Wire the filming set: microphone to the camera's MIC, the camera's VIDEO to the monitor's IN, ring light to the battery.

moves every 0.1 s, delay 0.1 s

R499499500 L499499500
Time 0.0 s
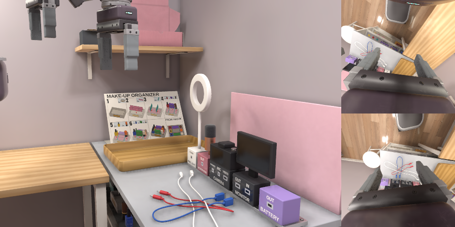C509 R471501423499600500433499574094e431394395 L413480462500600500433500574094e355388453

B504500495
B514499482
B528498465
B540496450
B548495440
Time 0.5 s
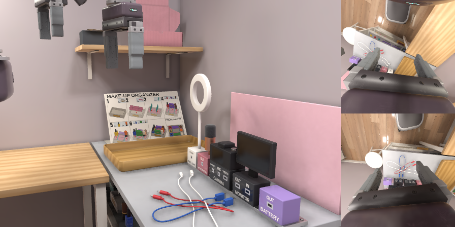C509 R477500420500600500439500579094e435394395 L422479463500600500439500579094e362388457

B551495436
B549495438
B543496446
B533497458
B520498473
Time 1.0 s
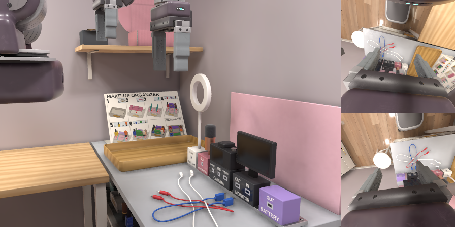C509 R502501411499600500458499591094e453394395 L458480465499600500458500591094e396388472

hold
hold
hold
hold
hold
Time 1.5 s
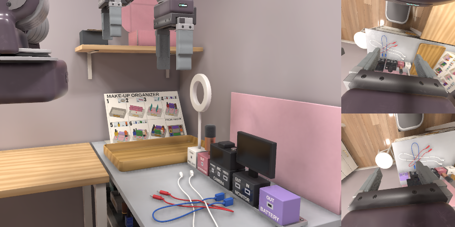C509 R502500408500600500461499592094e456394394 L460480464500600500461500592094e402388474

hold
hold
hold
hold
R498499500
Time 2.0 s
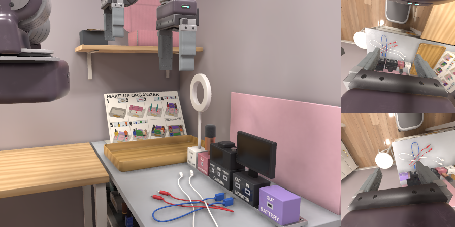C509 R503501408499600500461499592094e456394394 L461480464499600500461500592094e403388473

R499503500e500503500 L499503500e500503500
R500508500e500508500 L500508500e500508500
R500512500e499513500 L500512500e500513500
R499516500e499517500 L499516500e500517500
R499520500e501520500 L499521500e501520500
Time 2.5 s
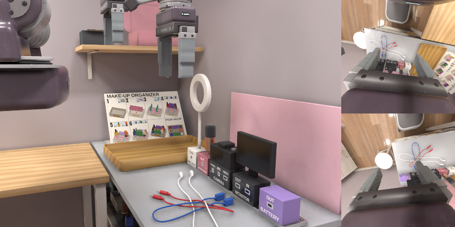C509 R503505408499600500461499592094e457398394 L461484464500600500461500592094e403392473

R499524500e503522501 L499525501e502521500
R499524501e503522501 L499523501e501521500
R499522501e501521501 L499521500e501521500
R499520500e500521500 L499521500e500521500
R499519500e500521500 L499520500e500521500
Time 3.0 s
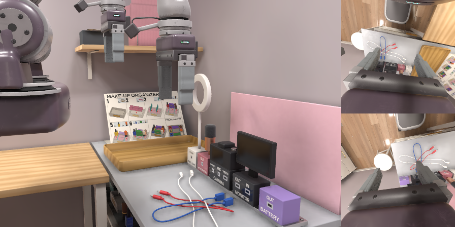C509 R503518409499600500461499592094e458409394 L461497464499600500461500592094e404403473

R499520500e500521500 L499520500e500521500
R499519500e499521500 L499519500e499521500
R499519500e499521500 L499520500e499521500
R499520500e500521500 L499520500e500521500
R499520500e500521500 L499519500e500520500
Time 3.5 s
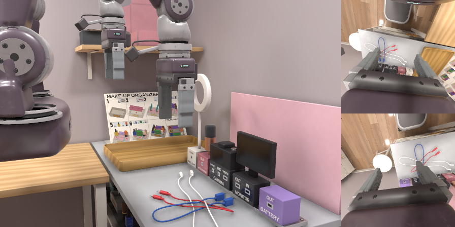C509 R503530409499600500461499592094e457421394 L461509464500600500461500592094e403414473

R499520500e500520500 L499520500e500520500
R499520500e501520500 L499521500e501520500
R500519500e500520500 L499519500e500520500
R500518500e500520500 L499519500e500520500
R499519500e499520500 L499519500e500520500
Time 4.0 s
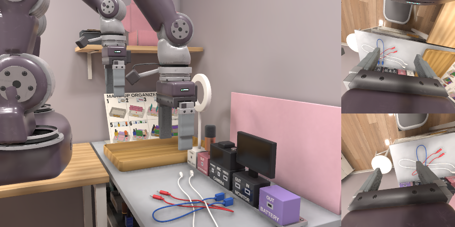C509 R503541408499600500461499592094e458432394 L461520464499600500461500592094e404426473

R499519500e499520500 L499518500e500520500
R499519500e500520500 L499519500e500520500
R499518500e500519500 L500519500e500520500
R499518500e500520500 L500519501e500520500
R499519500e500520500 L499519501e500520500
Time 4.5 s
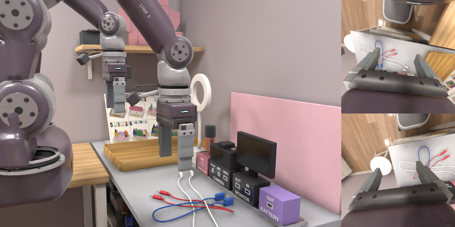C509 R503552408499600500461499592094e457443394 L461531464500600500461500592094e404437473

R499518500e499520500 L499518500e499520500
R499514500e497519499 L499514500e497520500
R500509500e496514499 L499509500e497515501
R500504501 L499504500e499507500
hold
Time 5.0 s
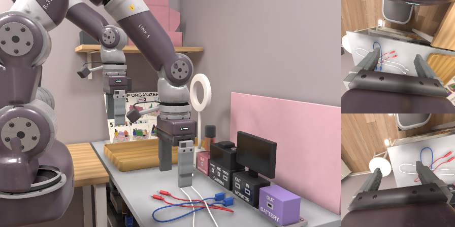C509 R503559408499600500461499592094e456453394 L461538464500600500461500592094e403447474

R499500500
hold
hold
R510506507501500497460 L507505507501495498460
R523514515503500493460 L517512515502490496460
R535521523504500490460 L528519524503485494460
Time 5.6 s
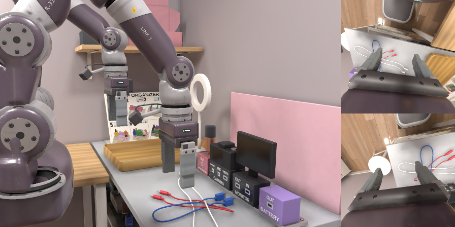C509 R506561411502600501460500592074e458454395 L463540466502600501456500590067e404447473

R541523527504500489472 L535523530505480493468
R536520524504500490500 L539526534506477492500
R525514517504500492500 L539527536507477492500
R512507509502501495500 L538526536508477492500
R503501503 L538526536509476492500
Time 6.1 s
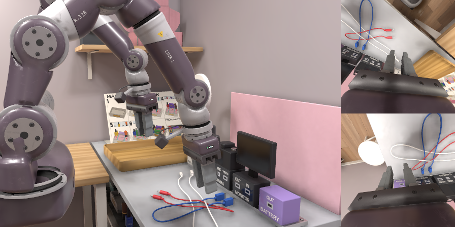C509 R523572422517598508461500592030e471461401 L483554483510599513425499566021e422451474

L538526536509476493500
L537526536509477494500
R499500500 L538526537510477494500
L537526536511476495500
L536526536511476497500
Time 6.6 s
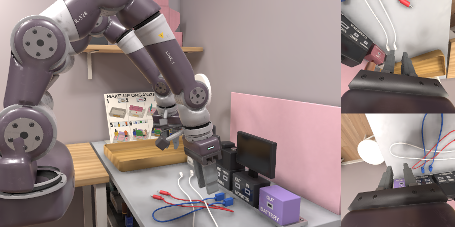C509 R524572422519598508461500592030e471462401 L504568503509594534404499527021e446465478

L535526535511477497500
L529531529510481498500
L521535523508486499500
L511531513504492499500
L503523504502498498500
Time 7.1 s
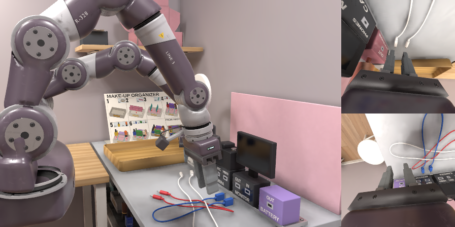C509 R524572422519598508461500592030e471462401 L519585518495587549400498492021e467491483

L499513500
hold
hold
hold
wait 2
R498498500 L499498500
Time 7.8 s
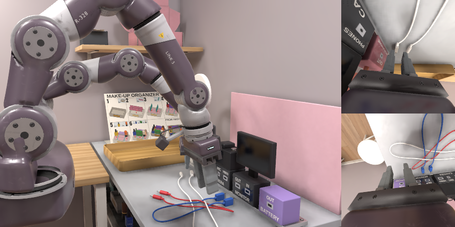C509 R524572422519598508461500592030e471462401 L520590519496586550400500492021e470496483

hold
hold
hold
L500506506
L501512512500501500500
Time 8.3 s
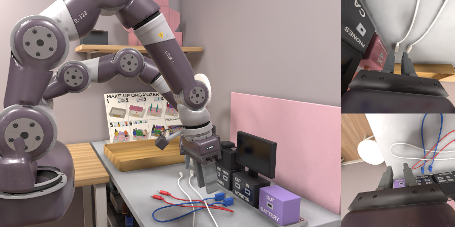C509 R523571422519598508461500592030e471461401 L520590519496586550400500492021e470496483

L501515511
L500515507
L499515503
L499512500
L499507499
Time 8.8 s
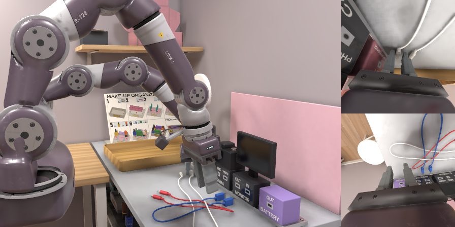C509 R523571422519598508461500592030e471461401 L521598523496586550400500493021e472502486

hold
L499502500499500500478
hold
L499502500
hold
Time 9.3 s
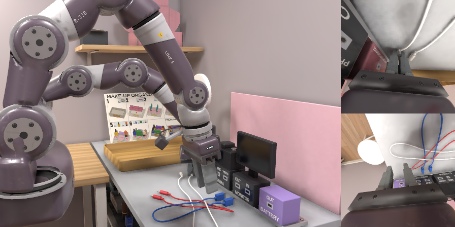C509 R523571422519598508461500592030e471461401 L520599523496587550400500492009e472503486

L496497500
L489488500
L475482500500497500500
L458485499500492500500
L447492499500489500500
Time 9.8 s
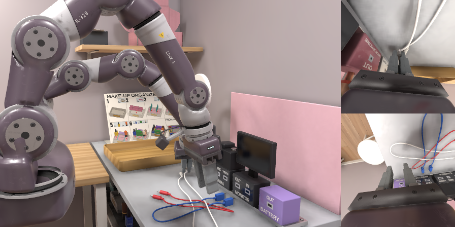C509 R524572422518598508461500592030e471461401 L513594523495587550401500490009e469497486

L444496500500487501500
L451501501500487501500
L465506500500490501500
L479510500500495501500
L491514500
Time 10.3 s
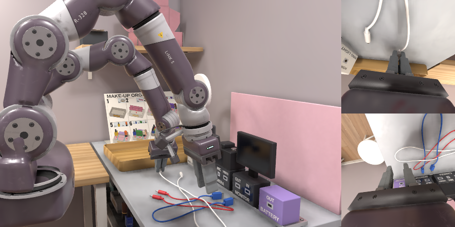C509 R523571422519598508461500592030e471461401 L489595522485587548404500470009e462487487

L497513500500499500500
L499506500
hold
hold
hold
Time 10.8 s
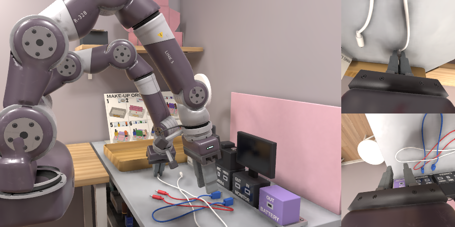C509 R523571422519598508461500592030e471461401 L488599522485587548405500469009e463490488

hold
hold
hold
hold
hold
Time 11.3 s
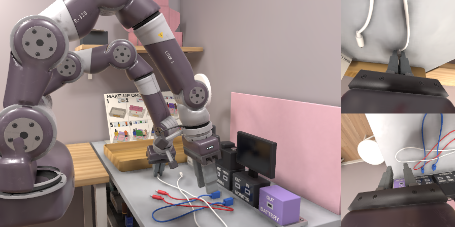C509 R523571422519598508461500592030e471461401 L488599522485587548405500469009e463490488

hold
hold
hold
L499502500500500500511
hold
hold
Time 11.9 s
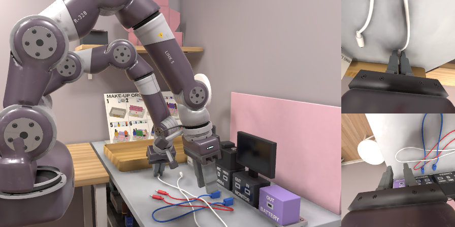C509 R523571422519598508461500592030e471461401 L488599523485586548405500469019e463490488

hold
L497497499
L497485500
L506472499498503499504
L523467495492509498500
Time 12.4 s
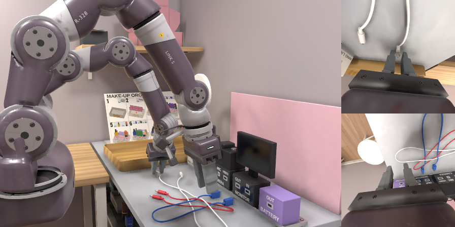C509 R523572422519598508461500592030e471461401 L488595522485587548405500470020e462487488

L538469492486514497500
L547478491482517497500
L544491492483516498500
L525508495490510499500
L508516498496504499500
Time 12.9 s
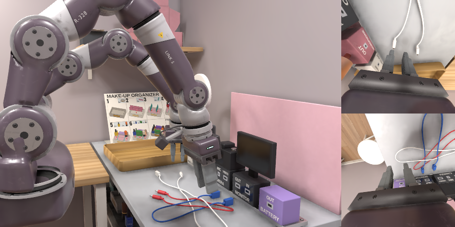C509 R523572422519598508461500592030e471461401 L509584519498597526400500495024e460482490

L501511499
hold
hold
hold
L501508503500499500500
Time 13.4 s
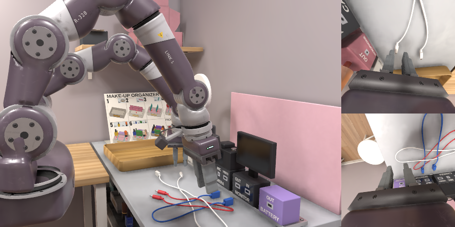C509 R523571422519598508461500592030e471461401 L510588518499597524400500497024e462485492

L502517506500498500500
L501520505500498500500
L501518503
L500515502500499500500
L499512501
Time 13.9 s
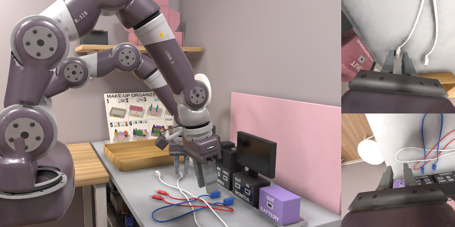C509 R523571422519598508461500592030e471461401 L511597520498597524400499494024e465492493

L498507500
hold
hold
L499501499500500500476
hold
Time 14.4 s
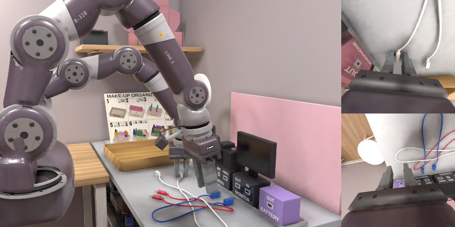C509 R523571422519598508461500592030e471461401 L511600521498597524400500493021e466494494

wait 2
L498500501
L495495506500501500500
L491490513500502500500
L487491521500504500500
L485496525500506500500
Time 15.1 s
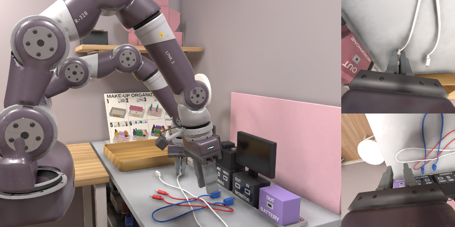C509 R524572422518598508461500592030e471461401 L509598523499597524400500495010e465492495

L488504519501505500500
L494509509501503500500
L497506503
hold
L499501500
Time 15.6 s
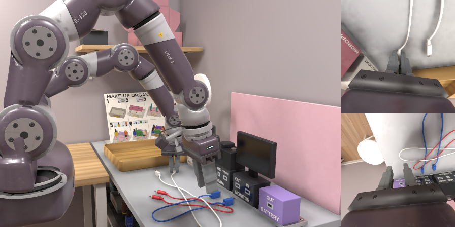C509 R523571422519598508461500592030e471461401 L504599531500597524400500502010e462492500

hold
hold
L499501500500500500511
hold
hold
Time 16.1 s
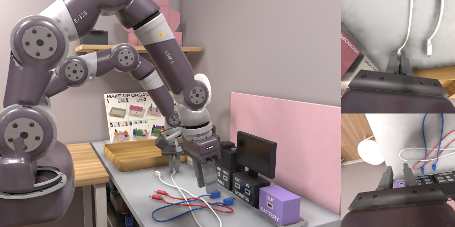C509 R523572422519598508461500592030e471461401 L504599531500597524400500502022e462492501

hold
L499498500
L499487500
L499475496500499500500
L496471479500491498500
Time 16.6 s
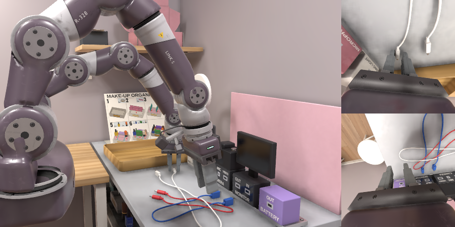C509 R524572422519598508461500592030e471461401 L504596531500597524400500502021e462490500

L493475460500483497500
L491482446499478497500
L490488440499475497500
L490490439500473496500
Re501501500 L490491438500473496500e498487466
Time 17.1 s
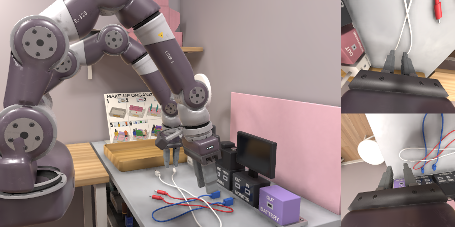C509 R523572422519598508461500592030e471461401 L501586506497597524406506467021e458479487

L489491438500474496500
L489492439500474496500
L489495440501475497500
L490500446501477498500
L493511466500485499500
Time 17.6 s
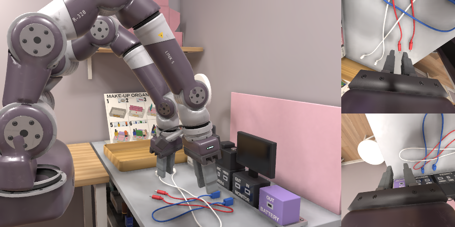C509 R523572422519598508461500592030e471462401 L496582474493597525433514427021e455474468

L496519487499494499500
L498515497
hold
hold
hold
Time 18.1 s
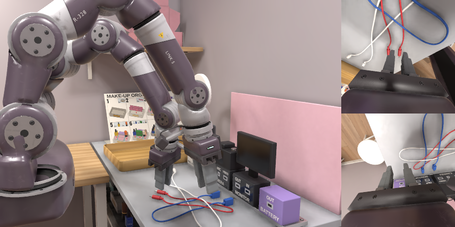C509 R523572422519598508461500592030e471462401 L494588468492597524440514421021e458478462

L497506502500497500500
L495511503500495500500e502510502
Re501500500 L494513504500495500500
L493515504500495500500
L494519503500496500500
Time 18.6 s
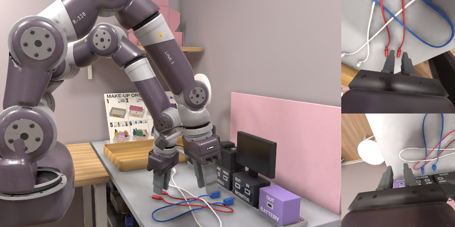C509 R523571422519598508461500592030e470462401 L493593469490597523445514418021e458481463

L495520502500497499500
Re501500500 L497516501e479533504
Re502500500 L497511500e485524502
hold
L498509501
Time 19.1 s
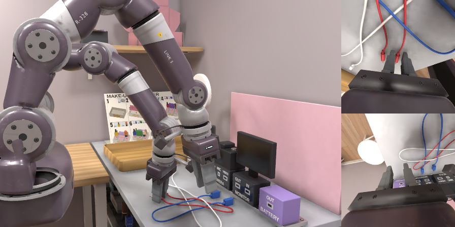C509 R523571422519598508461500592030e471461401 L492599470490597522448514416021e452493465

hold
hold
L498506501
L498502500501500501479
L498500500
hold
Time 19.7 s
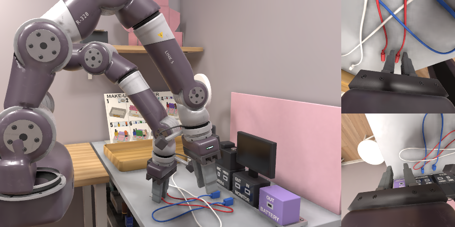C509 R523572422519598508461500592030e471461401 L492599469489597522448513415017e452493465

hold
hold
L498492501
L499479501
L501467504500505500500
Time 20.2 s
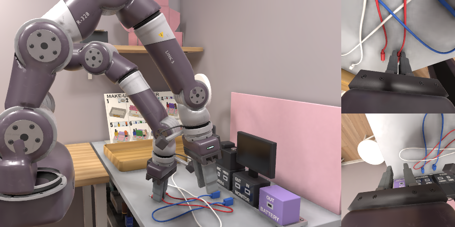C509 R523571422519598508461500592030e471461401 L492598470489597522448514416010e452492465

L502459509500514501500
L506467517500524502500
L509484525500534503500
L511497529500540504500
L512500529501541503500
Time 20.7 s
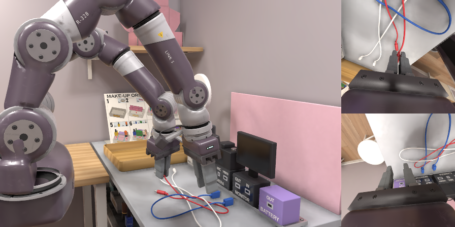C509 R523571422519598508461500592030e471461401 L494583477495597524422512439010e446482469

L511500529501541502500
L511500529501542502500
L511500528502542502500
L511500528503541502500
L511500527503541502500
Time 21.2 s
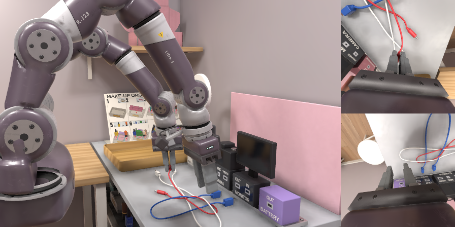C509 R523571422519598508461500592030e471461401 L501583492510597523401507512010e446480477

L511500527503541502500
L511500527503541501500
L511500527504541500500
L513503525504536500500
L518508522503527500500
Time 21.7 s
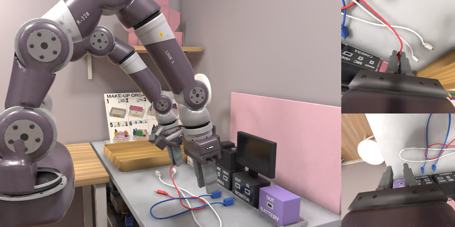C509 R523571422519598508461500592030e471461401 L508584507523596516438502578010e447480487

L520511517501516500500
L519512511501507500500
L513508505
L505503501
L500499499500500499500
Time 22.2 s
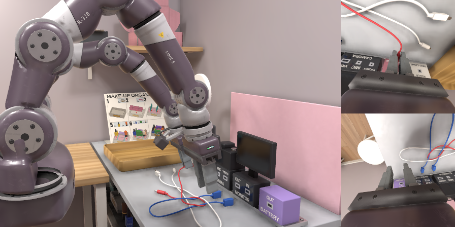C509 R524572422519598508461500592030e471461401 L517590516526596511461500592010e454487493

hold
L499499500
hold
hold
L501499500
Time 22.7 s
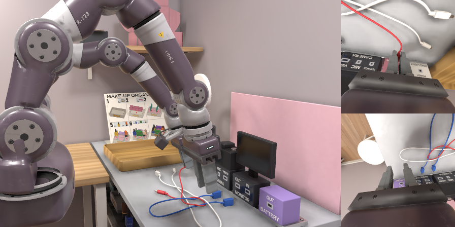C509 R523571422519598508461500592030e471461401 L518590516526596511461500592010e454488493

L504498502
L506497503
L507498503
L507499503
L507498503
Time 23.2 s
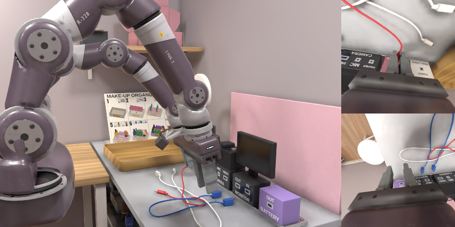C509 R523571422519598508461500592030e471461401 L520589517526596511461500592010e456489494

L506498503
L506497503
L506496503
L504497502
hold
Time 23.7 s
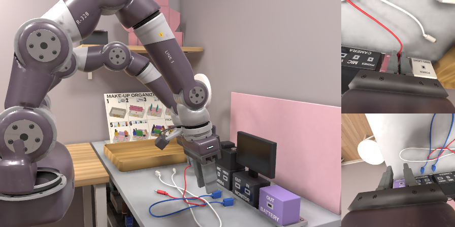C509 R523571422519598508461500592030e471461401 L523589518525596511461500592010e457491495

hold
hold
L502497501
L505497502
L509496504
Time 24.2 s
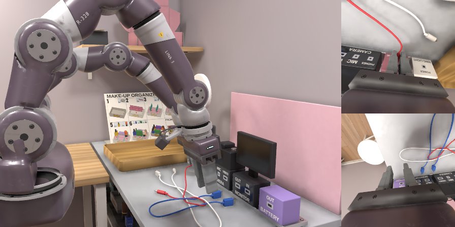C509 R523571422519598508461500592030e471461401 L523589518525596511461500592010e458491495

L512496505
L515496506
L514496506
L511495505
L511495505
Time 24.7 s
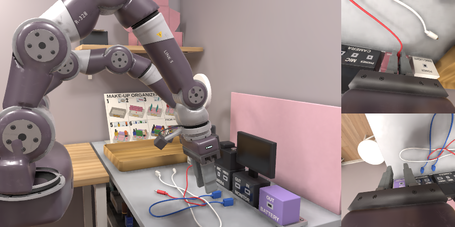C509 R523571422519598508461500592030e471461401 L525589519523597510461500592010e459493496

hold
R500501502500498499496 L510495504
R498502510500491499500 L505497502
R494503519501482499500 L499499500502500496512
R488504529501471499500 L498499499
R483504537502463498500 L496498498
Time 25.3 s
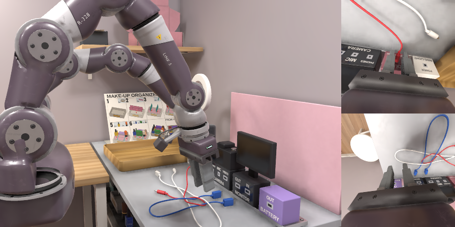C509 R521573428518598512444500583026e471462403 L525589519525596511461500592022e459492495

R480504541502460498500 L494489498
R480504542503458498500 L489480497500500500508
R479505542503457499500 L479472497
R479505542504457499500 L470469498499500501500
R478505542504457500500 L459475503498500503500
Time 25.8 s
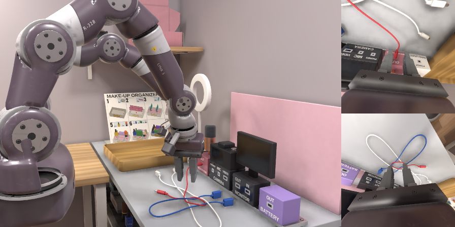C509 R511576450506597526402500520026e471465410 L518580518526596511461500592030e453485494

R479504542504458500500 L451484508498500504500
R479504541503458501500 L451488509499500504500
R479506540503458501500 L454490508499500504500
R480511537503460502500 L464492506499500504500
R482516532503464502500 L475495504499500503500
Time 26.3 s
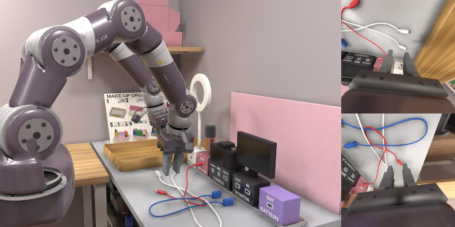C509 R499579472482595526417500444026e474474422 L494572521521597509461500592030e437471493

R489520520502478501500 L487497502
R496521507502491501500
R499514500
hold
hold
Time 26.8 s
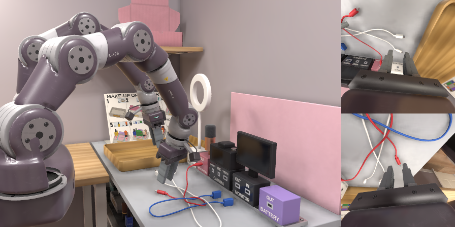C509 R495589479473594522436500423026e478484431 L490571522519598508461500592030e433469493

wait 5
R500499499
hold
hold
hold
R496508502500493499500
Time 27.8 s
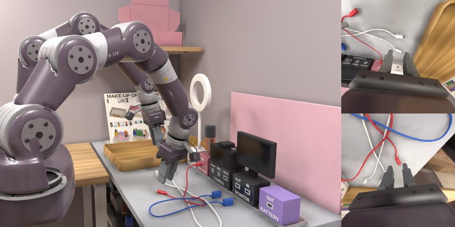C509 R495589479473594522436500423026e478484431 L490571522519598508461500592030e433469493

R494516504500486499500
R495520503499489500500 L500499499
R497519502500495500500
R499518500
R499516499
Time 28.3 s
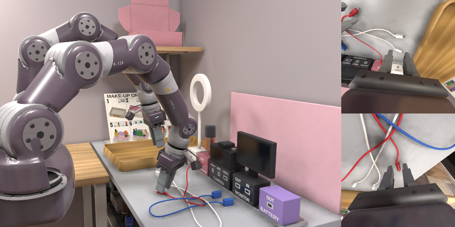C509 R494598481471594518448500415026e479491436 L490571522519598508461500592030e433469493

R499509499500500500500
hold
hold
hold
R499501499
R499500499501500500474
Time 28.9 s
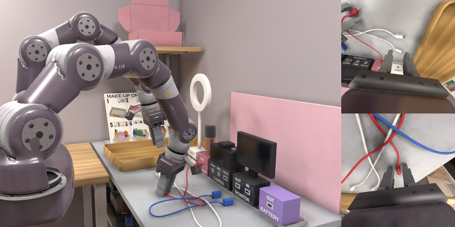C509 R494600481471594517448500414026e480494437 L490571522519598508461500592030e434469493

hold
L499499499
R499500501
R499497500
R499487499
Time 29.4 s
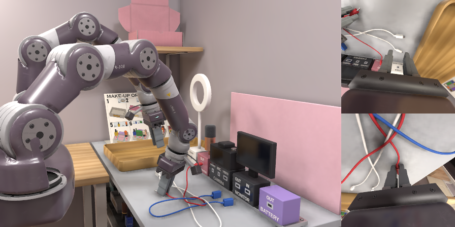C509 R494600481471594518448500414011e480494436 L490572522519598508461500592030e433469493

R500474499500501500500
R503461500500508500500
R506456502500516500500
R511471504500527500500
R516490505500537500500
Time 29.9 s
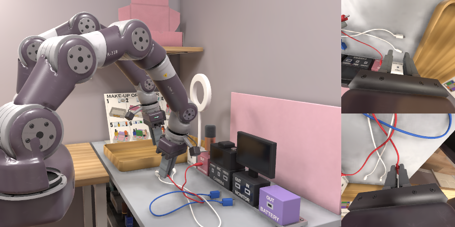C509 R496584482475594523434501425011e476483432 L490571522519598508461500592030e433469493

R519499505500541500500
R519500504500541500500
R518500504501542500500
R518499503501542500500
R519499502500541500500
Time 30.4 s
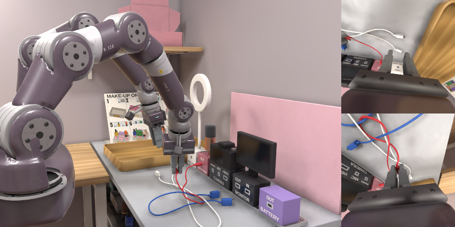C509 R506583485498594534400500493011e475479429 L490571522519598508461500592030e433469493

R519500502500541500500
R518501502500540500500
R517500502500539499500
R516500501500539499500
R517500500501539499500
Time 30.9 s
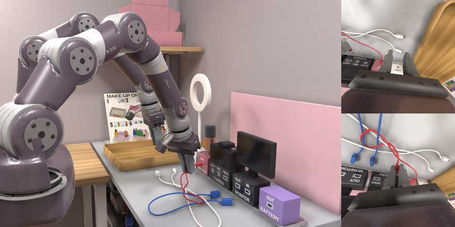C509 R516584486521594526423500564011e473479433 L490571522519598508461500592030e433469493

R520503501501534500500
R524508504500527500500
R524512506500516500500
R521512506500506499500
R513508503
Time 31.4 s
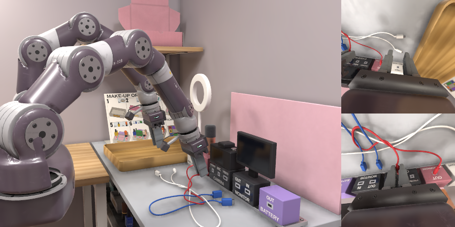C509 R528588489531594513461500592011e476488439 L490572522519598508461500592030e433469493

R505502500
hold
R499499499
hold
hold
R502500501
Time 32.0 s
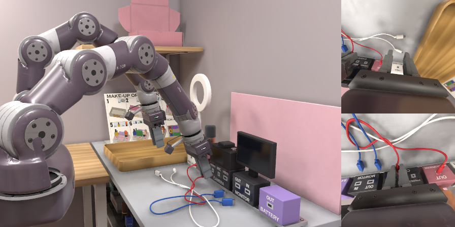C509 R530590490532594513461500592011e478491440 L490571522519598508461500592030e433469493

R504500503
R505499503
R505499502
R505499501
R505498502
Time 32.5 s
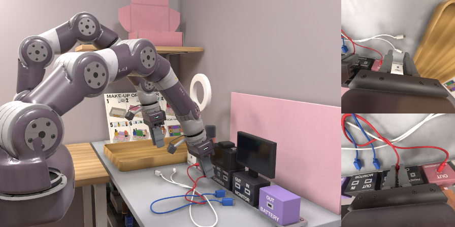C509 R533590492532594513461500592011e479493441 L490571522519598508461500592030e433469493

R506497502
R506497501
R504497501
hold
hold
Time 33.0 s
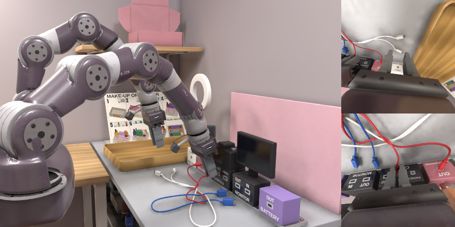C509 R535590493531594513461500592011e481495442 L490571522519598508461500592030e433469493

hold
R505497501
R509496503
R512496504
R514495505
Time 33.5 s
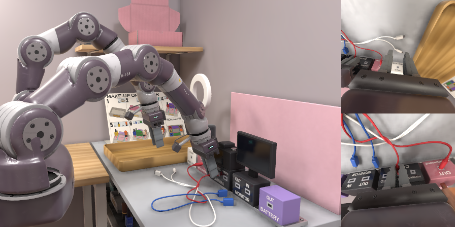C509 R536590493530595512461501592011e482496442 L489571522519598508461500592030e433469493

R511495503
hold
hold
R505497501
R499499499502501497511
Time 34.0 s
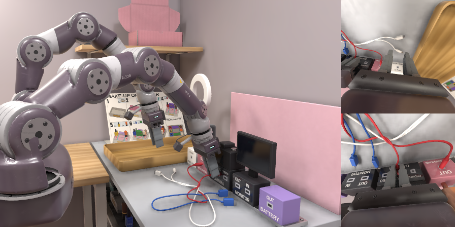C509 R537590493529595512461501592011e483498442 L489571522519598508461500592030e433469493

R498499499
hold
hold
R497497498 L500498497500500500492
R493487496 L508500490500502500500
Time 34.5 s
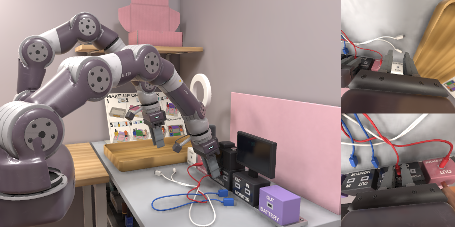C509 R536590493531594513461500592022e482496442 L490571522519598508461500592030e433469493

R489476491500500500508 L517502480500504500500
R488472476 L526504468500507500500
R489473459499500502500 L534504460500509499500
R494481445499500503500 L538505455500509499500
R498489437498500504500 L539505453500510499500
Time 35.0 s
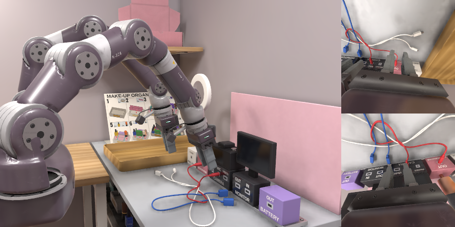C509 R532578481530594513461500592030e477482434 L503574507520598506472500596022e440472489

R499493434498500504500 L540506453500510498500
R499493434498500504500 L540506453500510498500
R499493435498500504500 L539506453500510498500
R499493435497500504500 L539505454499510498500
R499493436497501504500 L540505454499510499500
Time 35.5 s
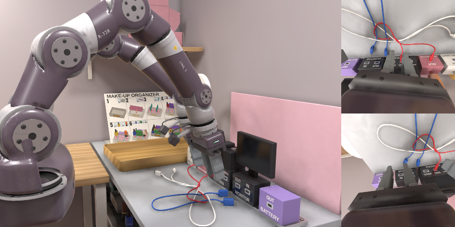C509 R532574446524596511461499592030e477469415 L525577483522597503490499599022e454481479

R499494441498501503500 L539507455499510499500
R498495453498500503500 L536510458499510498500
R498496467 L532514463499509498500
R499498483 L520518477500505498500
R499499495 L507520492500502498500
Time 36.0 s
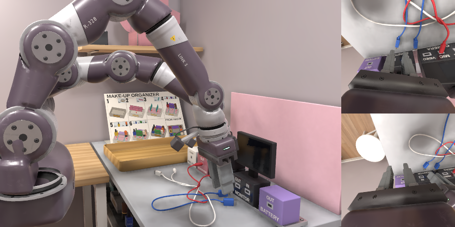C509 R532572421520598509461499592030e476464401 L545583461523597499507500600022e468499468

L500513499
L499504501
hold
hold
hold
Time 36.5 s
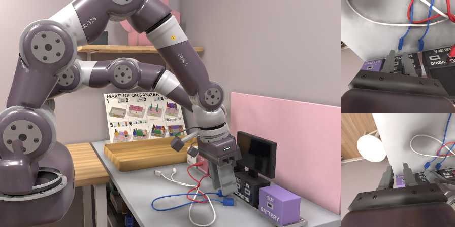C509 R532572421519598508461500592030e476464401 L546588460524597499508500600022e470504467

hold
L498499502
R499499501
hold
hold
L502506501
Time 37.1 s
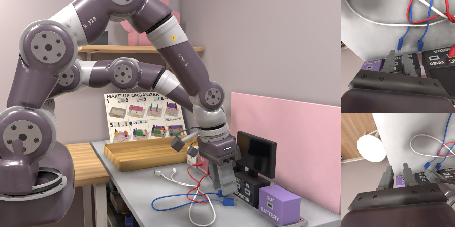C509 R533572421519598508461500592030e476464401 L546588460524597498508500600022e470503467

L505513502
L505516502
L503515502
L500513501
L498510500500500500478
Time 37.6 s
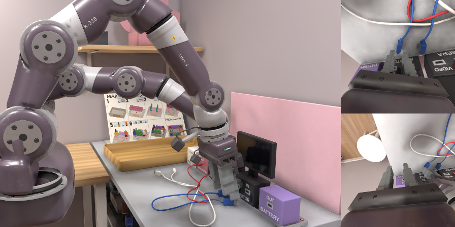C509 R533572421519598508461500592030e476464401 L549595461524597498508500600022e472510468

L499505500
hold
hold
hold
hold
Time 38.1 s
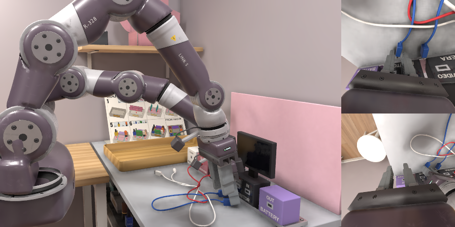C509 R533572421519598508461500592030e476464401 L549598461524597499508500600022e473512468

hold
hold
L498497500
L499487500
R498499502501500501503 L498476501498499500500
R496501511508500502500 L494466500492495500500
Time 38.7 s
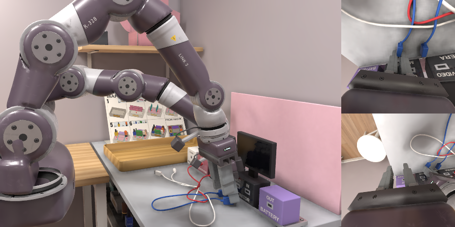C509 R533572421519598508461500592030e476464401 L549596461524597499508500600011e472511468

R495503522516500504500 L488462500484490501500
R494505533525501506500 L484473500475485500500
R494506542533502507500 L481488499470482498500
R495505546537502508500 L481494500468480496500
R496503544536503507500 L483494501470481494500
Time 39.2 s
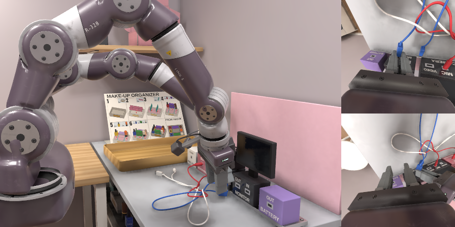C509 R530575434510591541465465587033e480469399 L542582460529591472487533593011e465496476

R496501535530503506500 L487494502476485494500
R497499524522502504500 L491495503484489495500
R498499513512501502500 L495497502491494496500
R499499504505501501500
R499499501
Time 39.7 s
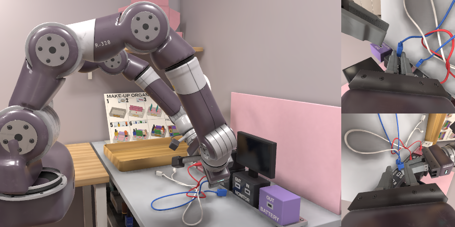C509 R528576450504564577474427563033e488481398 L537580461547573450471566569011e457494483

hold
hold
hold
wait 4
R497503507
R495508513
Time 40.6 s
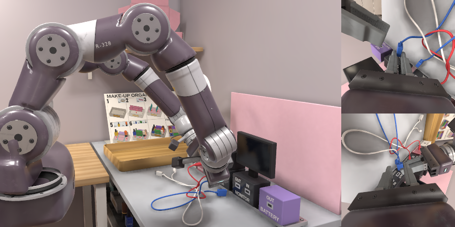C509 R529576451504563578474426562033e489481397 L537580461547572449471567569011e457494483

R496510515
R498509514
R499508512
R499507510
R499504506
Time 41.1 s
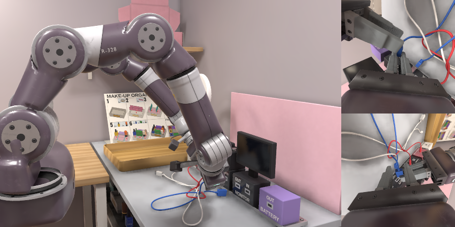C509 R527581458504563578474426562033e490485402 L537580461547572449471567569011e457494483

hold
hold
R500499500
hold
hold
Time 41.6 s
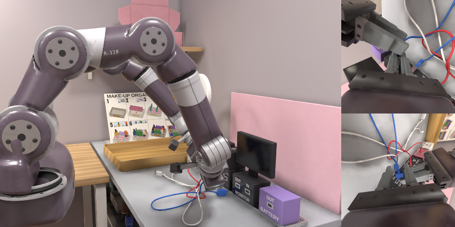C509 R528582459504563578474426562033e490486403 L537580461547572449471567569011e457494483

R499499500500500499467
hold
hold
hold
L498499500500499500513
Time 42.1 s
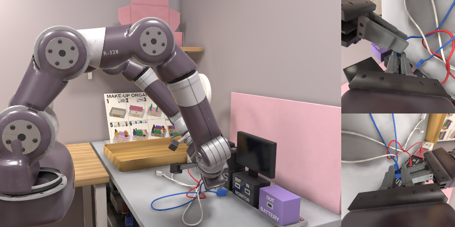C509 R528582460505563578474426562020e490486403 L537580461547572449472567569011e457494483

hold
L499499500
hold
L498498501
L493491506
R498499500499500500500 L487482513501500501506
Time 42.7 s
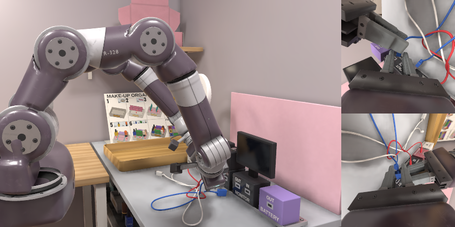C509 R528582459505563578474426562020e490486403 L536580461548572450471567568024e457493483

R499501498493498500500 L477477523505501503500e482476506
R501504495485495500500e501496504 L467478532511501505500e476471505
R504508491475494499500e497489514 L458488539521501510500e485483503
R507509488468495496500 L454499543529501514500
R511508487467498489500 L456501542530500514500
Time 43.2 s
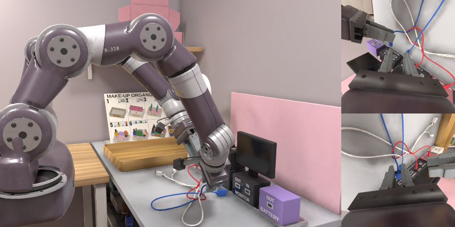C509 R528585457500578563469440574020e490483406 L522571475541583462467552579030e446481485

R513507487470501484500 L460500537528500513500
R513504491478502484500 L467500531523500511500
R512503496486502487500 L475499524518500509500
R510503498490501489500 L485499515511500506500
R510503498492500490500
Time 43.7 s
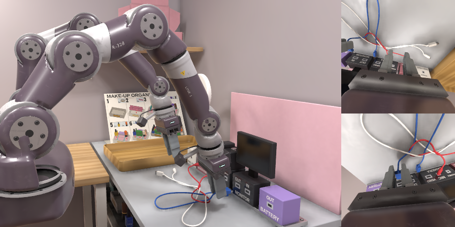C509 R535588452521595521462488592020e486478418 L503572493521598504461505592030e439471482

R513504501495500493500 L498499501
R516506505 L499499499501500500500
R512505504499500499500 L499499499
R505501501
R500499499500500499500
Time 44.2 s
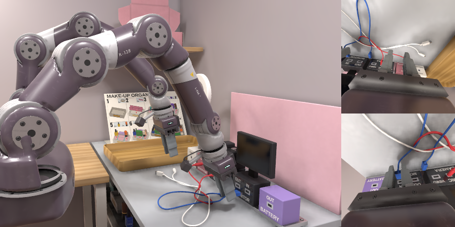C509 R542591454531594514461500592020e488482422 L502572494519598508461500592030e439471481

R499498499
hold
hold
hold
hold
hold
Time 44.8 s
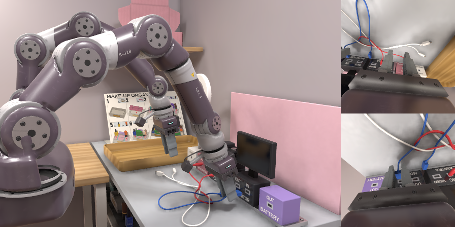C509 R543591453531594514461500592020e488482422 L501572494519598508461500592030e439471481

R499499499 L499499499
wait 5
R502499501
R505499502
R507499502
R507499502
R506499503 L499499499
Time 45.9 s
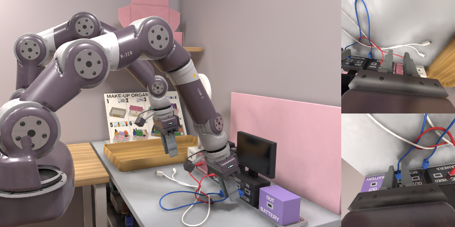C509 R545591454531594513461500592020e489483422 L501572494519598508461500592030e439471481

R506498503
R506497502
R506496502
hold
R505497502
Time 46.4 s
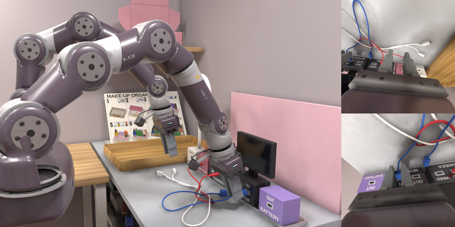C509 R547591455530595513461500592020e491485422 L501571494519598508461500592030e439471481

hold
hold
R508496503
R511496504
R512496505
R514496505
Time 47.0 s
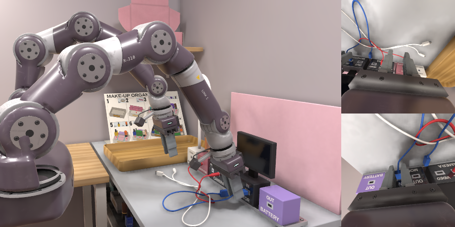C509 R548591456529595513461500592020e491486423 L501571494519598508461500592030e439471481

R514496505
hold
hold
R504498502
R499499500501500497511 L503501499500500500494
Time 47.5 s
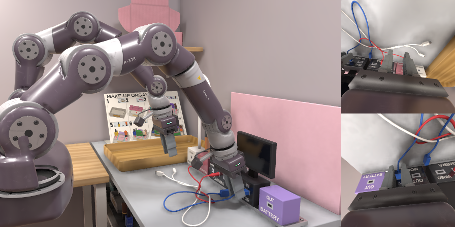C509 R549591456529595512461500592020e492487423 L501571494519598508461500592030e439471481

R497499499 L512502494501501499500
R495498498 L522504488501501497500
R492487496 L534507481502501495500
R487476493 L544510476502501494500
R478469484499500502500 L550511473502501493500
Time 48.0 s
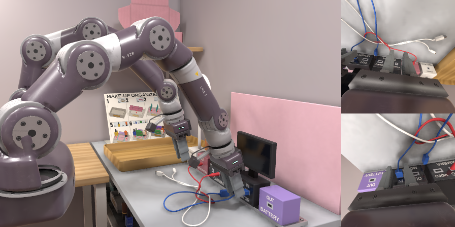C509 R547588455531594513461500592031e490483422 L514574488524597510462500593024e445475479

R469466474498500504500 L552512472503502492500
R464471465498500506500 L548517474503502493500
R463478461497501508500 L539522478502501494500
R470485468497500508500 L523524487
R478490478497500506500 L508522496
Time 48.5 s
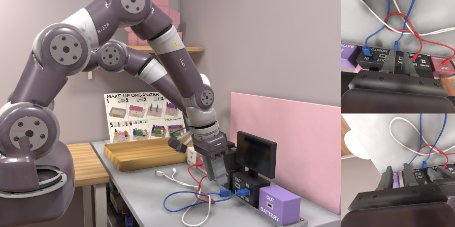C509 R531573439523597510461500592031e478466412 L539584475533593514464499593024e461491471

R487495489 L501514500
R495498496
hold
L499499501500500499500
hold
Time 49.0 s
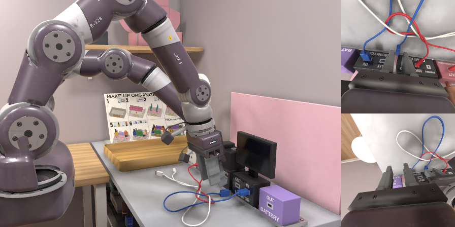C509 R527572434519598508461500592031e475463408 L540589475534593514464500593024e463497471

L498499500
L499500500
L503506501
L507513502
R499499500 L507516502500499500500
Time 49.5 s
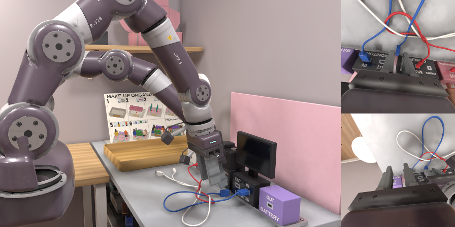C509 R526572434519598508461500592031e475463408 L541591475535593514464500593024e464498471

L504515501
L500513501
L499511500
L499506500
hold
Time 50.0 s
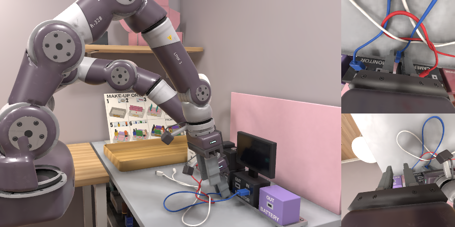C509 R526572434519598508461500592031e474463408 L543599476534593514463500593024e467505471

hold
L499499500500500500476
hold
hold
hold
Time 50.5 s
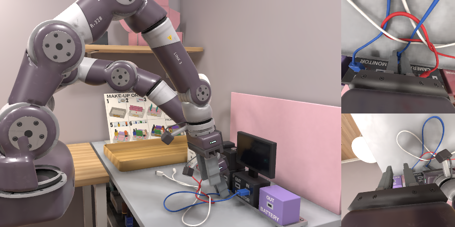C509 R527572434519598508461500592031e474463408 L543599476534593514463500593011e467505471

L497497500
L489492495500501500500
L481489490500502500500
L481496490500502500500
L485506493
L492507496500501500500
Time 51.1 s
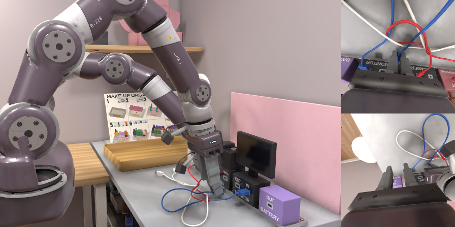C509 R526572434519598508461500592031e475463408 L537597473535593513465500594011e463500469

hold
hold
hold
R502499492 L499499500500500500511
R506499483 L499497500
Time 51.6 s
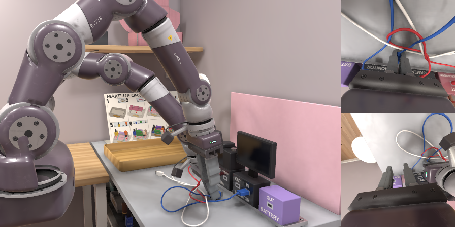C509 R527572434519598508461500592031e475463408 L535599472535593513466500594011e463500469

R508499476 L499485500
R509499473 L500474501499500500504
R508499476 L504473503498499504500
R506499483 L509479504497499508500
R503499492 L506489502498500507500
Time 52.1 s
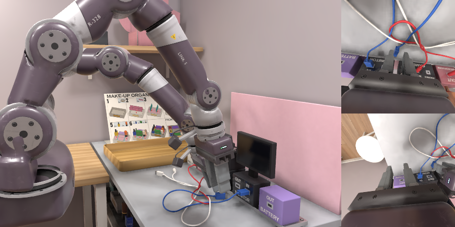C509 R531572422519598508461500592031e477463402 L536590472533594512466500594026e462495470

R501499498 L502496501
hold
hold
hold
hold
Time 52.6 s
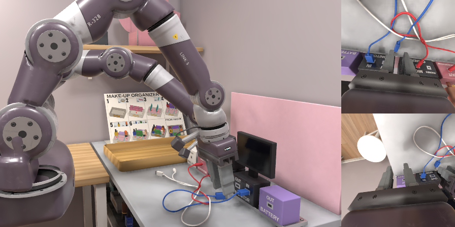C509 R532572420519598508461500592031e477463401 L538587473527596510466500594026e464496470

hold
hold
hold
L498499501
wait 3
L504501500505504501497
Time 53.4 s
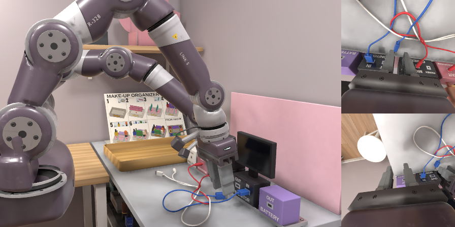C509 R532572420519598508461500592031e477463401 L538588473527596510466500594026e464496470

L509504500510509503500
L513507499512511503500
R499499501 L513509499512511502500
L508511499509507501500
L502513501504503500500
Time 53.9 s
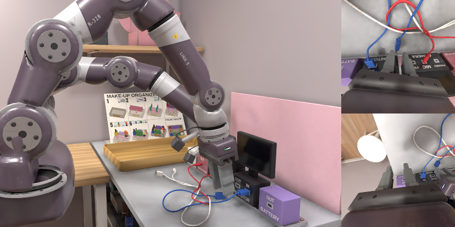C509 R533572420519598508461500592031e477463401 L543591472525594522481483597023e468504467

L499514501
L499513500500500500477
L499508500
hold
hold
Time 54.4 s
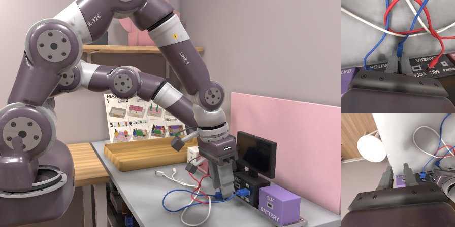C509 R532572421519598508461500592031e477463401 L544597473525594525483479596011e470510465

L498499500
R499499500 L498488500
R498499502501500500503 L498474500498500499500
R495501514508500502500 L494465500489497497500
R493503527515500504500 L489464499478494496500
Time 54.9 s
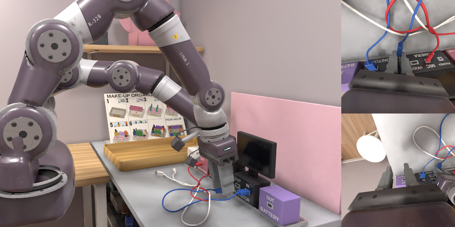C509 R532572422518598510461498592034e477463401 L544590472526594522483483597011e469505466

R493503533518500504500 L484476498468493494500
R494503533519500503500e505505500 L483488498464492492500e479481533
R494503533519501504500 L487494500469492492500
R494503534520501505500 L491495500476494493500
R492503543527502506500 L492495500480496494500
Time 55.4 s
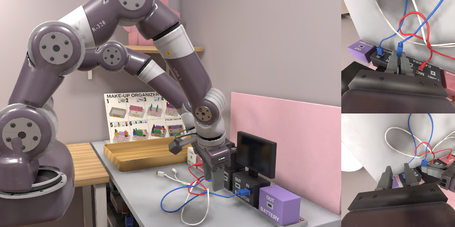C509 R529574439511591541464465587034e481467401 L537582471539589476471537588011e459491479

R490503553533503507500 L492495500482496494500
R492501547529503506500 L492496500483495493500
R494500534521502504500 L492496500484496493500
R496499518512501502500 L495496500489498496500
R498499506
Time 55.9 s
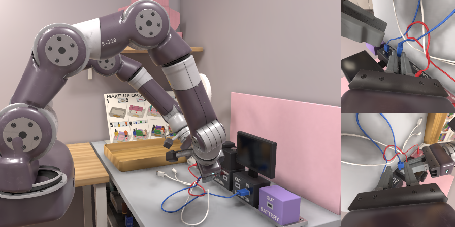C509 R525576461504565576474427564034e488478404 L533580471551572454471565570011e451494486

R499499501502500500500
hold
hold
R497503506
R495507512500501500500
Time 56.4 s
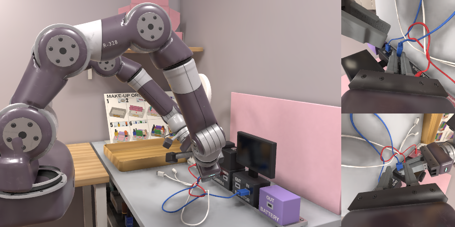C509 R525576462504563578474426562034e489480405 L533580471551571452471567569011e451495487

R496509515
R497509514
R499509511
R500507509
R499504506
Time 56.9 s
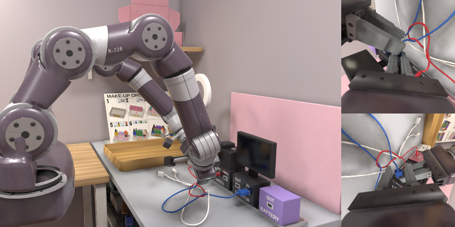C509 R523581469505563578474426562034e489484410 L533580471551571452471567569011e451495487

hold
hold
hold
hold
R499499500500500500466
hold
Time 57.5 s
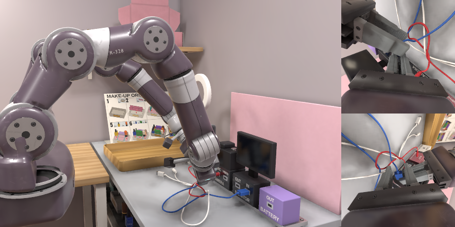C509 R523582470505563578474426562032e490485411 L533580471551571452471567569011e451495487

hold
hold
L499500499500500499513
hold
hold
hold
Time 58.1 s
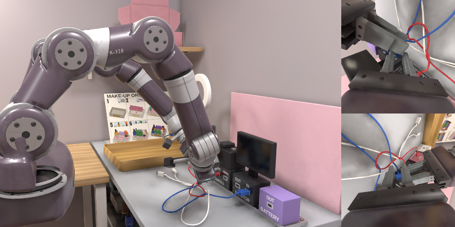C509 R523582470505563578475426562020e490485411 L533580471552571452471567569024e451495487

L498497501
L492489507
R499499500499499500500 L485481514501500501506
R498501502493497500500 L474478525506500504500
R497505504485495500500 L464480534513501507500
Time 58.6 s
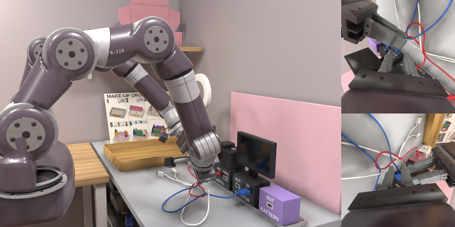C509 R523582470504564576474427563020e490485411 L528575475551573454471565570030e448491488

R496508507475494499500 L456488542521502511500
R497509509469495496500 L452498548527502515500
R500506508473498492500 L453502549529501517500
R502504506480501490500 L456501546528500516500
R501503505484501489500 L465499536523500513500
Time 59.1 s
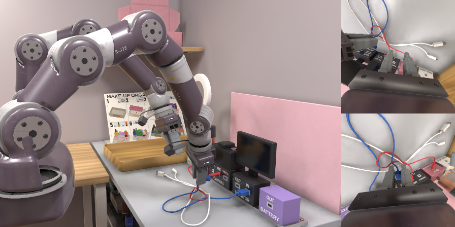C509 R523587474505591541464463586020e485480423 L504572499530595489462523590030e437475488

R501503505485501489500 L475498525517500510500
R504503505487501489500 L486499513509500506500
R506504506490501490500 L495499505
R507504506492501491500
R508503505493501491500 L499499499501500500500
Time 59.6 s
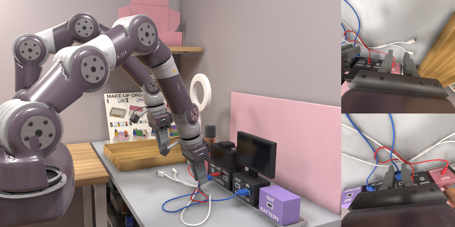C509 R525589478524595519461492592020e480480433 L496571508519598507461501592030e435470487

R512504505495501493500
R515505505
R511504503
hold
R500499499
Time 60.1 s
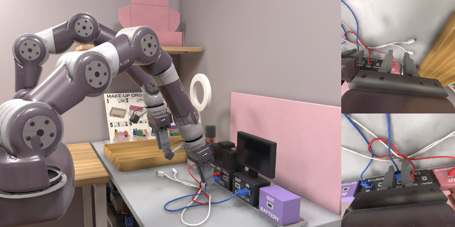C509 R531592481531594513461500592020e481486438 L496572508519598508461500592030e435470487

hold
hold
hold
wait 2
R500499498 L500499499
L500499498
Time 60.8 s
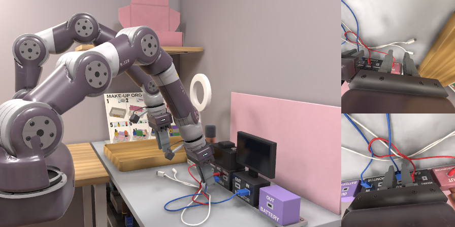C509 R531591481532594513461500592020e481486438 L496571508519598508461500592030e435470487

hold
hold
R499499499
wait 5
R503499500
R506499501
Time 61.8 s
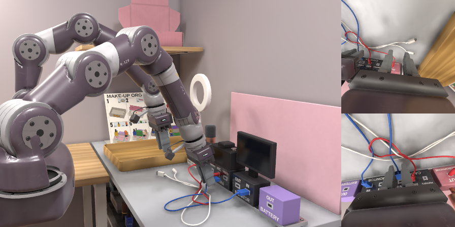C509 R531591480532594513461500592020e481486437 L496571508519598508461500592030e435470487

R507499502
R506499502
R506499502
R506498502
R506497502
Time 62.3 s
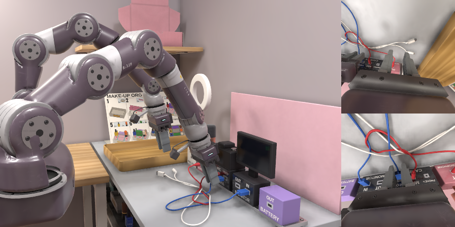C509 R535592482531594513461500592020e483488438 L496571508519598508461500592030e435470487

R506496502
hold
hold
R505496502501500498500
hold
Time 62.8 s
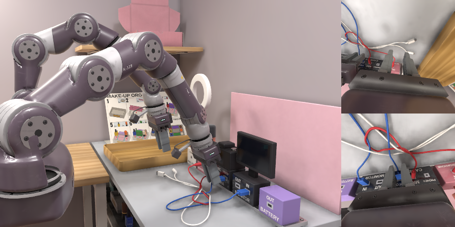C509 R536591482530595512461500592020e483489438 L495571508519598508461500592030e435471487

hold
R507496502
R510496503
R512495504
R514495505
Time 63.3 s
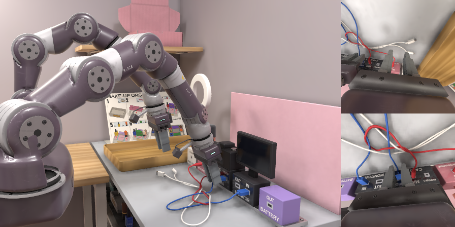C509 R536591482529595512461500592020e484490438 L495571508519598508461500592030e435471487

hold
R511495504
hold
hold
R505498502
R500499499502500497511
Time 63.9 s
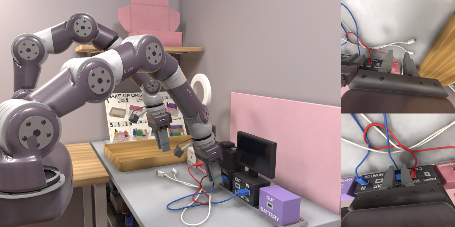C509 R537591483529595512461500592020e485491438 L495571508519598508461500592030e435471487

R498499499
hold
hold
R497497498
R494489497
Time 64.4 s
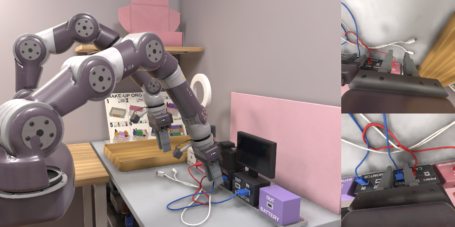C509 R537591483531594513461500592031e484489438 L496571508519598508461500592030e435470487

R489478495
R477469490499500501500
R465465486498500504500
R457470483497500507500
R455477481497500508500
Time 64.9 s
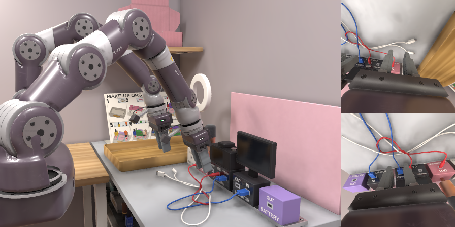C509 R525578478528595512461500592031e476477433 L496571508519598508461500592030e435470487

R463484484497500507500
R474490489497500506500
R486495494
hold
hold
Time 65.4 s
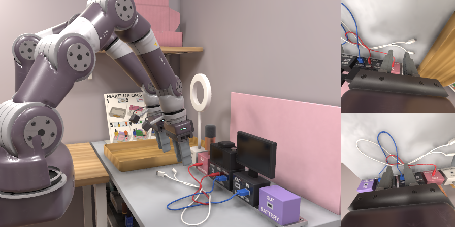C509 R511572471520598508461500592031e468467428 L496571508519598508461500592030e435471487

R499499500
hold
hold
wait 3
L500499500500498500496
L502501504500491499500
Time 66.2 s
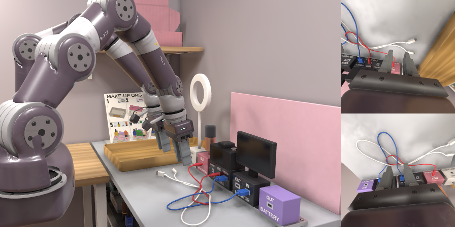C509 R511572472519598508461500592031e468467428 L496572508519598508461500592030e435470487

L504503508501481498500
L507505513502470498500
L509507517503462497500
L509508520503458497500
L509508520504457497500
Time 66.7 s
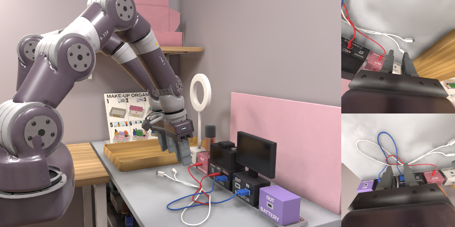C509 R511572472519598508461500592031e468467428 L499575515515597520421500561026e439474488

L508507520505456498500
L508508519505456499500
L507511518504457499500
L506514516504461500500
Re501500500 L504520510503475500500e524521508
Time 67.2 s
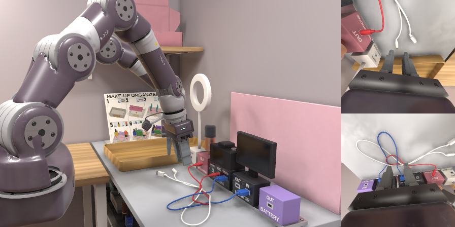C509 R511572472519598508461500592031e468467428 L504580526494595532401499484026e451486490

L501523503502490500500
L499515500
L499504499501500499500
L499499499500500499500
hold
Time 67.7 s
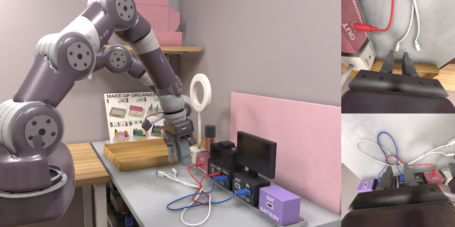C509 R511571472519598508461500592031e468467428 L505588528489594533405500469026e458493493

hold
L500509503
L499518506
L499520505
L499519502
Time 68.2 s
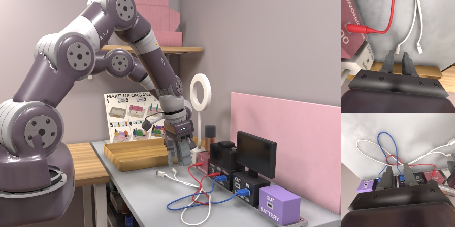C509 R511572472519598508461500592031e468467428 L505593529489594532405499468026e459496494

L499517500
L499513500
L500507500
L499503499500501500500
hold
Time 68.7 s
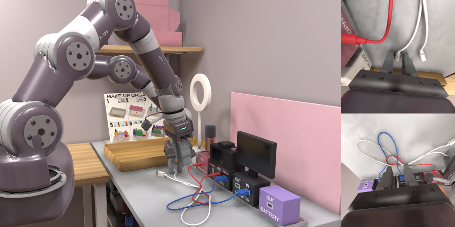C509 R511571471519598508461500592031e468467428 L505599530489594532405500469026e461501495

hold
L499501499
L499500499500500500474
hold
L499499499
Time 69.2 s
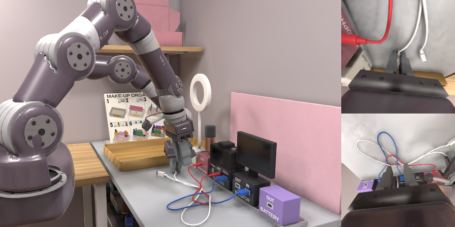C509 R511572472519598508461500592031e468467428 L505599530489594532405500469011e461501495

hold
R499499499 L499497499
L498488499
L497475498500502500500
L496463499500507500500
L495458500500515500500
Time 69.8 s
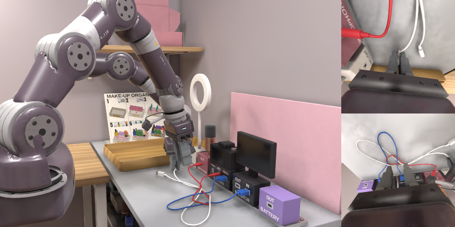C509 R511572472519598508461500592031e468467428 L504594529490594532405500470010e459497494

L496471503500526500500
L499488505500535501500
L501497505501539501500
L501499505500539500500
L500500504500539500500
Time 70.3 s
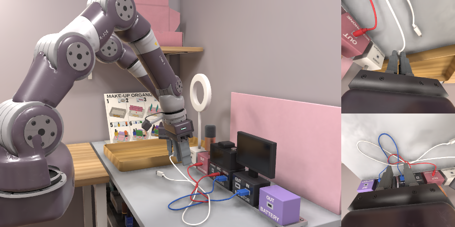C509 R511571472519598508461500592031e468467428 L503583531507594533402499522010e450484494

L499499504500539500500
L499500503500538500500
L500500503500536500500
L506504505500531500500
L513509507500524500500
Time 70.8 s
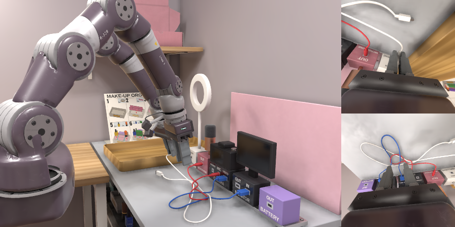C509 R511571472519598508461500592031e468467428 L504583533527594520441500581010e446479500

L516511507501514500500
L516511506501506499500
L511507503
L504502501
L500499499500500500500
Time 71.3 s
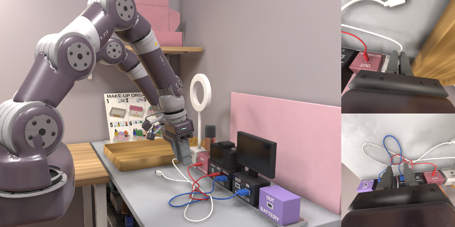C509 R511572472519598508461500592031e468467428 L511589537531594513461500592010e451486505

L499499499
hold
hold
L502499500
L505499501
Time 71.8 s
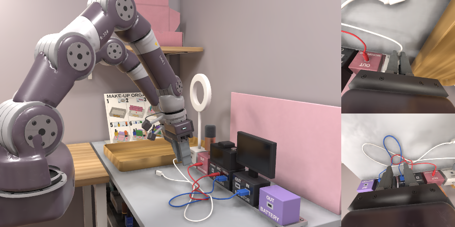C509 R511572472519598508461500592031e468467428 L512589537531594513461500592010e451486505

L506499502
L506498502
L505498501
L505498501
L505498502
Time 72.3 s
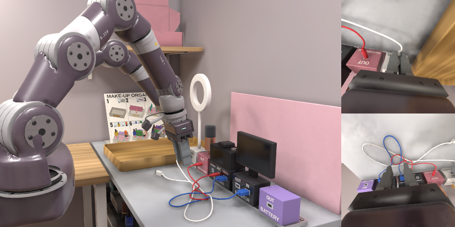C509 R511572472519598508461500592031e468467428 L515589539531594513461500592010e452488506

L506497502
hold
hold
hold
L507497502
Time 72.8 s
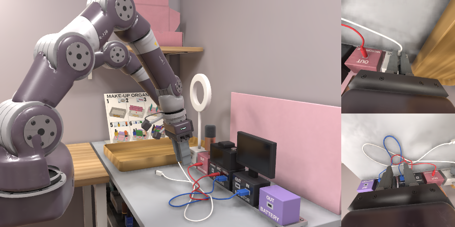C509 R511571472519598508461500592031e468467428 L516589539530595513461500592010e453489506

L510496503
L512496504
L513495504
L511495504
hold
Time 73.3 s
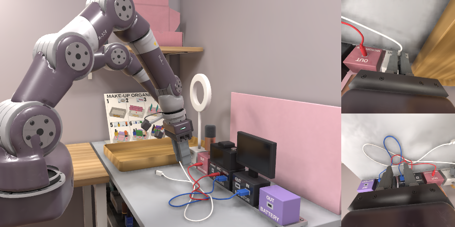C509 R510571472519598508461500592031e468467428 L517589540528595512461500592010e455491507

hold
hold
L505497501
L500499499502500496512
L498499498
hold
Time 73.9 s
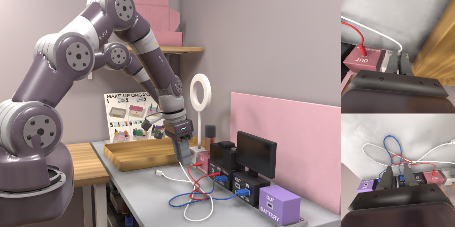C509 R511572472519598508461500592031e468467428 L518589540531594513461500592023e454490507

hold
L498496498
L494488497
L490478495500498500500
L484474493499489502500
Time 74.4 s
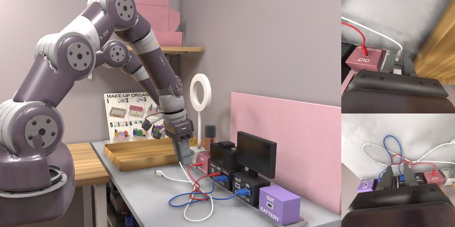C509 R511572472519598508461500592031e468467428 L516587539532594513461500592022e452487506

L479476491498477503500
L479486491498467504500
L481496491497462504500
L482502491496459504500
L482502491495459503500
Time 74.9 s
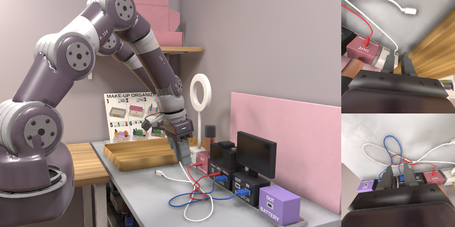C509 R511571472519598508461500592031e468467428 L506578535519596521424500565022e448478499

L482501490495459502500
L482500490495459501500
L482501489495459501500
L483502489495459500500
L484502489495459499500
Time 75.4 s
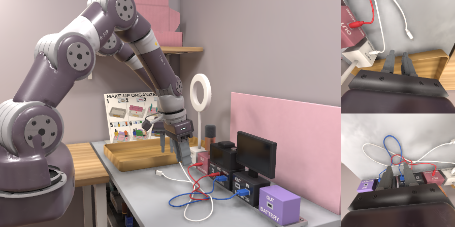C509 R511571472519598508461500592031e468467428 L497579530499598519400500493022e449479497

L484502489495460498500
L485507489495462497500
L487513491496466497500
L492518494498479498500
L497520497
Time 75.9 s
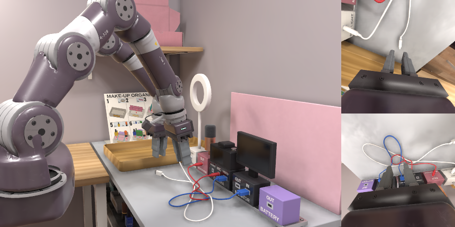C509 R511571472519598508461500592031e468467428 L489583524493600507431500428022e448479499

L499513499500499500500
hold
L499499499
L499499499
hold
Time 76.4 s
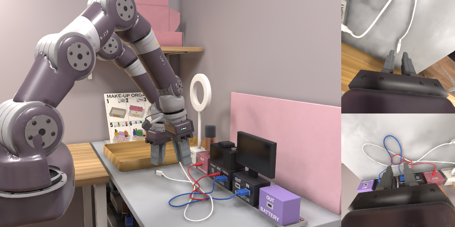C509 R511572472519598508461500592031e468467428 L488589524493600506436500424022e449482500

hold
L497506501
L494513503
L494516503
L496515502
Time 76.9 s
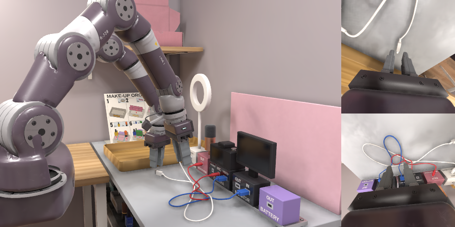C509 R511572472519598508461500592031e468467428 L487593525493600506435500424022e450484501

L498513501
L499511499500501500478
L500506499
hold
hold
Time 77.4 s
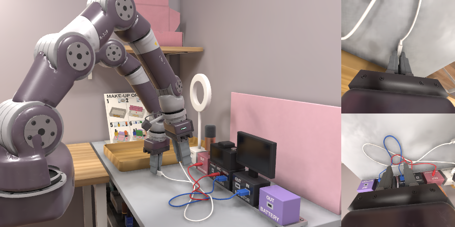C509 R511571472519598508461500592031e468467428 L486598526493600506435500424009e451488502

L500499499
L500489499
L501475498501501499500
L505464490503509497500
R498499497502500501500 L510463480504519496500
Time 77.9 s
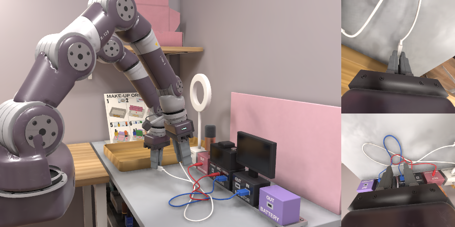C509 R511572472519598508461500592031e468467428 L487592525495600507433502426009e450484501

R497501491507500506500 L516475470506529493500
R496504485513499511500 L522489463506536489500
R497504483517499511500 L524496459505538487500
R497503483518499510500 L523497459504537487500
R497502483518499509500 L518497467502531489500
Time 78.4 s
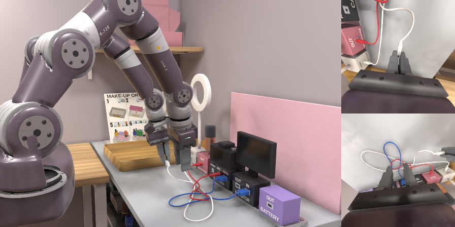C509 R510573466505596527462476590031e472465421 L498583507519597514405522478009e444474488

R497502483519500508500 L513498475500523491500
R497502481525503505500 L511498479499519493500
R499501478530506501500 L510498480499518494500
R502499480527507498500 L512497474498521492500
R502499486520507498500 L515496467496528490500
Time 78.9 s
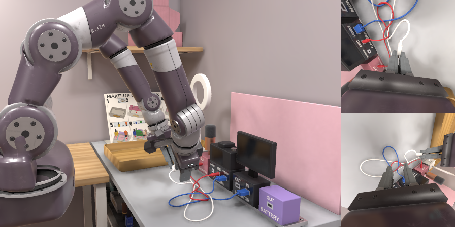C509 R509575455499575566471436571031e479469406 L505582494537593502409536518009e443474484

R500500491513505498500 L517496462494533489500
R500500496506502499500 L518495458492536488500
L518495455491538488500
R499499501500500500500 L516495456490538490500
L512495461490534492500
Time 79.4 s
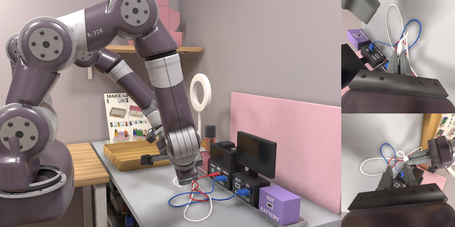C509 R510575452504563578474426562031e483474399 L515581472544582464445556561009e437488482

R499499500 L508496471491525495500
L504498481494516497500
L501499491497508498500
hold
hold
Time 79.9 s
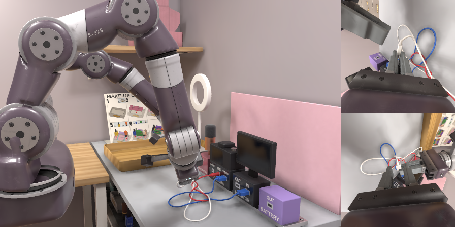C509 R510575452504563578474426562031e483474399 L519580461534574442471567569009e444496484

hold
L499499500
hold
hold
R499500501
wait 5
R500506508
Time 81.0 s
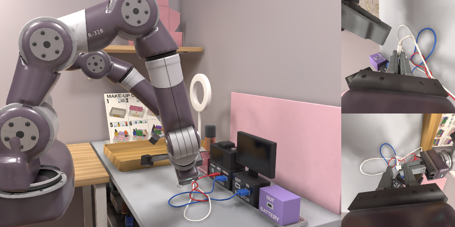C509 R510575452504563578474426562031e483474400 L519580461534574442471567569009e444497484

R501514516
R501515518
R500512516
R499507509
R499502503
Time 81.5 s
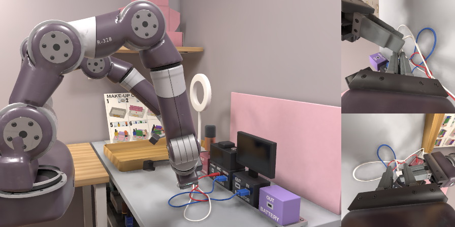C509 R511581459504563578474426562031e486479405 L519580461534574442471567569009e444497484

hold
hold
R500499500500501500469
hold
hold
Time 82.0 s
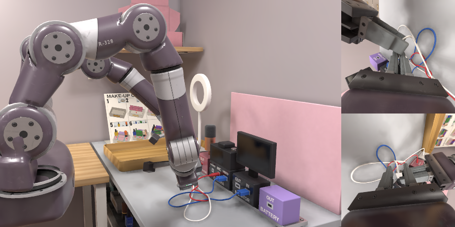C509 R511582460505563578474426562029e486480406 L519580461534574442471567569009e444497484

hold
L499499500500500500513
hold
hold
hold
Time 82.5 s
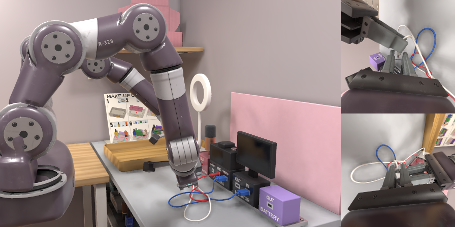C509 R511582460505563577475426562016e486480406 L519580461534574442471567569022e444497484

L499498501
L496491506
R500500498499499500500 L492484512501500500508
R508502490492497499500 L488478518506499502500
R519505480484495499500 L485477521514499504500
R530509467475494498500 L487487516524498507500
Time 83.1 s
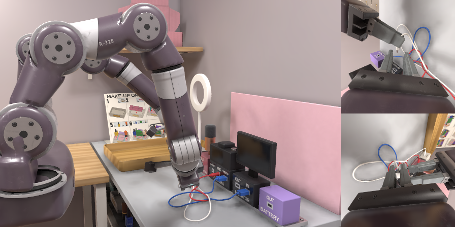C509 R512582458503567575473429565016e486479406 L516574466533577445470564571030e441491485

R541510457468495496500 L491498509531498509500
R550510452466499489500e506495502 L495501506533498508500e502486477
R554509453468502482500e502498503 L496501505531499507500e504494477
R547505465476503480500 L496499504523499505500
R538504476483502482500 L497499503516499503500
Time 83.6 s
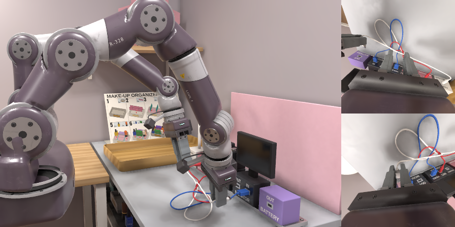C509 R535588437512594531462476589016e490476405 L511571472522597492462516591030e439481475

R532506486488501487500 L498499502510500502500
R527507497494501493500
R518507502 L499499500501500500500
R508503502499500498500 L499499500
hold
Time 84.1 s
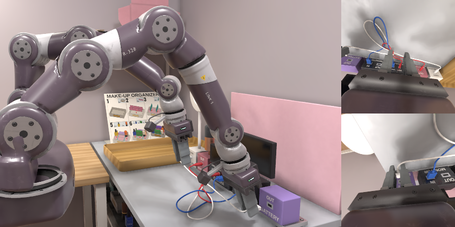C509 R552591431531594514461499592016e495481409 L511571473519598508461500592030e440481472

hold
hold
hold
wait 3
L498499500
hold
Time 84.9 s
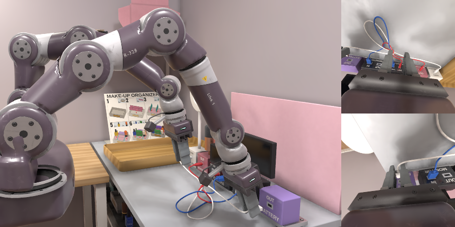C509 R553592431532594513461500592016e495481409 L511571473519598508461500592030e440481472

hold
hold
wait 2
R502499502
R505498503
R508498504500500500500
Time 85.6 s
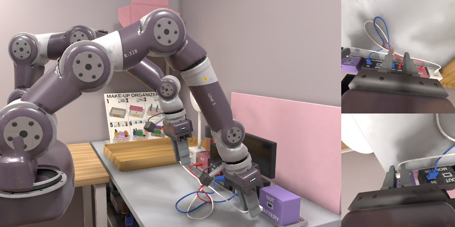C509 R554592432532594513461500592016e496482409 L510571473519598508461500592030e440481472

R508499504
R507499503
R506498502
R506497502
R505497502
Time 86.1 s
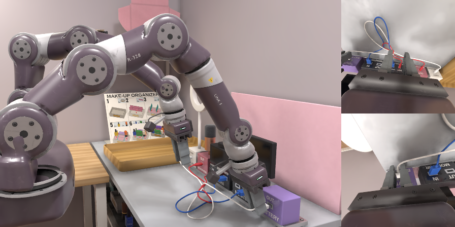C509 R558592434531594513461500592016e497484410 L510571473519598508461500592030e440481472

R504497502
hold
hold
R506496503
R509496504
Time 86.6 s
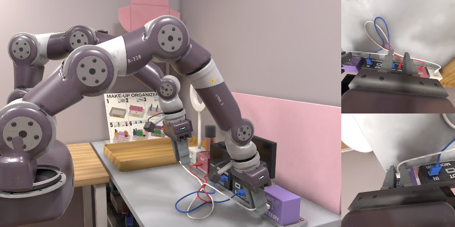C509 R558591434530594513461500592016e498485410 L510571473519598508461500592030e440481472

R511496504
R512495505
R511495504
hold
hold
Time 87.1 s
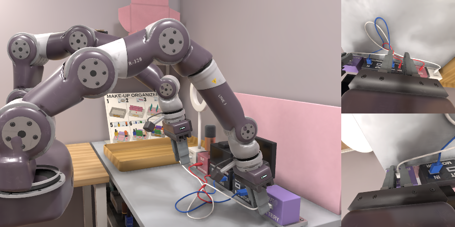C509 R560591435529595512461500592016e499486411 L510571472519598508461500592030e440481472

L501500501
R509496504
R504497502
R499499500501500497511
R498499500
R496500499
hold
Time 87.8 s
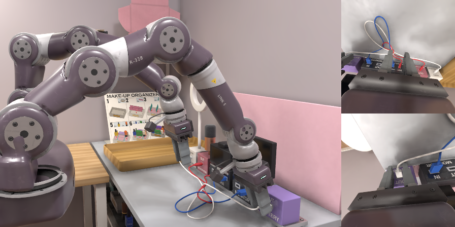C509 R560592435531594513462500592027e498485411 L511571473519598508461500592030e440481472

R497496499
R494487498
R488477496500500500523
R475469490499500502500
R462466485498500504500
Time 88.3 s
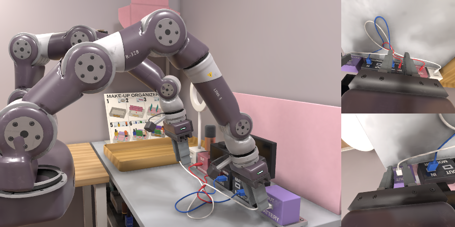C509 R557587434532594513462500592035e495480409 L511571473519598508461500592030e440481472

R453471482498500507500
R451478481497500508500
R460485485497500507500
R472490490498500506500
R484495494
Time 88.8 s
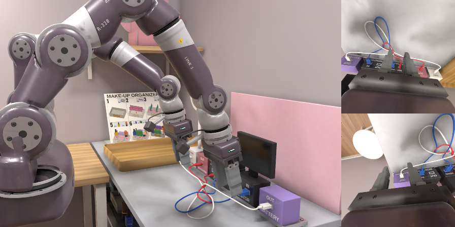C509 R535573424523597509461500592050e480464403 L510571473519598508461500592030e440481472

R494498498
hold
hold
hold
hold
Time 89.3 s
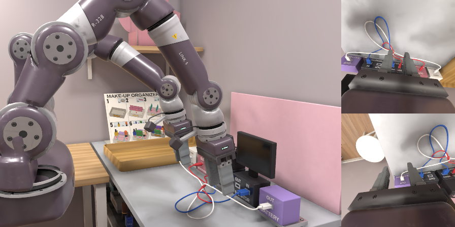C509 R532572423519598509461500592050e478462402 L511571473519598508461500592030e440481472

hold
hold
hold
hold
hold
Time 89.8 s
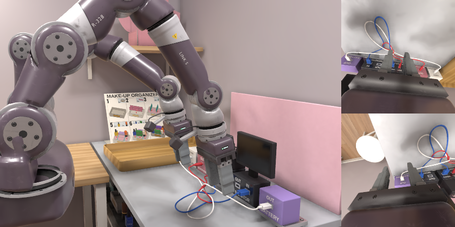C509 R532572423519598509461500592050e478462402 L511571473519598508461500592030e440481472

hold
hold
hold
hold
hold
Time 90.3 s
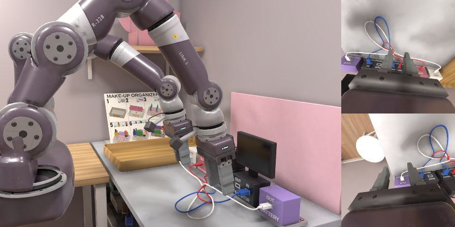C509 R532572423519598509461500592050e478462402 L511571473519598508461500592030e440481472

done
